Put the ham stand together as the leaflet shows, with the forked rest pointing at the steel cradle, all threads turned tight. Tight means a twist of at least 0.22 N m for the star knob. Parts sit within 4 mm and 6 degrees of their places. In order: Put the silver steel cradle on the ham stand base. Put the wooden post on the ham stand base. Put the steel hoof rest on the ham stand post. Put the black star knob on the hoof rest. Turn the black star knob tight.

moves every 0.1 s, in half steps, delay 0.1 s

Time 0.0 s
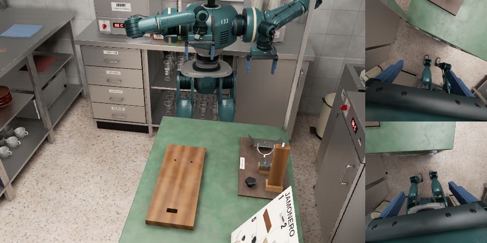C536 R521683634501600500400501497110e447641623 L592693615500600499400500497110e650620660

hold
R500494500 L500494500
R500480500e500482500 L500480500e500482500
R500468500e500466500 L500466500e500464498
R500464500e500460500 L500464500e500460498
R500474500e500470500 L500474500e500470498
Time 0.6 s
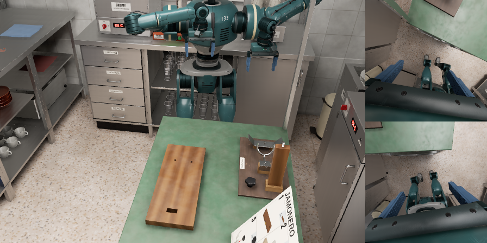C536 R521677634501600500400501497110e447634623 L592687615500600499400500497110e650614660

R500486500 L500488500
hold
L500500500
hold
R500500500
hold
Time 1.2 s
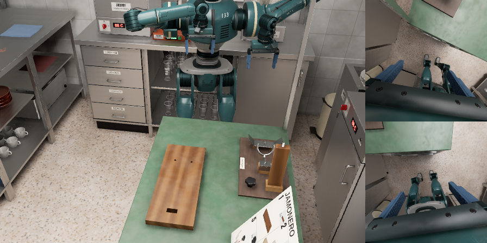C536 R521676634501600500400501497110e447633623 L592685615500600499400500497110e650613660

B500499500
B501496499
B502492499
B502489498
B502487498
B503484497
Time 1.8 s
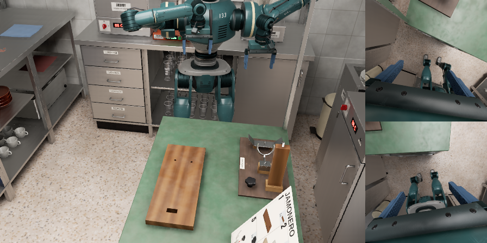C536 R516676633501600500400501497110e442633622 L587685614500600499400500498110e645613658

B504481497
B504479497
B504476496
B505474496
B505472496
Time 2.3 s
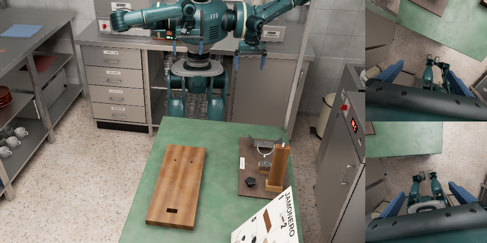C536 R505676631501600500400501498110e432633621 L576685611500600499400500499110e636613655

B506470495
B506468494
B506466494
B506464495
B507463494
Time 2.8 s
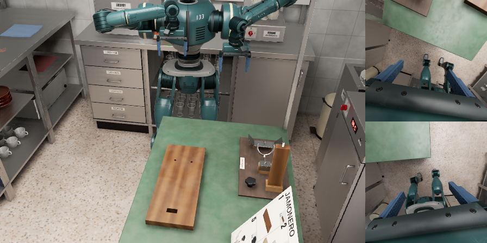C536 R484676627501600500400501501110e410633619 L554685606500600499400500501110e614613649

B507463494
B507462494
B508461494
B508460493
B507460493
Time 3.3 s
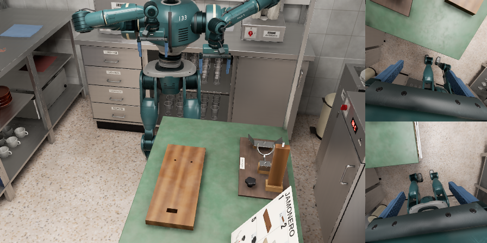C536 R464676624501600500400501503110e392633618 L534685602500600499400500503110e596613643

B507460494
B507461494
B507461494
B507462494
B507463494
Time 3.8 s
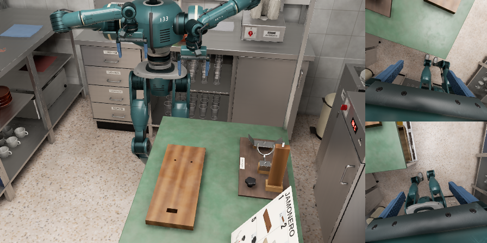C536 R440676622501600500400501505110e368633617 L510685597500600499400500505110e573613638

B507465494
B507466494
B506467495
B506469495
B505471495
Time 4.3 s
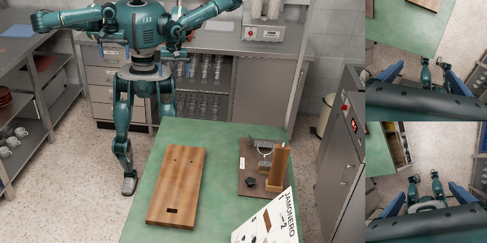C536 R418676620501600500400501507110e343633617 L487685594500600499400500508110e549613632

B505473495
B505476496
B504478497
B503481497
B503483497
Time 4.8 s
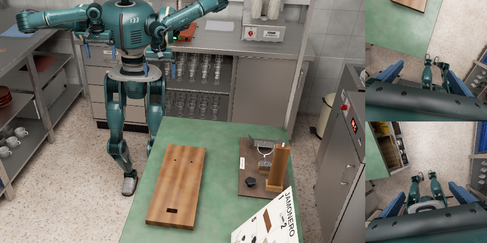C536 R405676619501600500400501509110e332633617 L473685592500600499400500509110e537613629

B503486498
B502489498
B502492499
B501495499
hold
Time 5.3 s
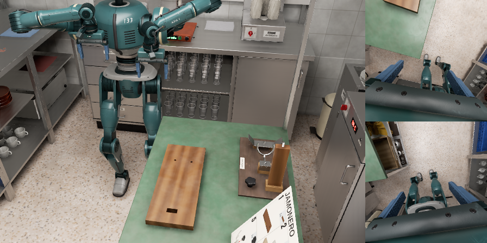C536 R398676618501600500400501510110e323633617 L466685591500600499400500510110e529613628

B502498501
B507497504
B514494507
B520491509
B525489512
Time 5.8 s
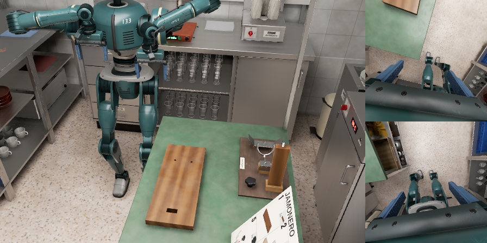C536 R396676613501600500400501508110e322633610 L465685587500600499400500508110e527613625

B530487515
B535484517
B541482520
B545481522
B549479524
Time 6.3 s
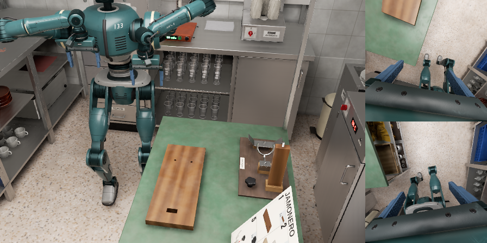C536 R391676592501600500400501501110e317633584 L461685571500600499400500501110e521613613

B552478525
B556476527
B559475529
B562474531
B564473531
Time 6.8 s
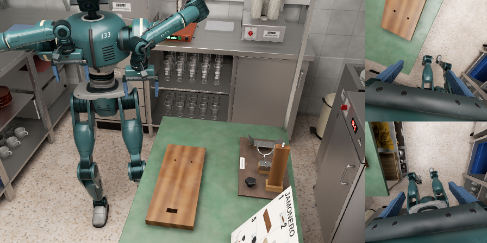C536 R386676563501600500400501491110e313633553 L458685548500600499400500492110e514613598

B566472532
B567472532
B568472533
B567472533
B567472533
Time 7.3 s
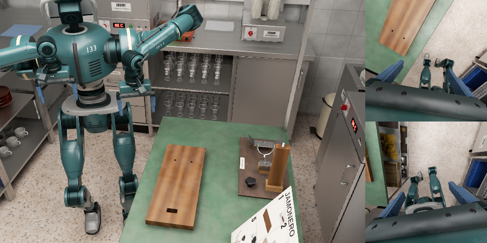C536 R384676520501600500402501478110e313633496 L457685515500600499402500478110e506613570

B566473532
B565473531
B562474530
B559475529
B556476528
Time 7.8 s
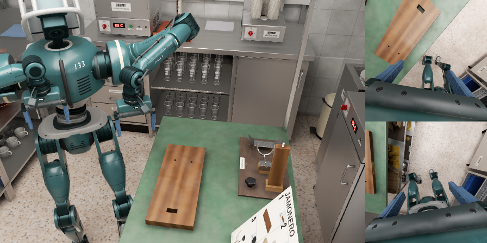C536 R387676483501600500406501467110e320633450 L460685487501600499406500467110e502613547

B553477526
B550478524
B546480522
B541483520
B536485518
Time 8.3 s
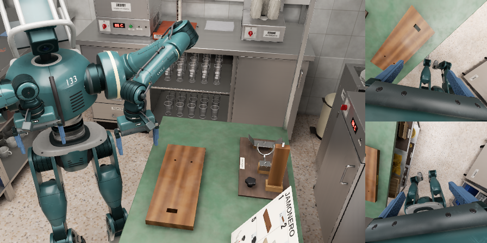C536 R391676457501600500409501459110e326633422 L464685467501600499409500459110e501613532

B531486515
B526488513
B520491510
B514494507
B509496504
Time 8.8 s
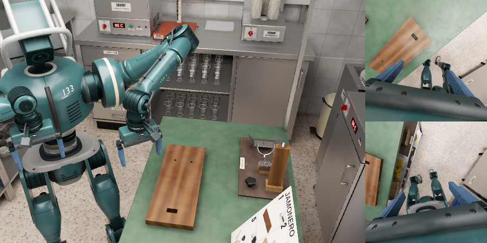C536 R395676441501600500411501454110e333633400 L467685455501600499411500455110e501613520

hold
hold
hold
hold
hold
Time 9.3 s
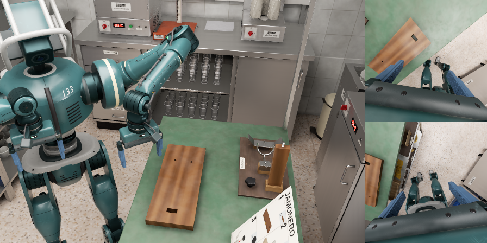C536 R395676441501600500411501454110e333633399 L468685455501600499411500455110e501613520

hold
E509501
E533503
E566506
E599509
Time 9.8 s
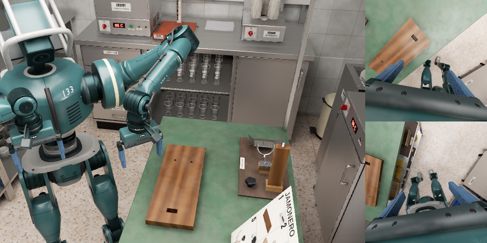C536 R395676441501600500411501454110e333633399 L468685454501600499411500455110e501613520

E624511
E636512
E634512
E618510
E589508
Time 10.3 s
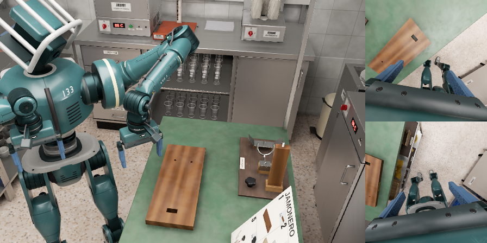C536 R395676441501600500411501454110e333633399 L468685454501600499411500455110e501613520

E553504
hold
hold
hold
hold
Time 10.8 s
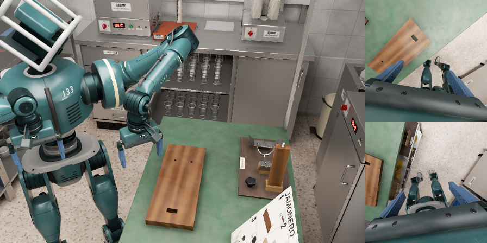C536 R395676441501600500411501454110e333633399 L468685454501600499411500455110e501613520

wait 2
L517504515500500500460
L536508534500498500460
L554514552500494500460
L569518563500492500462
L575518569498488498500
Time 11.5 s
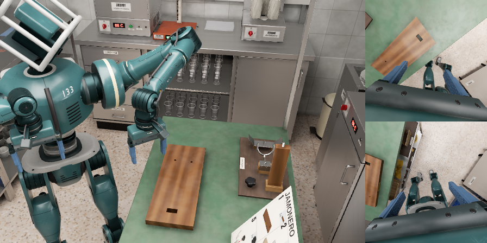C536 R395676441501600500411501454110e333633399 L477688463501600499412500452082e505621534

L575520573498484498500
L575520573500480498500e512626594
L577520570500480496500
L579520570500480496500
L577520570500480498500e474660543
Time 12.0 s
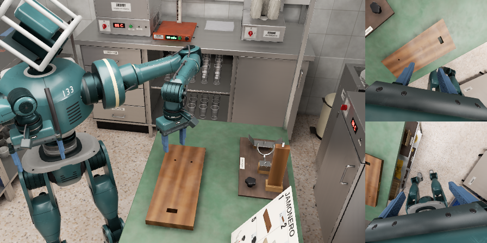C536 R395676441501600500411501454110e333633399 L498693482502600497421500439058e507659557

L577520570500478498500e464614538
L580522574500478496500e458572542
L580520574500478496500e460542544
L582518574502478496500e466524540
L583518572502478496500e470506539
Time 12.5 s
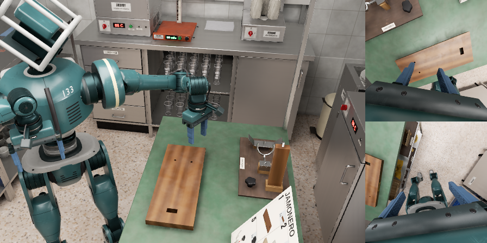C536 R395676441501600500411501454110e333633399 L519698501504600495435499424058e497679568

L583520570500478496500e474492537
L583518570500480496500e479492529
L585518568500480494500e487500517
L587518566500478494500e494500506
L589518564500478496500
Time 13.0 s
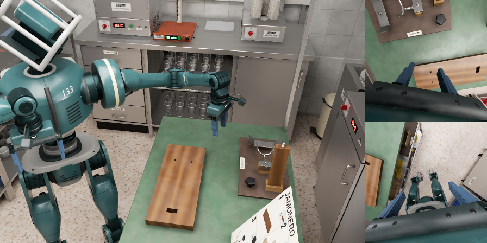C536 R395676441501600500411501454110e333633399 L541704519507600495450499413058e492679575

L589518562500480496500
L591518558500480496500
L595518554500480496500
L596518550500478494500
L596528546500478494500
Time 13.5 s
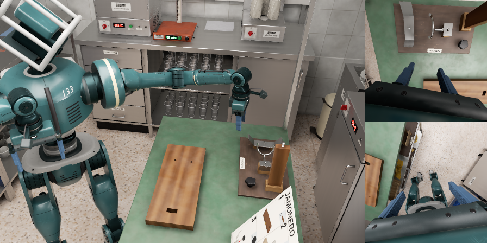C536 R395676441501600500411501454110e333633399 L565709534510599496468499405058e497674571

L590536540502480494500
L574544533502486496500
L555548523500490496500
L543548520500492496500
L529542515500494496500
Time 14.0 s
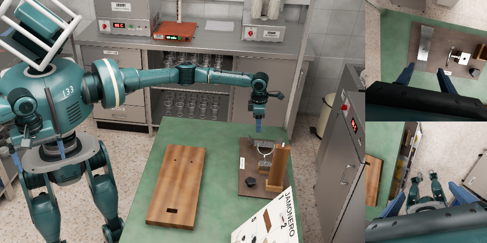C536 R395676441501600500411501454110e333633399 L583719543512599497481500402058e504666563

L518534507
L512534503500498498500e518454467
L510530506e520450461
L508526508500498498500
L504520502
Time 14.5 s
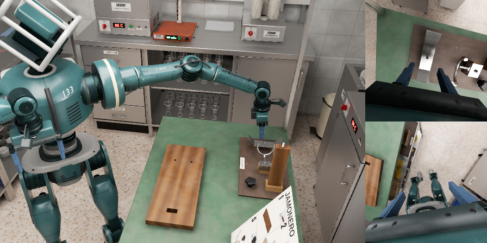C536 R395676441501600500411501454110e333633399 L588730545513599498484500401058e508655554

L502510500
hold
hold
hold
hold
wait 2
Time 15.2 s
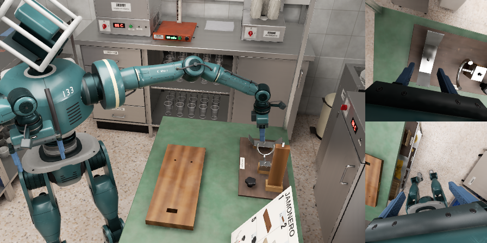C536 R395676441501600500411501454110e333633399 L588733545514599497484500401058e510655551

L500484500
L498470498
L494470496e486534537
L492474492e482554539
L494474492e485550525
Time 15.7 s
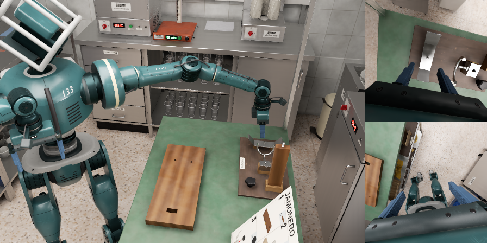C536 R395676441501600500411501454110e333632399 L587726544514599497484499401058e506661558

L494472500502500500500e491530514
L490470494
L469478485
L451480478
L441486475
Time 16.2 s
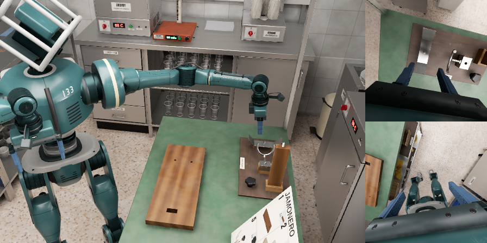C536 R395676441501600500411501454110e333633399 L582720542514599498484500401058e503668563

L428502469
L420522464
L418534462
L424536463e461536526
L437534471e469522521
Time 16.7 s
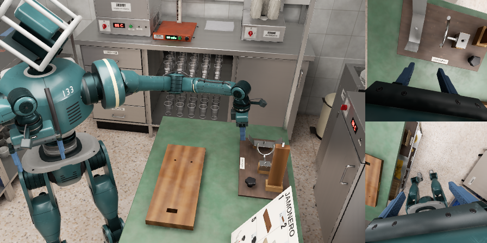C536 R395676441501600500411501454110e333633399 L561724533515599498485501401058e490684574

L453532478
L471528485
L486522493
L494514496
L498504498
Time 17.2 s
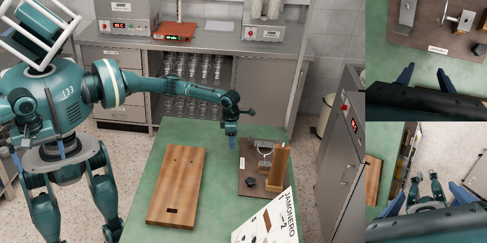C536 R395676441501600500411501454110e333633399 L554731530514599498484500401058e486688576

hold
hold
L503498524
L510496550
L523494573
L540490582
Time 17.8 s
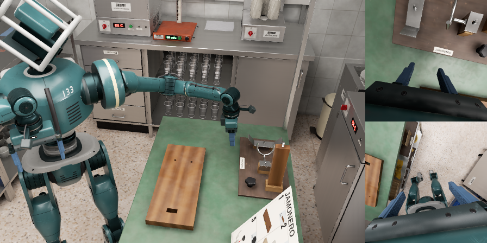C536 R395676441501600500411501454110e333633399 L556730539514599498484500401058e484688577

L563490567
L586488540
L598492507
L597496485
L571498485e558438449
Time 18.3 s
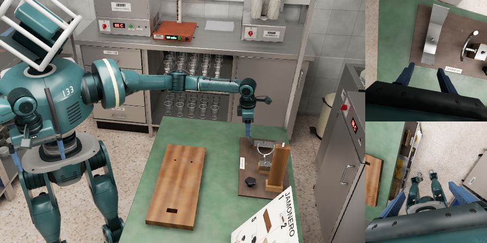C536 R395676441501600500411501454110e333633399 L576728548513599497484499401058e494681571

L544502492
L528508495
L526512491
L526512493
L520514499e515504469
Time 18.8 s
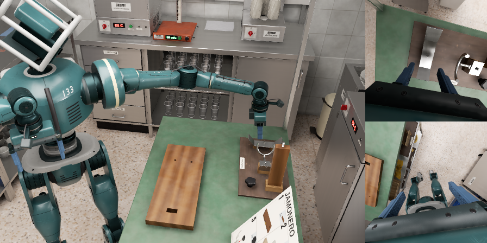C536 R395676441501600500411501454110e333633399 L586730545513599498484500401058e504669561

L512518499
L504518498
hold
hold
hold
hold
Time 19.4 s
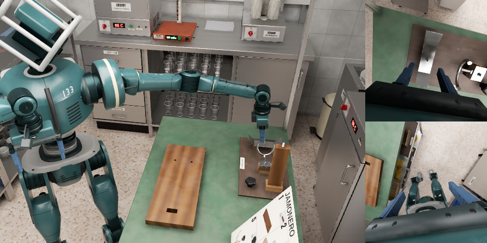C536 R395676441501600500411501454110e333633399 L588733545514599498484500401058e506671555

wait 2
L504518500
L506536500
L506544498
L504538500
L500532498
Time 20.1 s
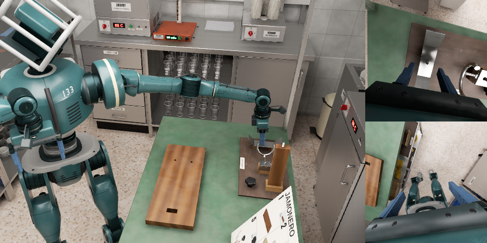C536 R396676441501600500411501454110e333633399 L589740545513599498485500401058e507676549

L500526500
L502514500
hold
hold
L498500502500500500472
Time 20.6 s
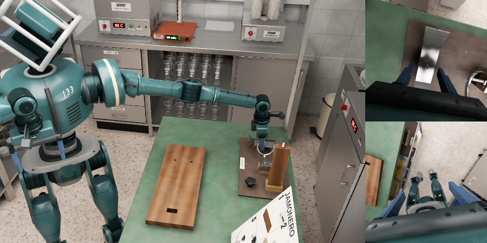C536 R395676441501600500411501454110e333633399 L589745545514599498485500401058e508677547

hold
hold
hold
hold
hold
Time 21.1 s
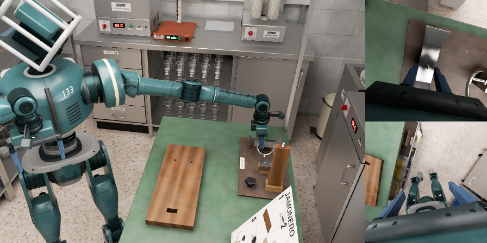C536 R395676441501600500411501454110e333633399 L589745545514599498485500401039e508677547

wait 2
L500484498
L500468500
L498456502
L494456502
L488468503500498500500
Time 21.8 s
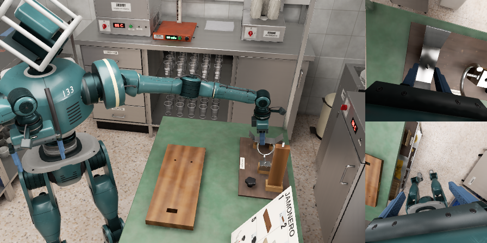C536 R395676441501600500411501454110e333633399 L589738545514599498485500401039e507675551

L482482501
L478490499
L478488501
L478488503
L478488503
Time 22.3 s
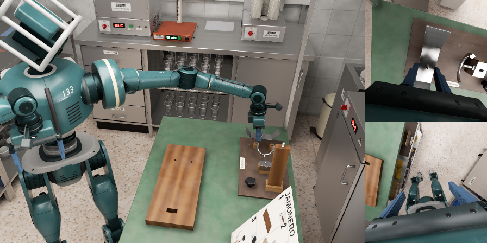C536 R395676441501600500411501454110e333633399 L583733545514599498485500401039e503671563

L480490503
L470490499e473534525
L438494499e450556544
L410496498
L398496493
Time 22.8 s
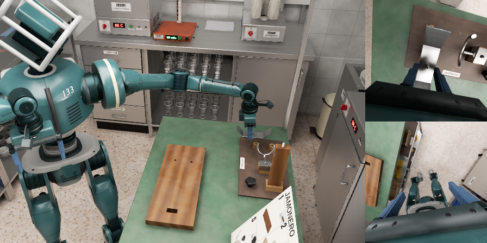C536 R396676441501600500411501454110e333633399 L570731545514599498485500401039e492682574

L399498481
L401500473
L400502467
L402502461
L402502457e453516520
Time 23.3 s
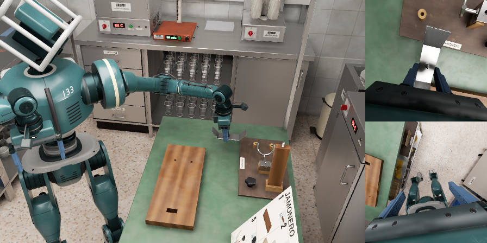C536 R395676441501600500411501454110e333633399 L543731538515599499485501401039e475692583

L404502454
L404502454
L406502452
L406504452498502502500
L408508454
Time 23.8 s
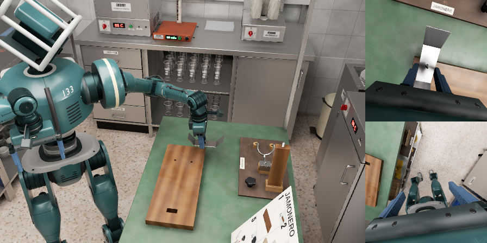C536 R395676441501600500411501454110e333633399 L517731527515599498485501401039e465696586

L412512456e482508503
L426518461
L443522471
L467522484
L484520493
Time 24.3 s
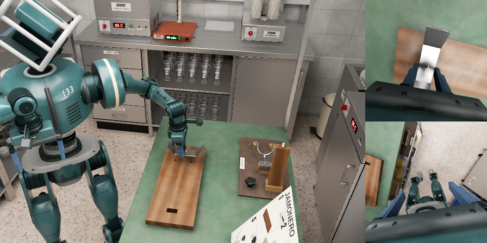C536 R395676441501600500411501454110e333633399 L500736518514599498485500401039e460698586

hold
hold
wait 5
L500500498
L498504498
L496508498
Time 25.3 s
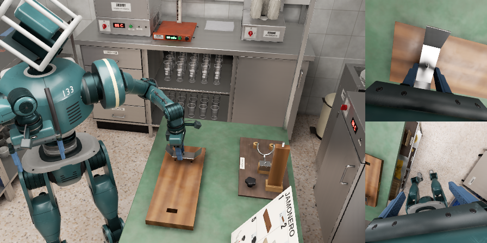C536 R395676441501600500411501454110e333633399 L499738518514599498485500401039e460698586

L496510500
L498510500
L500508500
L500508500
L500510500
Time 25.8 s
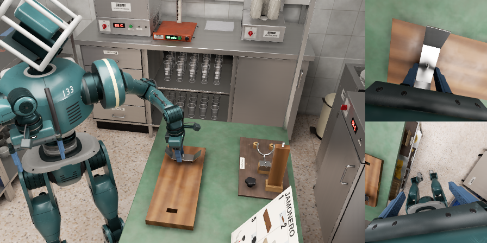C536 R395676441501600500411501454110e333633399 L499741518514599498485500401039e459699586

L500510500
L500510500
L498510500
L498508500
L498508500
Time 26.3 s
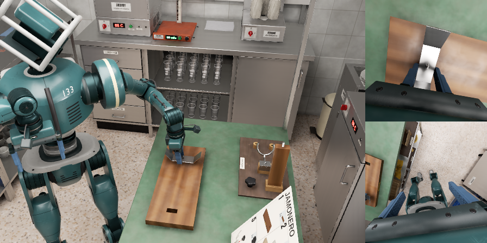C536 R396676441501600500411501454110e333633399 L499743518514599498485500401039e458699586

L498506500
hold
hold
L498500500500500500512
hold
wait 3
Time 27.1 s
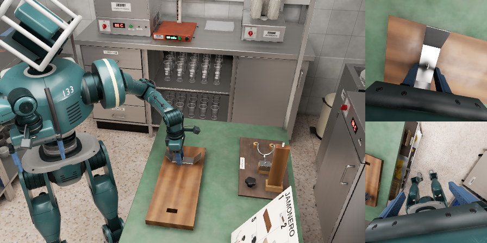C536 R395676441501600500411501454110e333633399 L499744518514599498485500401039e457699586

hold
hold
hold
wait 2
L502484500
L504466500
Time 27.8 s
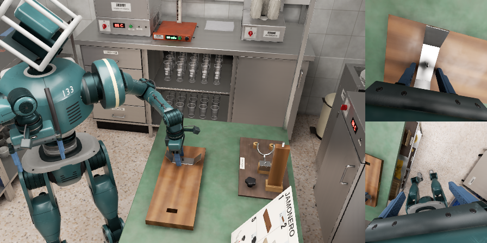C536 R395676441501600500411501454110e333633399 L499744518514599498485500401051e457699586

L514448499
L526438499
L548432500
L570432503502500500496e567474485
L584436504e574450493
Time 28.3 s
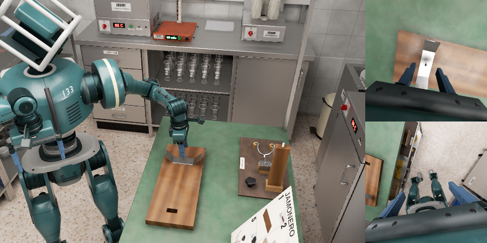C536 R395676441501600500411501454110e333633399 L507728518514599498485500401051e469696583

L588442504e570450489
L590448504e561462481
L592450502500500500500e559466473
L594452496e559460469
L594452490
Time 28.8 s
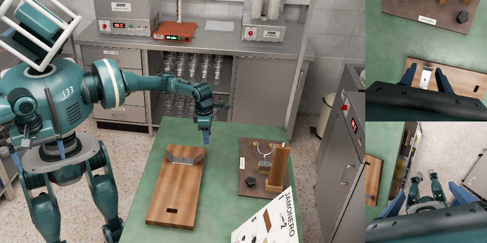C536 R395676441501600500411501454110e333633399 L531713519513599498485500401047e486684578

L591452482
L589450476
L587450468
L584452460
L580452450
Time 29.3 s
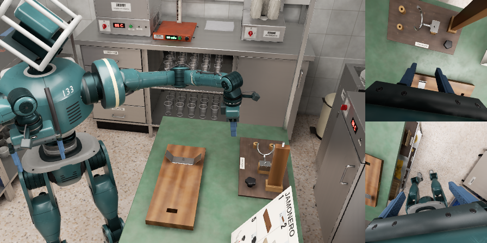C536 R395676441501600500411501454110e333633399 L555699512513599498485500401047e502667565

L576452444
L575454440
L573458439
L569464441
L567472441
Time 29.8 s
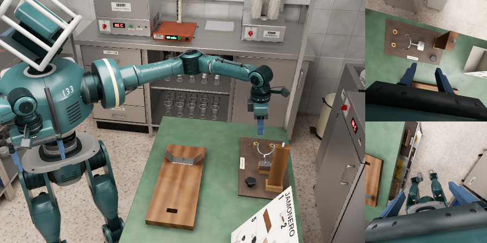C536 R395676441501600500411501454110e333633399 L575686496513599498485500401047e511641542

L560490447
L550510454
L533526472
L514530489
L504520500
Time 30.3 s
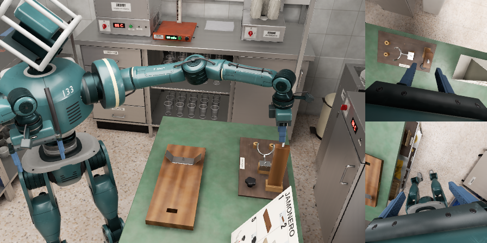C536 R395676441501600500411501454110e333633399 L587686484513599498484500401047e512639518

L502508502
hold
hold
hold
hold
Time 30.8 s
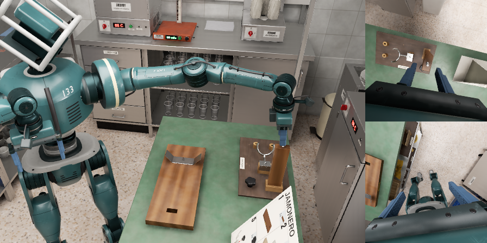C536 R395676441501600500411501454110e333633399 L588689484514599498484500401047e512640517

L498484502
L494472504
L481478515
L467496530
L458510538e499512602
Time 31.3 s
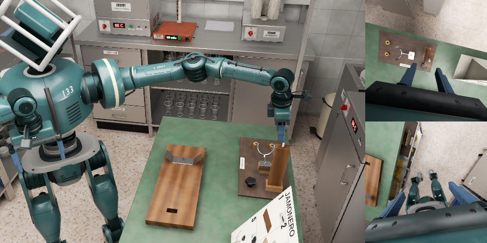C536 R395676441501600500411501454110e333633399 L585684487514599498484500401047e512638522

L444526547500500502500
L434538551
L430546551
L432550553
L434548551
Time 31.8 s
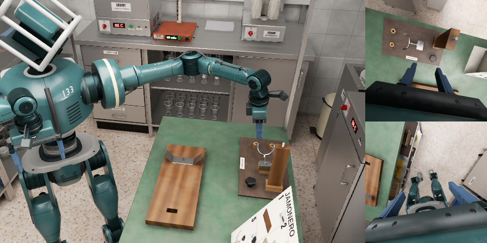C536 R395676441501600500411501454110e333633399 L569693500514599498485500401047e509649551

L440546549
L450540542e466568546
L458532534
L469522525
L483514515
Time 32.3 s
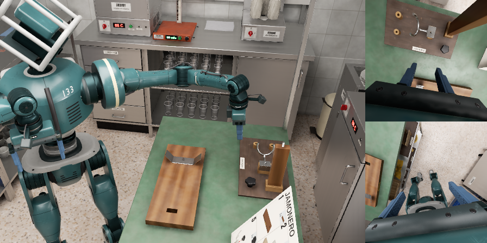C536 R395676441501600500411501454110e333633399 L555704512514599498485500401047e500672567

L492508508
L498502502
hold
hold
L515488487
L535472472
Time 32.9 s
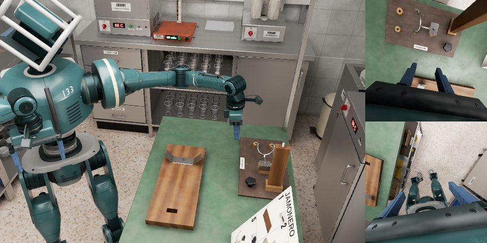C536 R395676441501600500411501454110e333633399 L554705513513599498485500401047e500672567

L552458456
L564450447
L571444443
L573442443
L573448443e521412395
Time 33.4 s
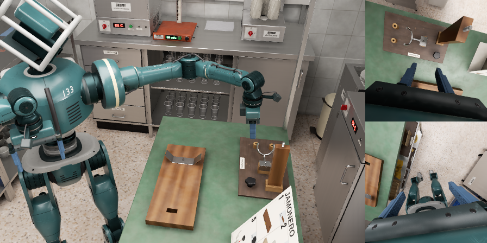C536 R395676441501600500411501454110e333633399 L570692500513599498485500401047e510646549

L573456441
L562478447
L552494456
L537512470500500498500
L517524485
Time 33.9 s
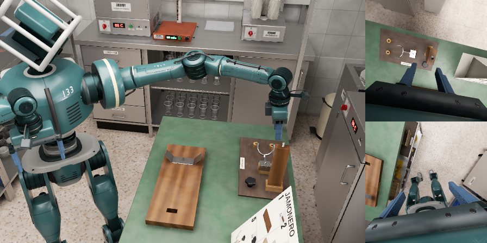C536 R395676441501600500411501454110e333633399 L586685486513599498484500401047e512639518

L506522498
L502512502
hold
hold
hold
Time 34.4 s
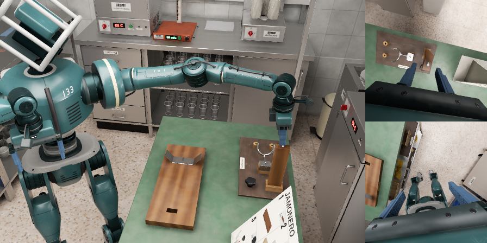C536 R395676441501600500411501454110e333633399 L587688485513599498484500401047e512640517

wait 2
L500502500
L498516498
L496532496
L496538498500500498500e501498520
L498538500e501496512
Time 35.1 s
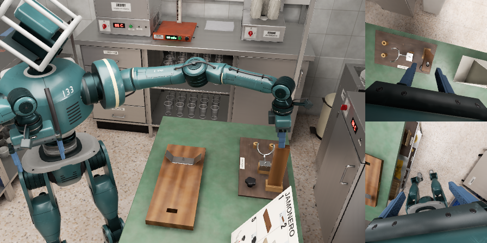C536 R395676441501600500411501454110e333633399 L587693484514599498484500401047e512641520

L498534500498500500500
L500534498
L500534500
L500534500e500504498
L500528500
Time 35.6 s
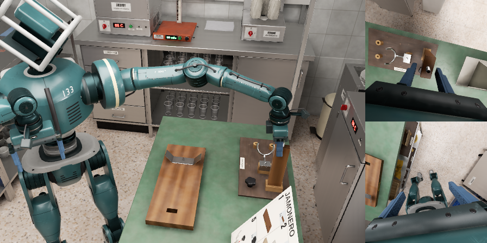C536 R395676441501600500411501454110e333633399 L587702484514599498484500401047e513642521

L500522500
hold
L500504502
hold
L500500500500500500467
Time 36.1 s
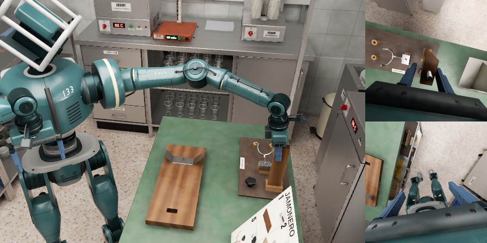C536 R395676441501600500411501454110e333633399 L587707484514599497484500401047e513643520

hold
hold
hold
hold
hold
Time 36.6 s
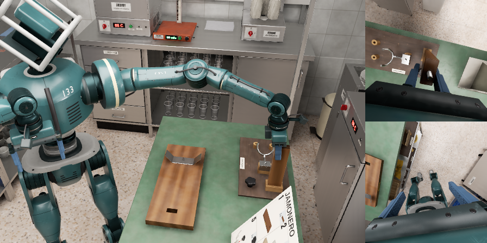C536 R395676441501600500411501454110e333633399 L587707484514599497484500401024e513643520

hold
hold
hold
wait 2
L500484500
L500468500
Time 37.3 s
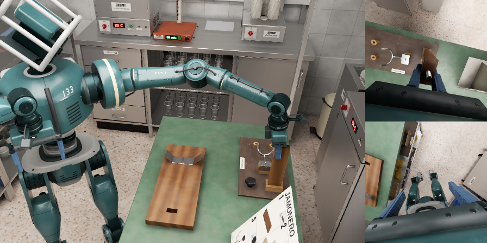C536 R395676441501600500411501454110e333633399 L587706484514599497484499401024e513643521

L500458500
L496456500
L482448495
L461444486
L435454475
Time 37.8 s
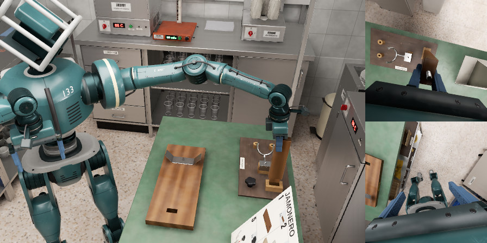C536 R396676441501600500411501454110e333633399 L584694483514599498484500401024e512636525

L413470470
L402484466
L400494467500500502500
L400502467
L400506467
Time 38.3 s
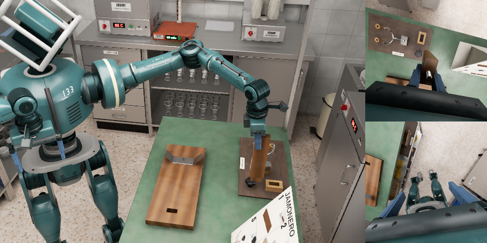C536 R395676441501600500411501454110e333633399 L560689475515599498485500401024e509632539

L398506469
L400506469
L400506467
L400506467
L400506467
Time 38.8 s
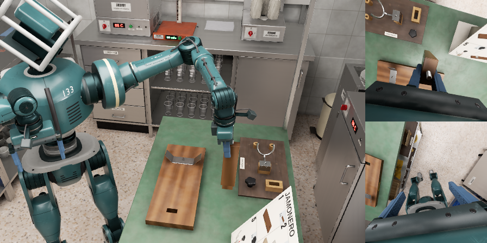C536 R396676441501600500411501454110e333633399 L536690468515599498485500401024e508630541

L400506467500500502500
L400506469
L400508469
L402512468
L408516468
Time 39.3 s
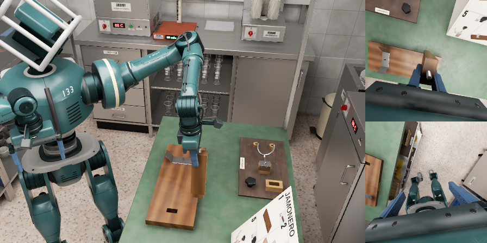C536 R395676441501600500411501454110e333633399 L506693459514599499485501401024e506621531

L421518474
L437522479
L461524488
L482522495
L494512498
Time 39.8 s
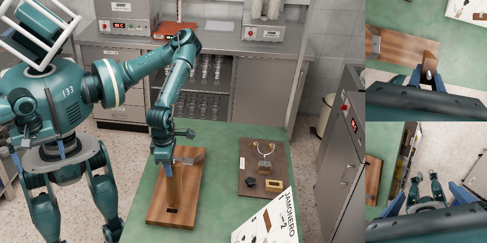C536 R395676441501600500411501454110e333633399 L490698453514599499485501401024e503616521

hold
hold
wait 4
L500500498
L498500494
L496502494e502504492
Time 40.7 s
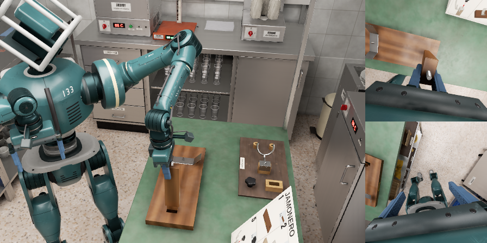C536 R395676441501600500411501454110e333633399 L489700453514599498485501401024e503616519

L498506498
L500510500
L500512502
L498510500
L498508500
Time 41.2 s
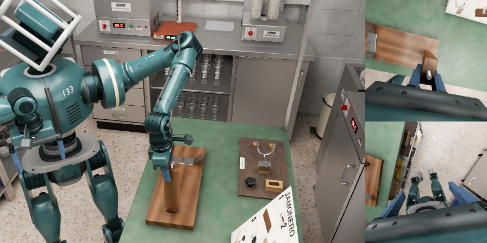C536 R396676441501600500411501454110e333633399 L489702452514599498485501401024e504618518

L500508500
L500510500
L500510500
L500510500
L500510500
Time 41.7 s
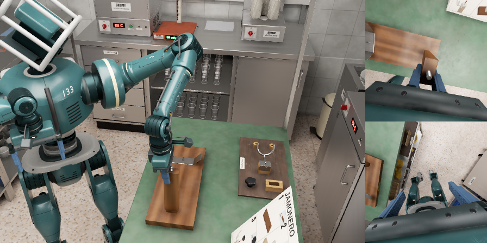C536 R395676441501600500411501454110e333633399 L488705452514599498485501401024e504618516

L500510500
L500510500
L500510500
L500508500
hold
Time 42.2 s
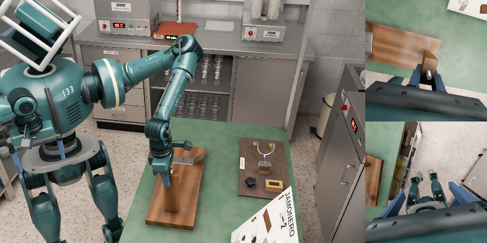C536 R395676441501600500411501454110e333633399 L488708452514599498484501401024e504619515

hold
hold
L500500500
hold
hold
hold
L500498500
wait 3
L500500500500500500524
hold
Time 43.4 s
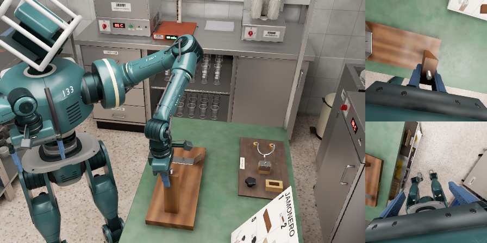C536 R395676441501600500411501454110e333633399 L488708452514599498485501401024e504619515

hold
hold
hold
hold
hold
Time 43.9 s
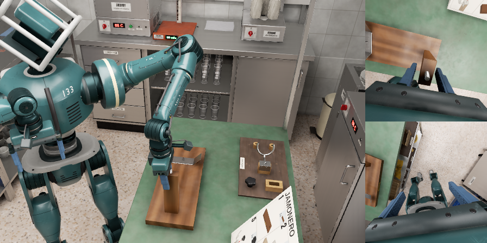C536 R395676441501600500411501454110e333633399 L488708452514599498485501401048e504619515

hold
L500486500
L502470500
L502462500
L500460500
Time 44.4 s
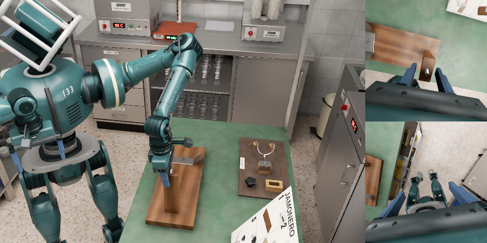C536 R395676441501600500411501454110e333633399 L489703452514599498485500401048e504617518

L500460500
L500458500
L502450502
L506442508
L519436525
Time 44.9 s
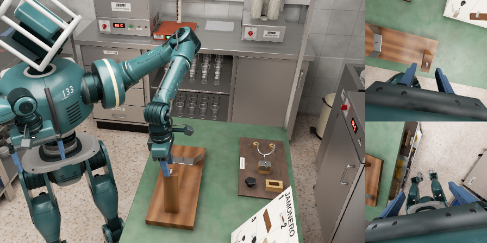C536 R395676441501600500411501454110e333633399 L489690453514599498485500401048e502614523

L536442546500500502500
L551482566500500504500e520550585
L560524575500500504500e526580591
L558552575500500504500e524600587
L553562572
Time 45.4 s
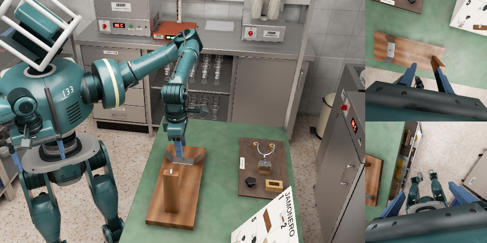C536 R396676441501600500411501454110e333633399 L502688470510599497485499401048e507630546

L549564568500500502500
L547562562500502502500
L551564560500502502500e480678541
L557566561500500504500e464644534
L567564565e458598536
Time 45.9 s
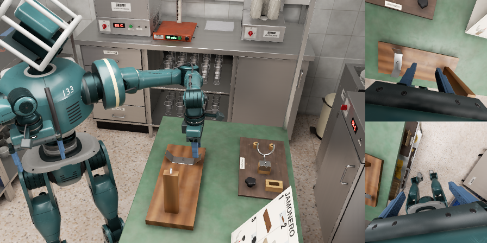C536 R396676441501600500411501454110e333633399 L517705487506600496483497401048e504672560

L575558563502498502500
L583554558502498502500
L588548550500500502500
L594540542500500502500
L602534535500500502500
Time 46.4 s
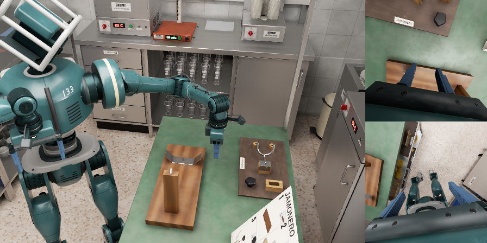C536 R395676441501600500411501454110e333633399 L536717499503600495484496401048e498683565

L605526525500500502500
L605518517500500502500e539434470
L591512512e537430468
L568508509e527456469
L554506507e516494467
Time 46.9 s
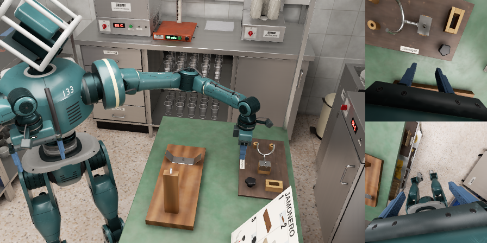C536 R395676441501600500411501454110e333633399 L562723505500600495484495401048e506669557

L550506508e512522461
L548508506500500500500e510536451
L556516505e513538433
L560524503
L544528502
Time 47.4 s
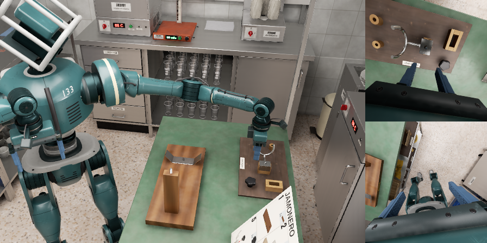C536 R395676441501600500411501454110e333633399 L577727506499600494484494401048e509677541

L524526503
L510516504
L504506502
hold
hold
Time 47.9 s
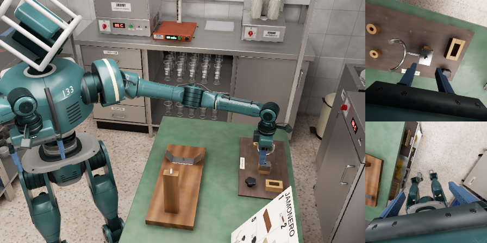C536 R395676441501600500411501454110e333633399 L580730507499600495484495401048e510678537

hold
L502516504
L504532508498498502500
L502538506
L502534502
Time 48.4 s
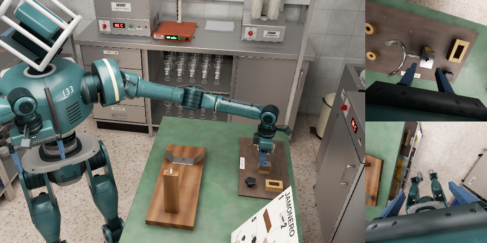C536 R395676441501600500411501454110e333633399 L580735508499600494485494401048e510679536

L500530500
L500524500
hold
L500504500
hold
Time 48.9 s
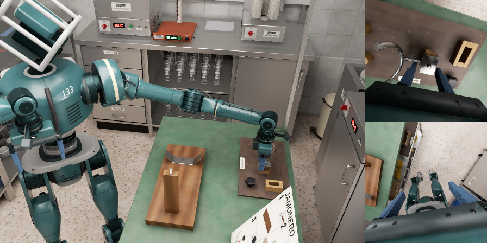C536 R395676441501600500411501454110e333633399 L580741508499600494485494401048e509681533

L500500500500500500475
hold
hold
hold
hold
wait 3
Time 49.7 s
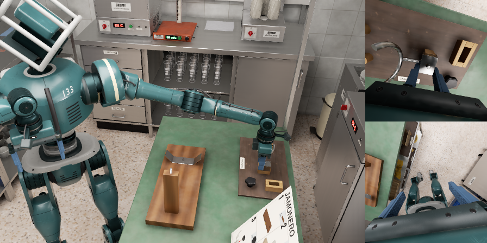C536 R395676441501600500411501454110e333633399 L580741507499600494485494401033e509681533

L500484502
L500466502
L498454500
L494452494
L479444475
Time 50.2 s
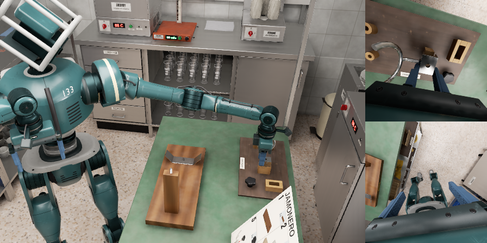C536 R395676441501600500411501454110e333633399 L580733507499600494485494401033e510679536

L464436454
L449438436
L443444429500500500500
L438450425502500500500
L436454421
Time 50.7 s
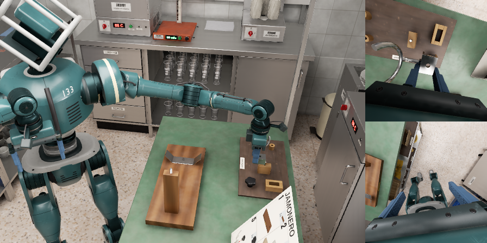C536 R395676441501600500411501454110e333633399 L568719493500600495485495401033e509678540

L434454421e505498478
L430454425500500500500e509482484
L427454431502500500500e509472488
L423452436e509470486
L419452442e509470484
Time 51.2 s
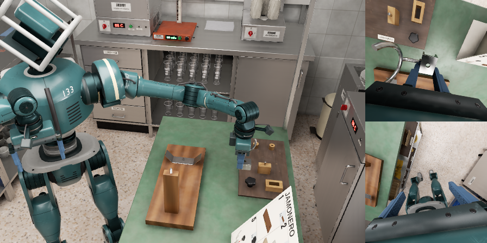C536 R396676441501600500411501454110e333633399 L549706473500600497485497401033e511675536

L415452446e509472480
L412452452502500500500e507472482
L408452458e507470480
L404454466e507464480
L401454473502502502500e505468482
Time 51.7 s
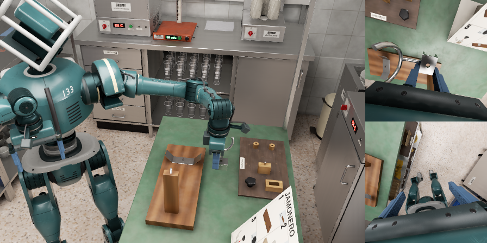C536 R395676441501600500411501454110e333633399 L526694461500600498485498401033e513668531

L401456477e505466474
L399458479e505460474
L397466481502500500500e502462466
L399478481e502464462
L417504484e501474470
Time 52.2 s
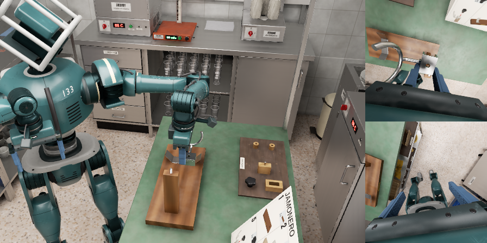C536 R396675441501600500411501454110e333633399 L499684455501600500485500401033e514658524

L437526487e501494480
L464532492e502504490
L488528497
L498514500
L500504500
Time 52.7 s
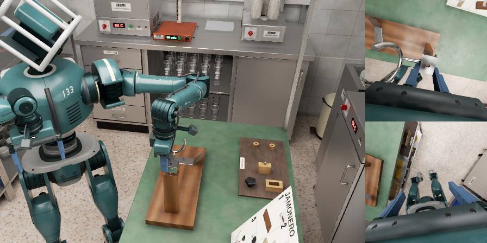C536 R395676441501600500411501454110e333633399 L487691453500600500485500401033e514656520

hold
hold
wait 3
L498502500
L498506502
L498510502
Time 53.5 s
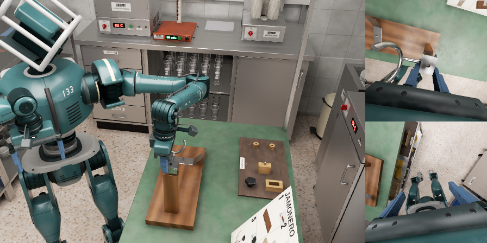C536 R395676441501600500411501454110e333633399 L487692453500600500485500401033e514657520

L500510500
L500510500
L500510500
L500510502
L500510502
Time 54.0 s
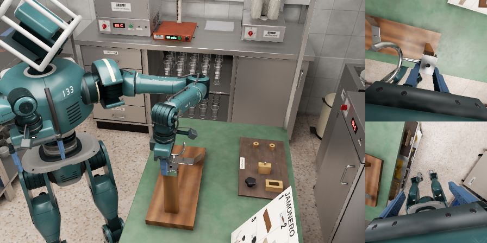C536 R395676441501600500411501454110e333633399 L487694453500600500485500401033e514657521

L500510500
L500510500
L500510500
L500510500
L500508500
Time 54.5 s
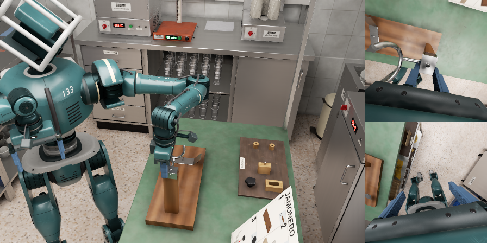C536 R395676441501600500411501454110e333633399 L487698453500600500485500401033e514658522

L500508500
L500508500
hold
hold
L500500500500498500515
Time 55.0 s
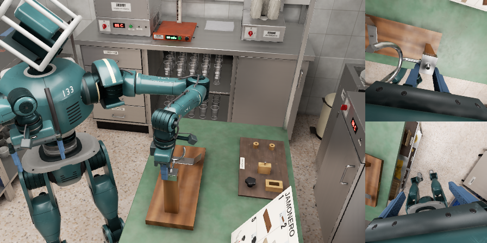C536 R395676441501600500411501454110e333633399 L487699453500600500485500401033e514659522

hold
hold
hold
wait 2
L500484500
L500466500
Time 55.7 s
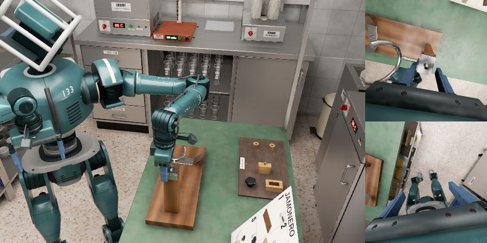C536 R395676441501600500411501454110e333633399 L487699453500600500486500401048e514659522

L500450500
L502438500
L510420502502498500500e497466488
L524410505502496500508e498452494
L549420512500494500500e499452518
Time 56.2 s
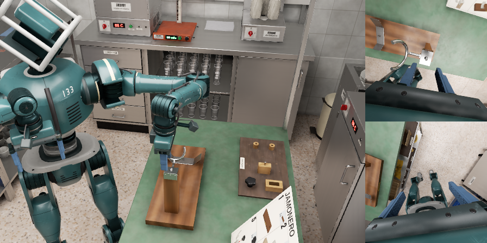C536 R395676441501600500411501454110e333633399 L489682454500600500487500401048e514651520

L573446519500492500500e497458532
L589492524500492500500e498482544
L593532524500492498500e500508546
L589554522500492498500
L585564522500492500500
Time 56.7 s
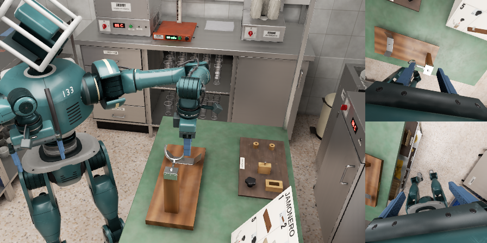C536 R395675441501600500411501454110e333633399 L510677459500600500494500400056e514648530

L583568522500492500500
L583568524500490498500
L581566524500490498500
L581566526500492498500
L579568528500492498500
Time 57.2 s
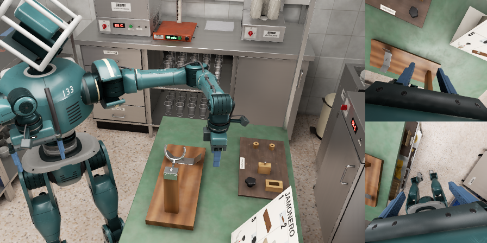C536 R395676441501600500411501454110e333633399 L532695465500600500502500400056e513654537

L580568532500492498500
L578566536500492500500
L574564541500492500500
L570566547500492498500
L567568553500492498500
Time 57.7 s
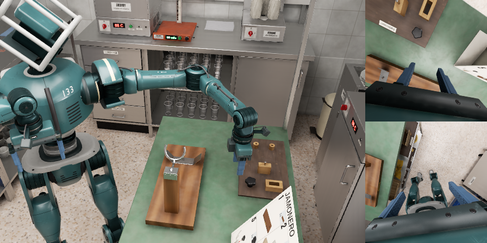C536 R395676441501600500411501454110e333633399 L552712474499600500509500400056e513657538

L559570553500492498500
L550574548500494500500
L538572536500496500500
L523564523
L511550512
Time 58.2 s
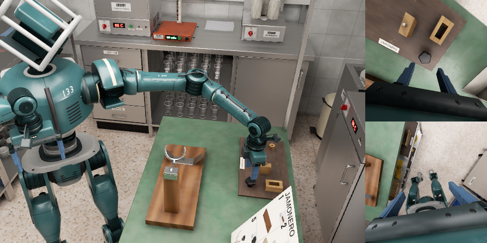C536 R396676441501600500411501454110e333633399 L567733487500600501515501401056e513663536

L504534504
L500518500
hold
hold
hold
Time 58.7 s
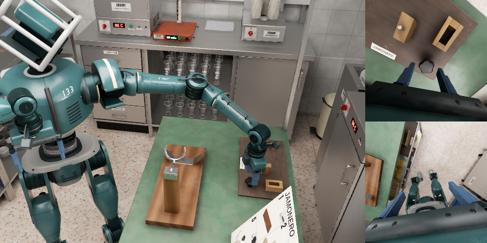C536 R395676441501600500411501454110e333633399 L568739488500600500515500401056e513664535

hold
L500514500498498500500
L500528498498496500500
L500532498e501504486
L500526498
L500514500
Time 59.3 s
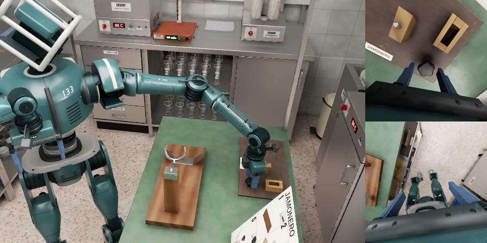C536 R396676441501600500411501454110e333633399 L568745488500600500517500401056e513666533

hold
hold
L500500502500500500473
hold
L500500500
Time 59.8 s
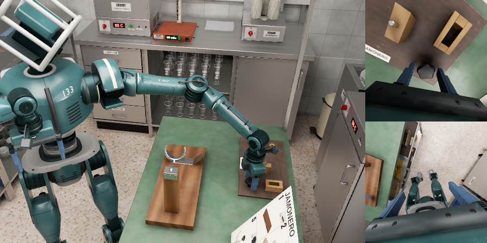C536 R395676441501600500411501454110e333633399 L568746488500600500517500401053e513666533

hold
hold
hold
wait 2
L498480496
L495458488
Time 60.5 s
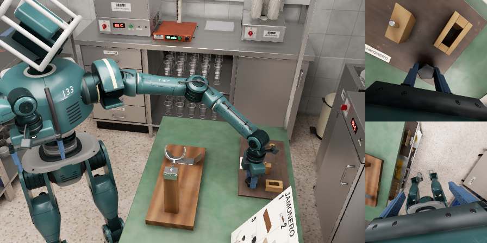C536 R396676441501600500411501454110e333633399 L568745488500600500517500401038e513665533

L487442469500496500500
L474434447500494500500
L465434430502492500500
L460438422500490500500
L458442418500490500500
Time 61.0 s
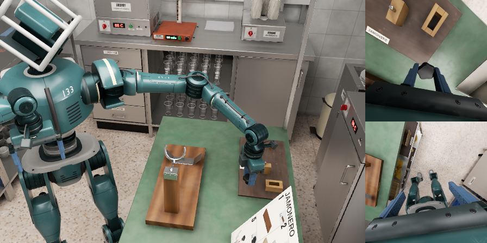C536 R395676441501600500411501454110e333633399 L561729475500600500522500402038e513662532

L456446418500488500500
L450446418500488500500
L446444424500488500500
L439442435500488500500e501476468
L431440445500490500500
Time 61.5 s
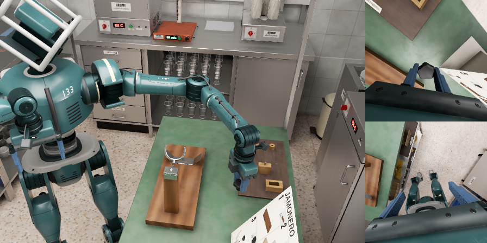C536 R395676441501600500411501454110e333633399 L546712452501600500534500406038e514657520

L422440458500490500500
L417440470500488502500
L411440486500488502500
L408440498500488500500
L408446510502488502500
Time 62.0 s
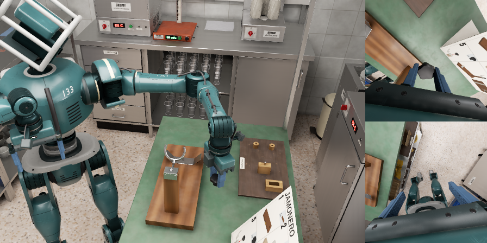C536 R395676441501600500411501454110e333633399 L526698446501600500542500409038e514653519

L407448516502488502500
L407452520500490502500e498478510
L409454522500492502500
L417466520500494502500
L431480515500496502500
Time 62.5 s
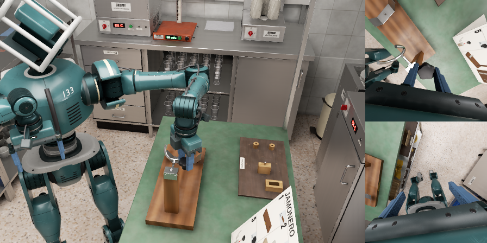C536 R395676441501600500411501454110e333633399 L499684451501600500551499414038e514648522

L454500510
L476512505
L490512502
hold
hold
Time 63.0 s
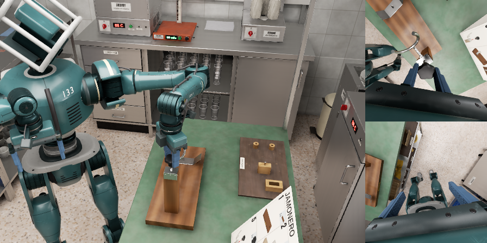C536 R395676441501600500411501454110e333633399 L492685453500600500552500414038e514648522

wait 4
L500500502
L498504504
L498508506
L498510506
L500510502
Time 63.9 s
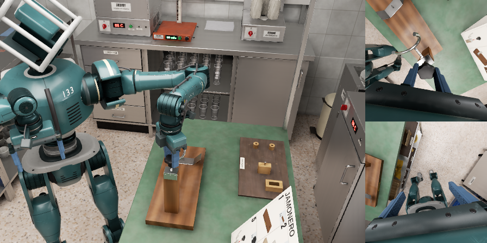C536 R395676441501600500411501454110e333633399 L492686454500600500552500414038e514649523

L500510500
L500510500
L500510500
L500510500
L500510500
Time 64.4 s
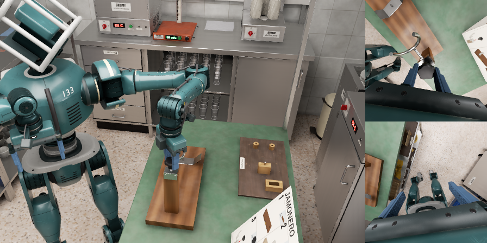C536 R395676441501600500411501454110e333633399 L492689454500600500552500414038e514650523

L500510500
L500510500
L500510500
L500506500
hold
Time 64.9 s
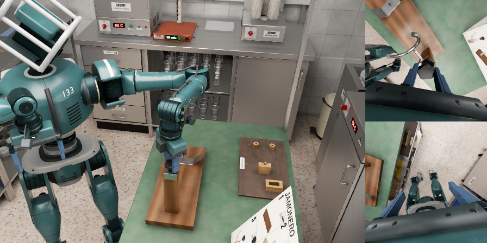C536 R395676441501600500411501454110e333633399 L492691454500600500552500414038e514651524

hold
L500502500502546500500
L500502500502592500500
L500504500502608502500
L500504500502610502500e500496498
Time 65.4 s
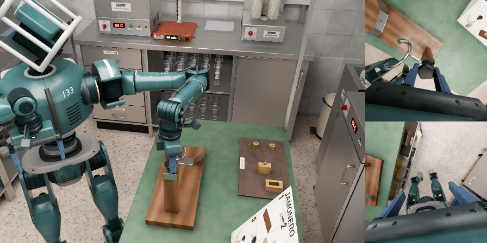C536 R395676441501600500411501454110e333633399 L492691453501600499501499400038e514652523

L500504500502610502500
L500504502502610502500
L500504502502610502500
L498504502502610502500
L498504500502610502500
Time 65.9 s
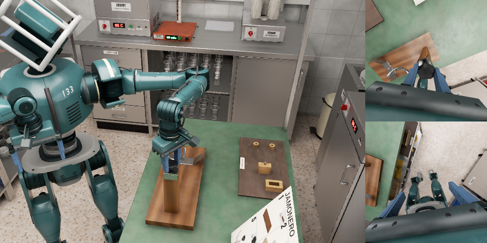C536 R395676441501600500411501454110e333633399 L492691453501600498414500448038e514652524

L500504500502612502500e500500498
L500504500502612502500
L498504502502610502500
L498504502502610502500
L498504502502610502500
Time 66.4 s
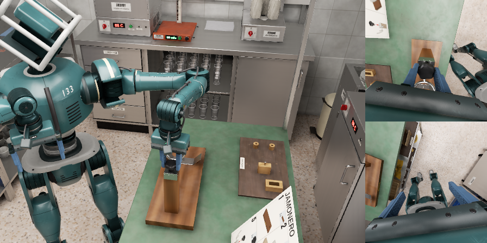C536 R395676441501600500411501454110e333632399 L491691453501600498412501547038e514653523

L498504502502612502500e500500500
L498504502502610502500
L500504502504610502500
L500504504504610502500
L500504504504612502500e500500500
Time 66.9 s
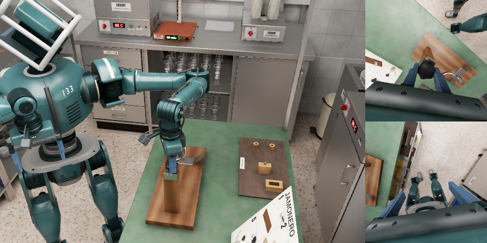C536 R395676441501600500411501454110e333632399 L491691453500600498495502600038e514653523

L500504504504612502500
L500504504504610502500
L500504504504610500500
L502504504502610500500
L502504504502610500500e498498496
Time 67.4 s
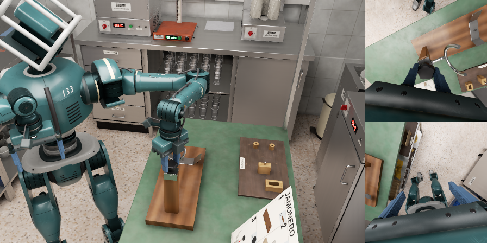C536 R395676441501600500411501454110e333632399 L491691453500600499578501563038e514654523

L502504502504610500500
L502504502504602500500
L502504502504564500500
L502504502502524500500
hold
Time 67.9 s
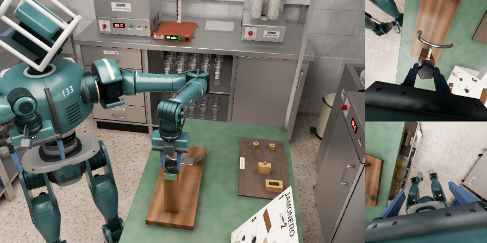C536 R395676441501600500411501454110e333633399 L492691453500600499599500487038e514654523

hold
L500500500500500500500
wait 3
L500502500502454500511
L500502500504408500500
L502502500502392500500
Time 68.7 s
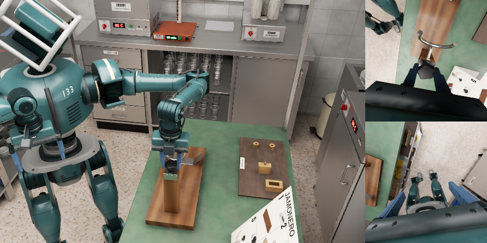C536 R395676441501600500411501454110e333633399 L491692454500600500599500510044e514655523

L502500500500394500500
L500500502500394500500e498494502
L500500500500392500500
L500500498500392498500
L500500500502392498500
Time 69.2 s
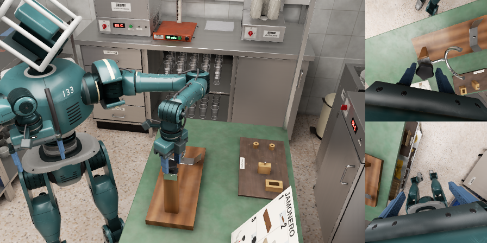C536 R395676441501600500411501454110e333633399 L492692454499600500553501585049e514654523

L500500500502392500500e500496500
L500500500500392500500
L500500500500394498500
L500500500500394498500
L500500498500392500500e500496502
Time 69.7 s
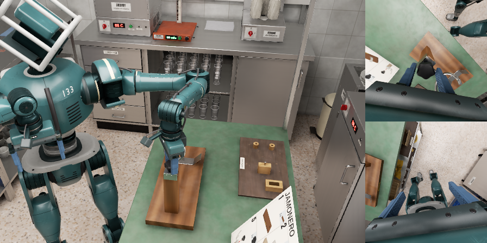C536 R395676441501600500411501454110e333633399 L492692454500600499448500585049e514654523

L500502500500392500500
L500500500502392500500
L500500500502394500500
L500500500500392498500e500494502
L500500500500392498500
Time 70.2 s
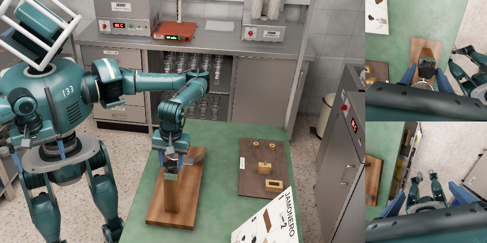C536 R395676441501600500411501454110e333632399 L492692453500600500401500512049e514654523

L500500500500392500500
L500500500500394500500
L500500500500392500500e498494498
L500500500500392498500
L500498500500392498500
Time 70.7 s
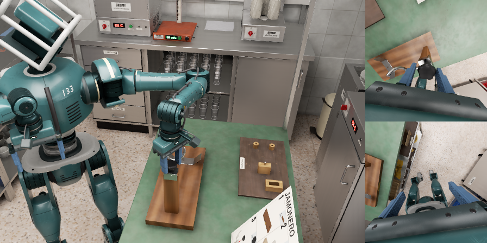C536 R395676441501600500411501454110e333633399 L492692453500600500437500422049e514652523

L500498498500392500500
L500502500500394500500e500494502
L500502500500394500500
L500500500500392498500
L500500500500398500500
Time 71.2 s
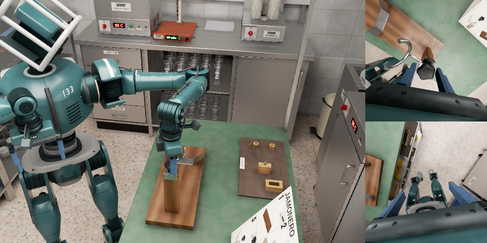C536 R395676441501600500411501454110e333632399 L492692453500600500532500405049e514651523

L500500500500438500500
L500500500500478500500
hold
hold
L500500500500546500480
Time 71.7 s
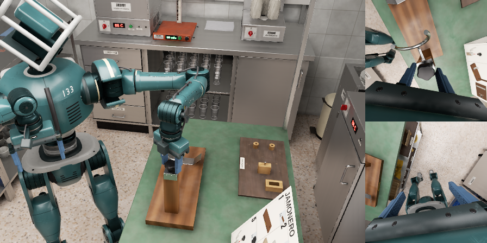C536 R395676441501600500411501454110e333633399 L492692453500600500573500432049e514652523

L500500500500590500500e500496502
L500500500500608500500
L500500500500608502500
L500500500500608502500
L500500500500608502500
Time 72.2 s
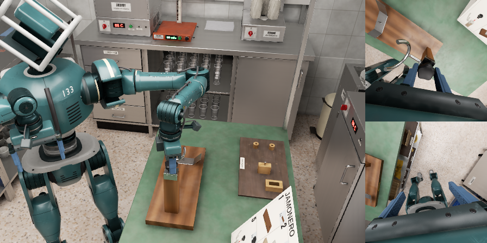C536 R395676441501600500411501454110e333633399 L492692453501600500509500400039e514652523

L500500500500608502500
L500500500502608502500e500500498
L500500500502608502500
L500500502500608502500
L498500502500608502500
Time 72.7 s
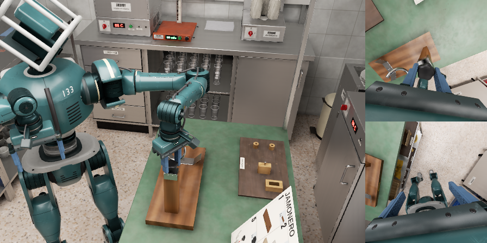C536 R395676441501600500411501454110e333633399 L492692453501600500420500440039e514653523

L498500500500608500500e500498502
L498500500502608502500
L500500500502608502500
L500500500500608502500
L498500502500608502500e500500502
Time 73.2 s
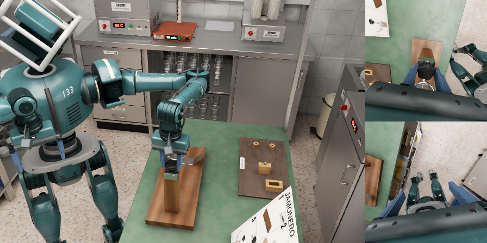C536 R395676441501600500411501454110e333633399 L492692453501600499411501545039e514654523

L498502502502608502500
L498502502502608502500
L498502502504608504500
Re500500502 L500502502504606502500e500498496
L500502502504608502500
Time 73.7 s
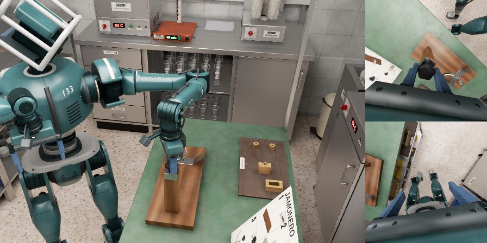C536 R395676441501600500411501454110e333632399 L492692453500600498481502598039e514654523

L500500502504608502500
L500500502504608500500
L500500502502608500500
L500500504502608500500e500500498
L502500502502608500500
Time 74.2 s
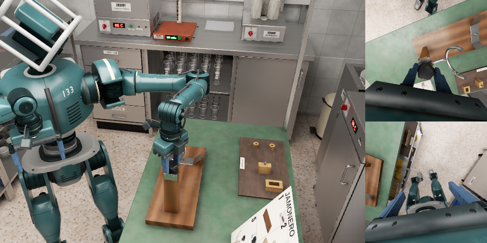C536 R395676441501600500411501454110e333632399 L491692453499600499580501560039e514655523

L502500502502606500500
L500500500502600500500
L500500500502564500500
hold
hold
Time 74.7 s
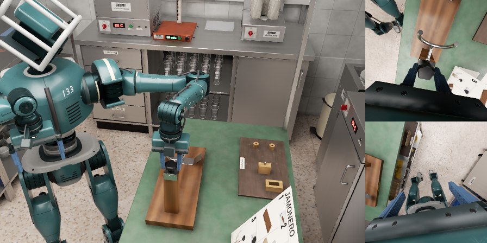C536 R395676441501600500411501454110e333632399 L492692453500600500599500487039e514655522

L500500502
hold
hold
Re498500500 L500500502502456500510e500492502
L500500500502410500500
L500500500500394500500
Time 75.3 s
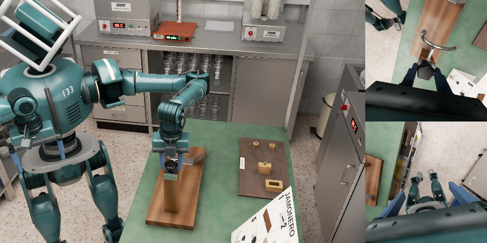C536 R395676441501600500411501454110e333632399 L492692453500600500598500519049e514654523

L500500500500392500500
L500500500502392498500
L500500498502392498500e500494500
L500500498500394500500
L500500500500392500500
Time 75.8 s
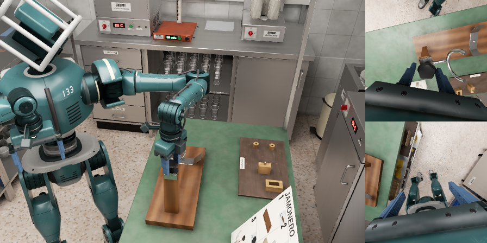C536 R395676441501600500411501454110e333632399 L492692453500600500536500593049e514654523

L500502502500392500500
L500500500500394498500
L500500500502392498500e500494502
L500500500502392500500
L500500500500392500500
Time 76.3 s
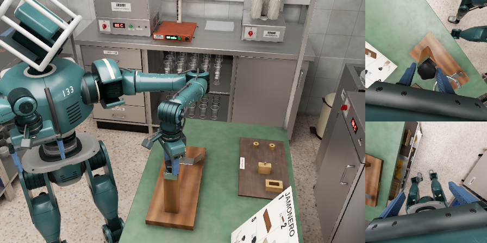C536 R395676441501600500411501454110e333632399 L492692453500600500440500580049e514654523

L500500500500392498500
L500500500500392498500e500496502
L500500500500394500500
L500500500500394500500
L500500500500392500500
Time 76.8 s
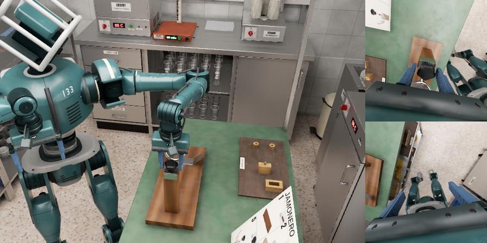C536 R395676441501600500411501454110e333632399 L492692453500600499400500492049e514653523

L500500500500392500500e500494502
L500500500500392500500
L500500500500392500500
L500500500502394500500
L500500500502394500500e500496500
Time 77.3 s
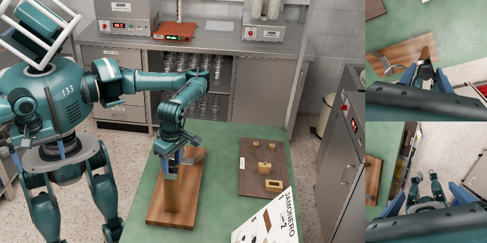C536 R395676441501600500411501454110e333632399 L492692453500600500445500416049e514653523

L500500500500392498500
L500500500500392498500
L500500500500392498500
L500500500500394500500e500496504
L500500500500400500500
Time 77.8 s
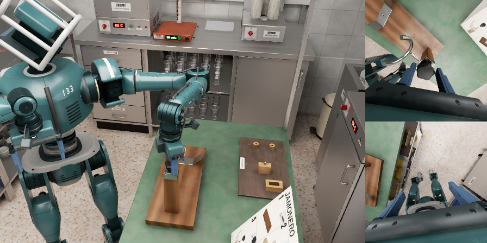C536 R395676441501600500411501454110e333632399 L492692453500600501541500409049e514652523

L500498500500436500500
hold
hold
hold
L500502500500544500479
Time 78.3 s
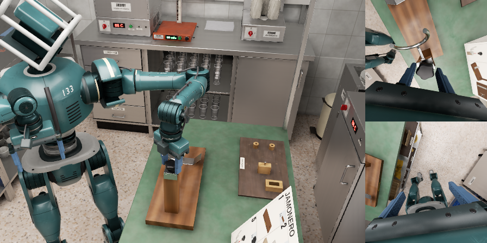C536 R395676441501600500411501454110e333632399 L492692453500600500572501431049e514652523

L500502500500590500500
L500500500500606500500e500498502
L500500500500606500500
L500500500500608502500
L500500500500608502500
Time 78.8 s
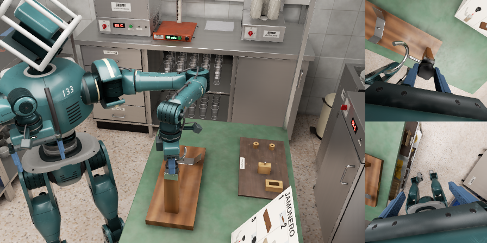C536 R395676441501600500411501454110e333632399 L492692453501600500498500400038e514652523

L500500500500608502500
L498500500500608502500e500498504
L498500500502608502500
L498500500502608502500
L500500502502608502500
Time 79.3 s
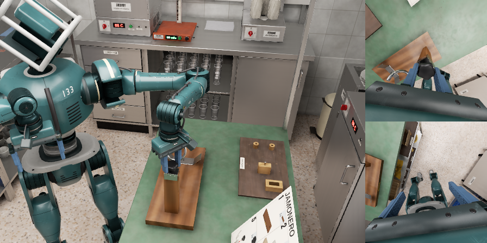C536 R395676441501600500411501454110e333632399 L492692453501600499414501449038e514652523

L500500502502608502500
L500500502502606502500e500498502
L498500500502606502500
L498500500502608502500
L498500500502608502500
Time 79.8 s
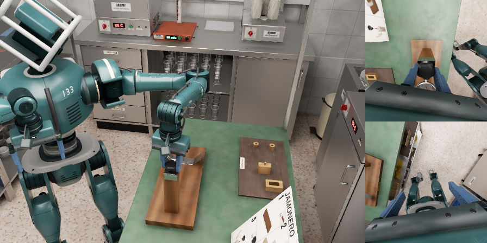C536 R395676441501600500411501454110e333632399 L492692453501600499416502554038e514653523

L498500502502608502500
L498500502502608502500e500500500
L500500502502608504500
L500500502504606502500
L500500502504608502500
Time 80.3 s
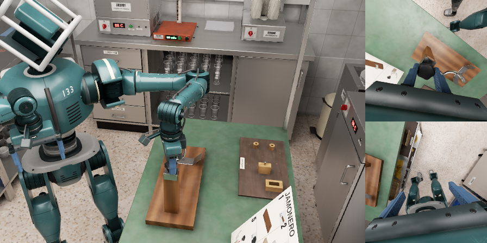C536 R395676441501600500411501454110e333632399 L492692453500600498501502600038e514654523

L500500502504608502500e500498498
L500500504502608500500
L500500504502606500500
L500500502502608500500
L500500500502608500500
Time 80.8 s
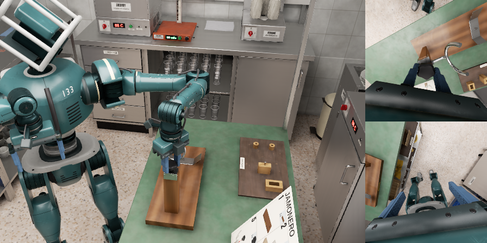C536 R395676441501600500411501454110e333632399 L492692453499600499579501561038e514655523

L500500502502608500500e498496494
L500500502502600500500
L500500502502562500500
L500500502502522500500
hold
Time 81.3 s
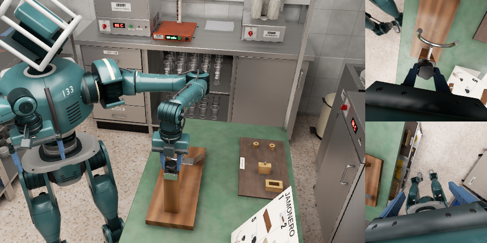C536 R395676441501600500411501454110e333632399 L492693453500600499599500488038e514655523

hold
L500500500504456500511
L500500500504410500500
L500500500502392500500
L500500500500392500500e498492504
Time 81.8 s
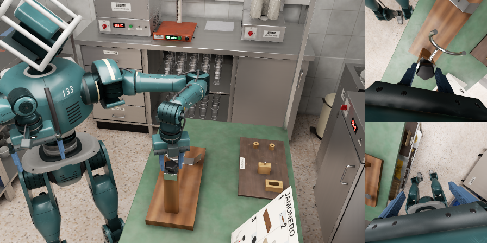C536 R395676441501600500411501454110e333632399 L492693453500600500596500529049e514655523

L500500500500392500500
L500498500500392500500
L500500500502394500500
L500500500502394498500
L500500500502392498500
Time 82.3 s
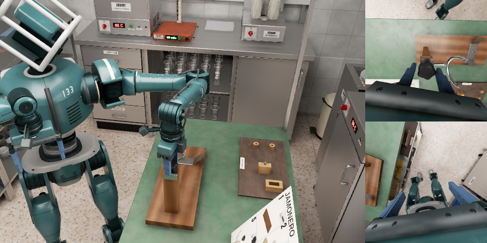C536 R395676441501600500411501454110e333632399 L492692453500600500516500599049e514654523

L500500500500392500500e500496504
L500500500500392500500
L500500500500392498500
L500502500500394498500
L500500500500394500500e498492500
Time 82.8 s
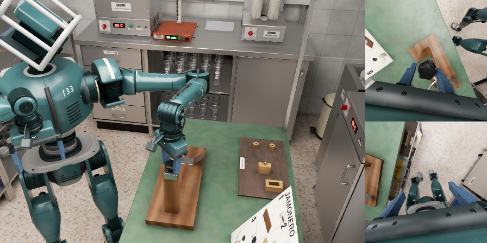C536 R395676441501600500411501454110e333632399 L492692453500600499432501573049e514654523

L500500500500392500500
L500498500500392500500
L500500500500392500500
L500500500500392500500
L500500500502392500500
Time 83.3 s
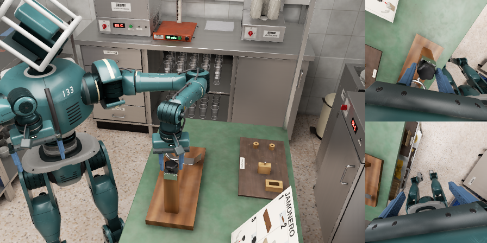C536 R395676441501600500411501454110e333632399 L492693453500600499402500481049e514653523

L500500500502394500500e500492500
L500500500500394498500
L500500500500392498500
L500500500500392500500
L500500500500392500500
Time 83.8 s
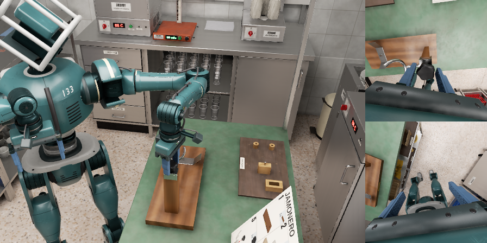C536 R395676441501600500411501454110e333632399 L492693453500600500473500404049e514653523

L500500500500392498500e500496502
L500500500500392498500
L500500500500394500500
L500500500500400500500
L500500500500436500500
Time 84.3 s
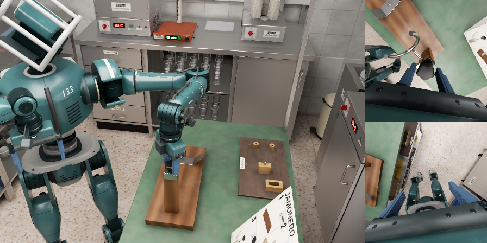C536 R395676441501600500411501454110e333632399 L492693453500600500566500425049e514652523

L500500500
hold
hold
L500500500500544500480e500496502
L500500500500590500500
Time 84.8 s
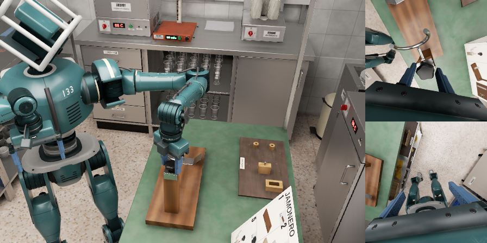C536 R395676441501600500411501454110e333632399 L492693453500600500570500429048e514652523

L500500500500606500500
L500500500500608500500
L500500500500608502500e500498502
L500500500500608502500
L500500500502608502500
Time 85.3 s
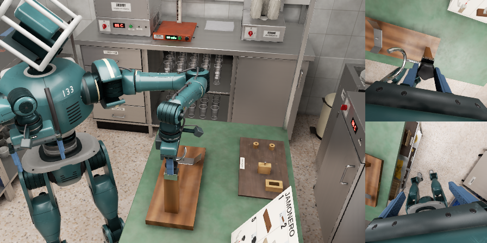C536 R395676441501600500411501454110e333632399 L492693453501600500479500402039e514652523

L498500500502608502500
L500500502502608502500
L500500502500608502500e500500502
L500500502500608502500
L498500500502608500500
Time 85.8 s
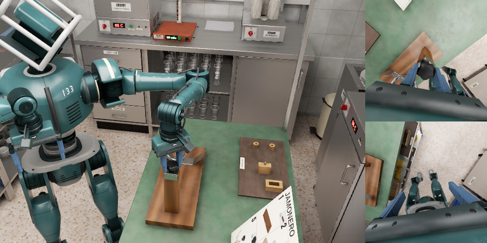C536 R395676441501600500411501454110e333632399 L492693453501600499403500476039e514653524

L498500500502608500500
Re500500502 L500500500502608502500e500498500
L500500500502608502500
L498500502502608502500
L498500502502608502500
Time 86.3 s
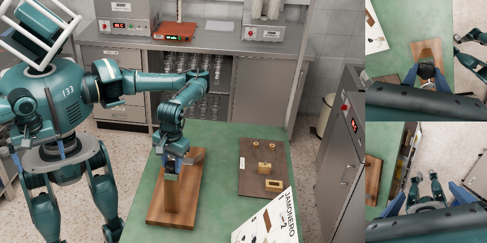C536 R395676441501600500411501454110e333632399 L492693453501600499428502569039e514654523

L498500502502608504500
L498500502502608504500e498496496
L498500502504608502500
L500500502504608502500
L500500502504608502500
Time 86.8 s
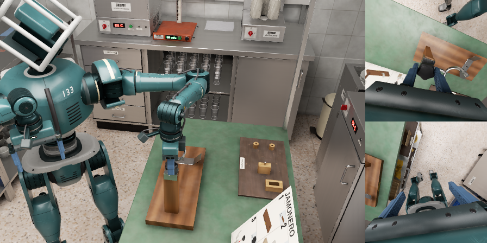C536 R395676441501600500411501454110e333632399 L492693453500600498511502599039e514654524

L500500504504608502500
L500500504502608500500
L500500502502608500500e500498498
L500500502502608500500
L500500502502606500500
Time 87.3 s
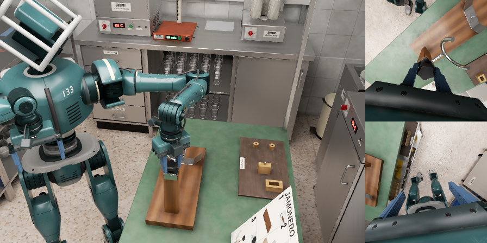C536 R395676441501600500411501454110e333632399 L492693453499600499590501543039e514655523

L500500500502600500500
L500500500502564500500
hold
hold
hold
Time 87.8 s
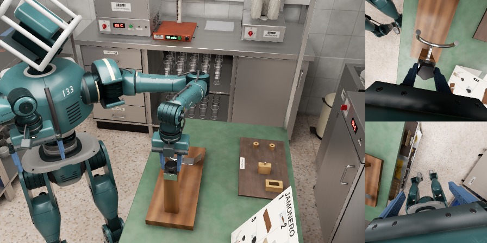C536 R395676441501600500411501454110e333632399 L492693453500600500599500487039e514655522

Re498500500 L500500502502456500510e500492502
L500500502502410500500
L500500500500392500500
L500500500500392500500
L500500500502392500500
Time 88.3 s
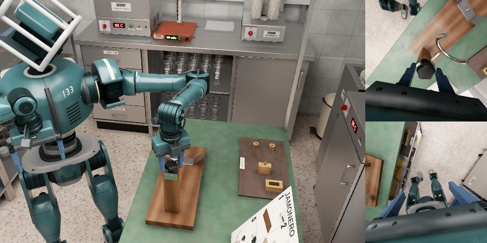C536 R395676441501600500411501454110e333632400 L492693453499600500583501556049e514655523

L500500500502394500500
L500500498500394498500e500494504
Re502506498 L500500500500392498500
L500500500500392498500
L500500500502394500500
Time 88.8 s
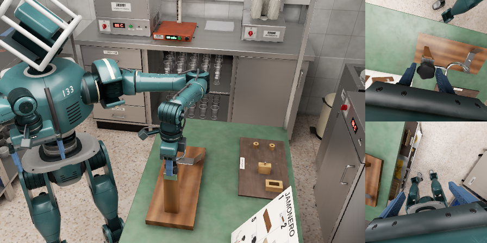C536 R395676441501600500411501454110e333632399 L492693453500600499506501600049e514654523

L500500500500392500500e500496502
L500500500500392500500
L500500500500394500500
L500500500500392500500
Re500500502 L500500500502392498500e500492500
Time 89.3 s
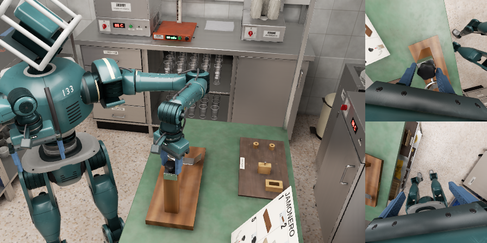C536 R395676441501600500411501454110e333632399 L492693453500600499413500550049e514654523

L500500500502392498500
L500500498500392500500
L500500500500394500500
L500500500500394500500
L500500500500392498500e500494502
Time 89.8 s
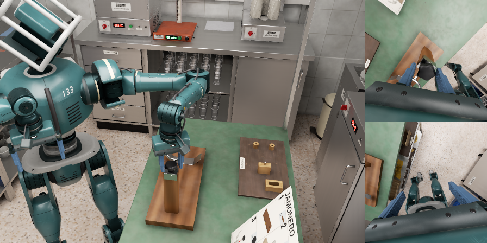C536 R395676441501600500411501454110e333632399 L492693453500600500407500463049e514653523

L500500500500392498500
L500500500500392500500
L500500500500392500500
L500500500500394500500
L500500500500394498500e500496502
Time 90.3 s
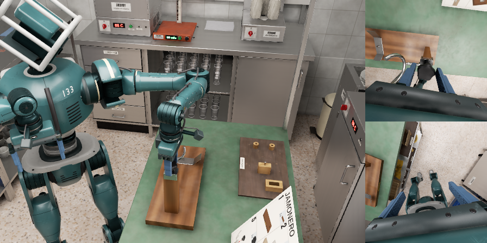C536 R395676441501600500411501454110e333632399 L492693453500600500482500402049e514653523

L500500500500392498500
L500498500500392500500
L500500500500400500500
L500500500500438500500e500494504
L500500500500478500500
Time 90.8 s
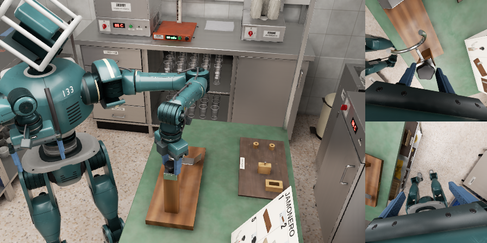C536 R395676441501600500411501454110e333632399 L492693453500600500570500428049e514652523

hold
hold
L500500500500546500479
L500500500500590500500
L500500500500606500500
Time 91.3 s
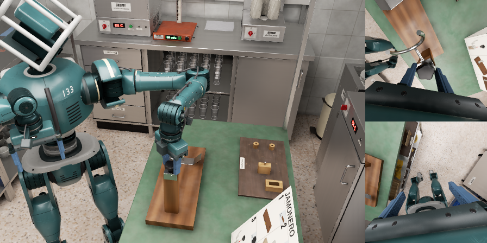C536 R395676441501600500411501454110e333632399 L492693453500600500546500411039e514652523

L500502500500608502500
L500502500500608502500e500500502
L500502500500608502500
L500502500500608502500
L500502500500608502500
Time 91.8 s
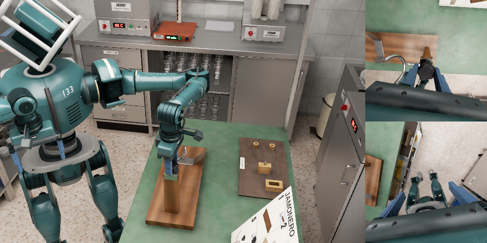C536 R395676441501600500411501454110e333632399 L492693453501600500458500409038e514652523

L500502500500608502500e500500502
L498502500500608502500
L498502502502608502500
L498502502502608502500
L500502500502608502500
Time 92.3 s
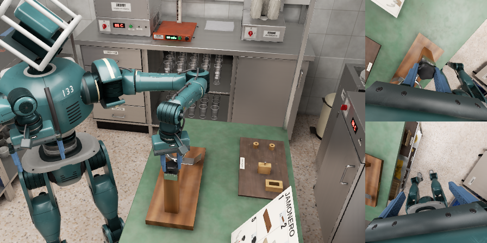C536 R395676441501600500411501454110e333632399 L492693453501600499401501487038e514653523

L500502500502608502500e500498502
L500502500502608504500
L498502502502604504500
L498502502502586502500
L498500502502566502500
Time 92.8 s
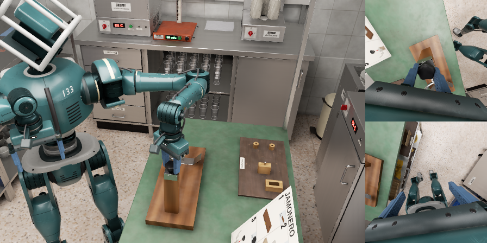C536 R395676441501600500411501454110e333632399 L492693453501600499439502579038e514654523

L500500502502556502500
L500500502502552502500
Re498500500 L500500502502552502500e500496498
L500500502504554502500
L500500502504554502500
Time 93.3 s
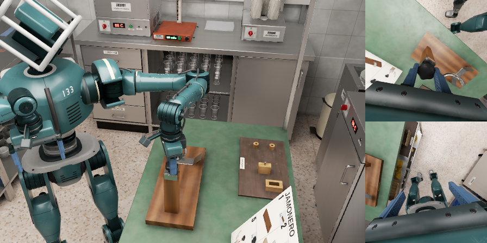C536 R395676441501600500411501454110e333632399 L492693453500600498486502599038e514654524

L500500502502552502500
L500500502502552500500
L498500502502554500500
L498500502504554500500
L500500502504552500500
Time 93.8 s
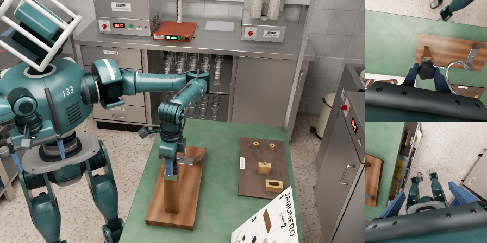C536 R395676441501600500411501454110e333632399 L492693453500600499534501594038e514655523

L500500500500500500500
hold
hold
hold
hold
L500500500500500500500
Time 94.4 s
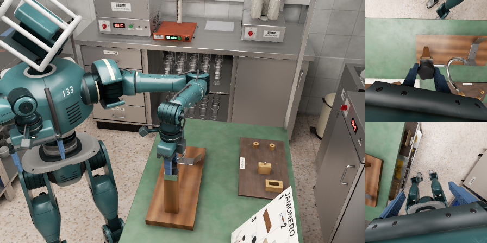C536 R395676441501600500411501454110e333632399 L492693453500600499535501594038e514655523

L500500500500508500500
L500500498500518500500
L500500498500522500500
L500500498500524500500
hold
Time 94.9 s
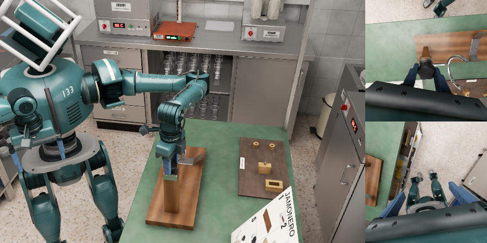C536 R395676441501600500411501454110e333632399 L491693453500600499547501588038e514655523

L500500498498508500500
hold
hold
hold
L500500500498502500520
hold
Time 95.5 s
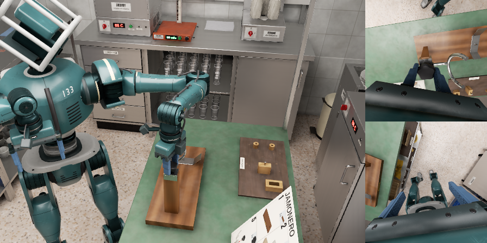C536 R395676441501600500411501454110e333632399 L491693453500600499549501587038e514655523

hold
L500500500
hold
hold
L500492500
L500480500
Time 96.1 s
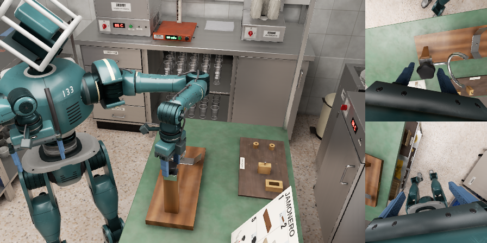C536 R395676441501600500411501454110e333632399 L491692453500600498550501587058e514655523

L500468500
L500460500
L500448500
L500436498e497468486
L500432498e495458486
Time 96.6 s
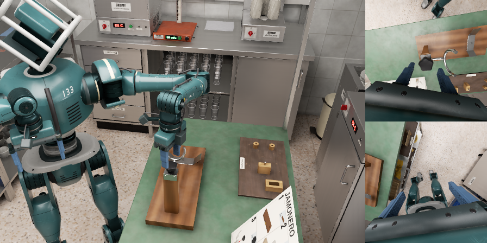C536 R396676441501600500411501454110e333632399 L492680453500600498550502587058e514651520

L500438500e496460492
L500452500e496468494
L500466500e496474496
L500480500
hold
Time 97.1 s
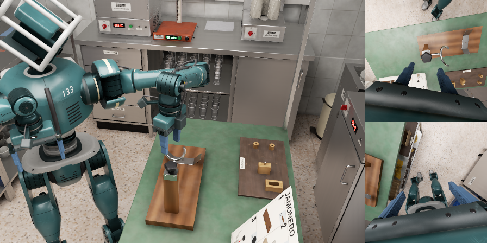C536 R395676441501600500411501454110e333632399 L491668453500600498550502587058e513643519

hold
hold
hold
hold
hold
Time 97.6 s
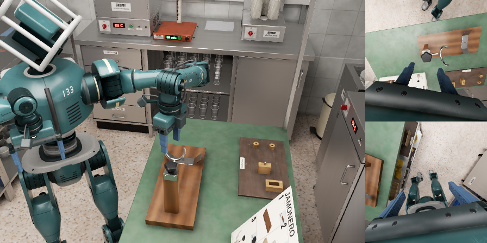C536 R395676441501600500411501454110e333632399 L491668453500600498550502587058e513643519

hold
hold
hold
hold
hold
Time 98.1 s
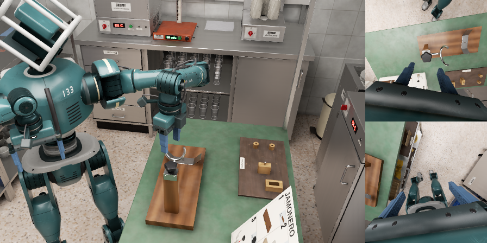C536 R395676441501600500411501454110e333632399 L491668453500600498550502587058e513643519

done
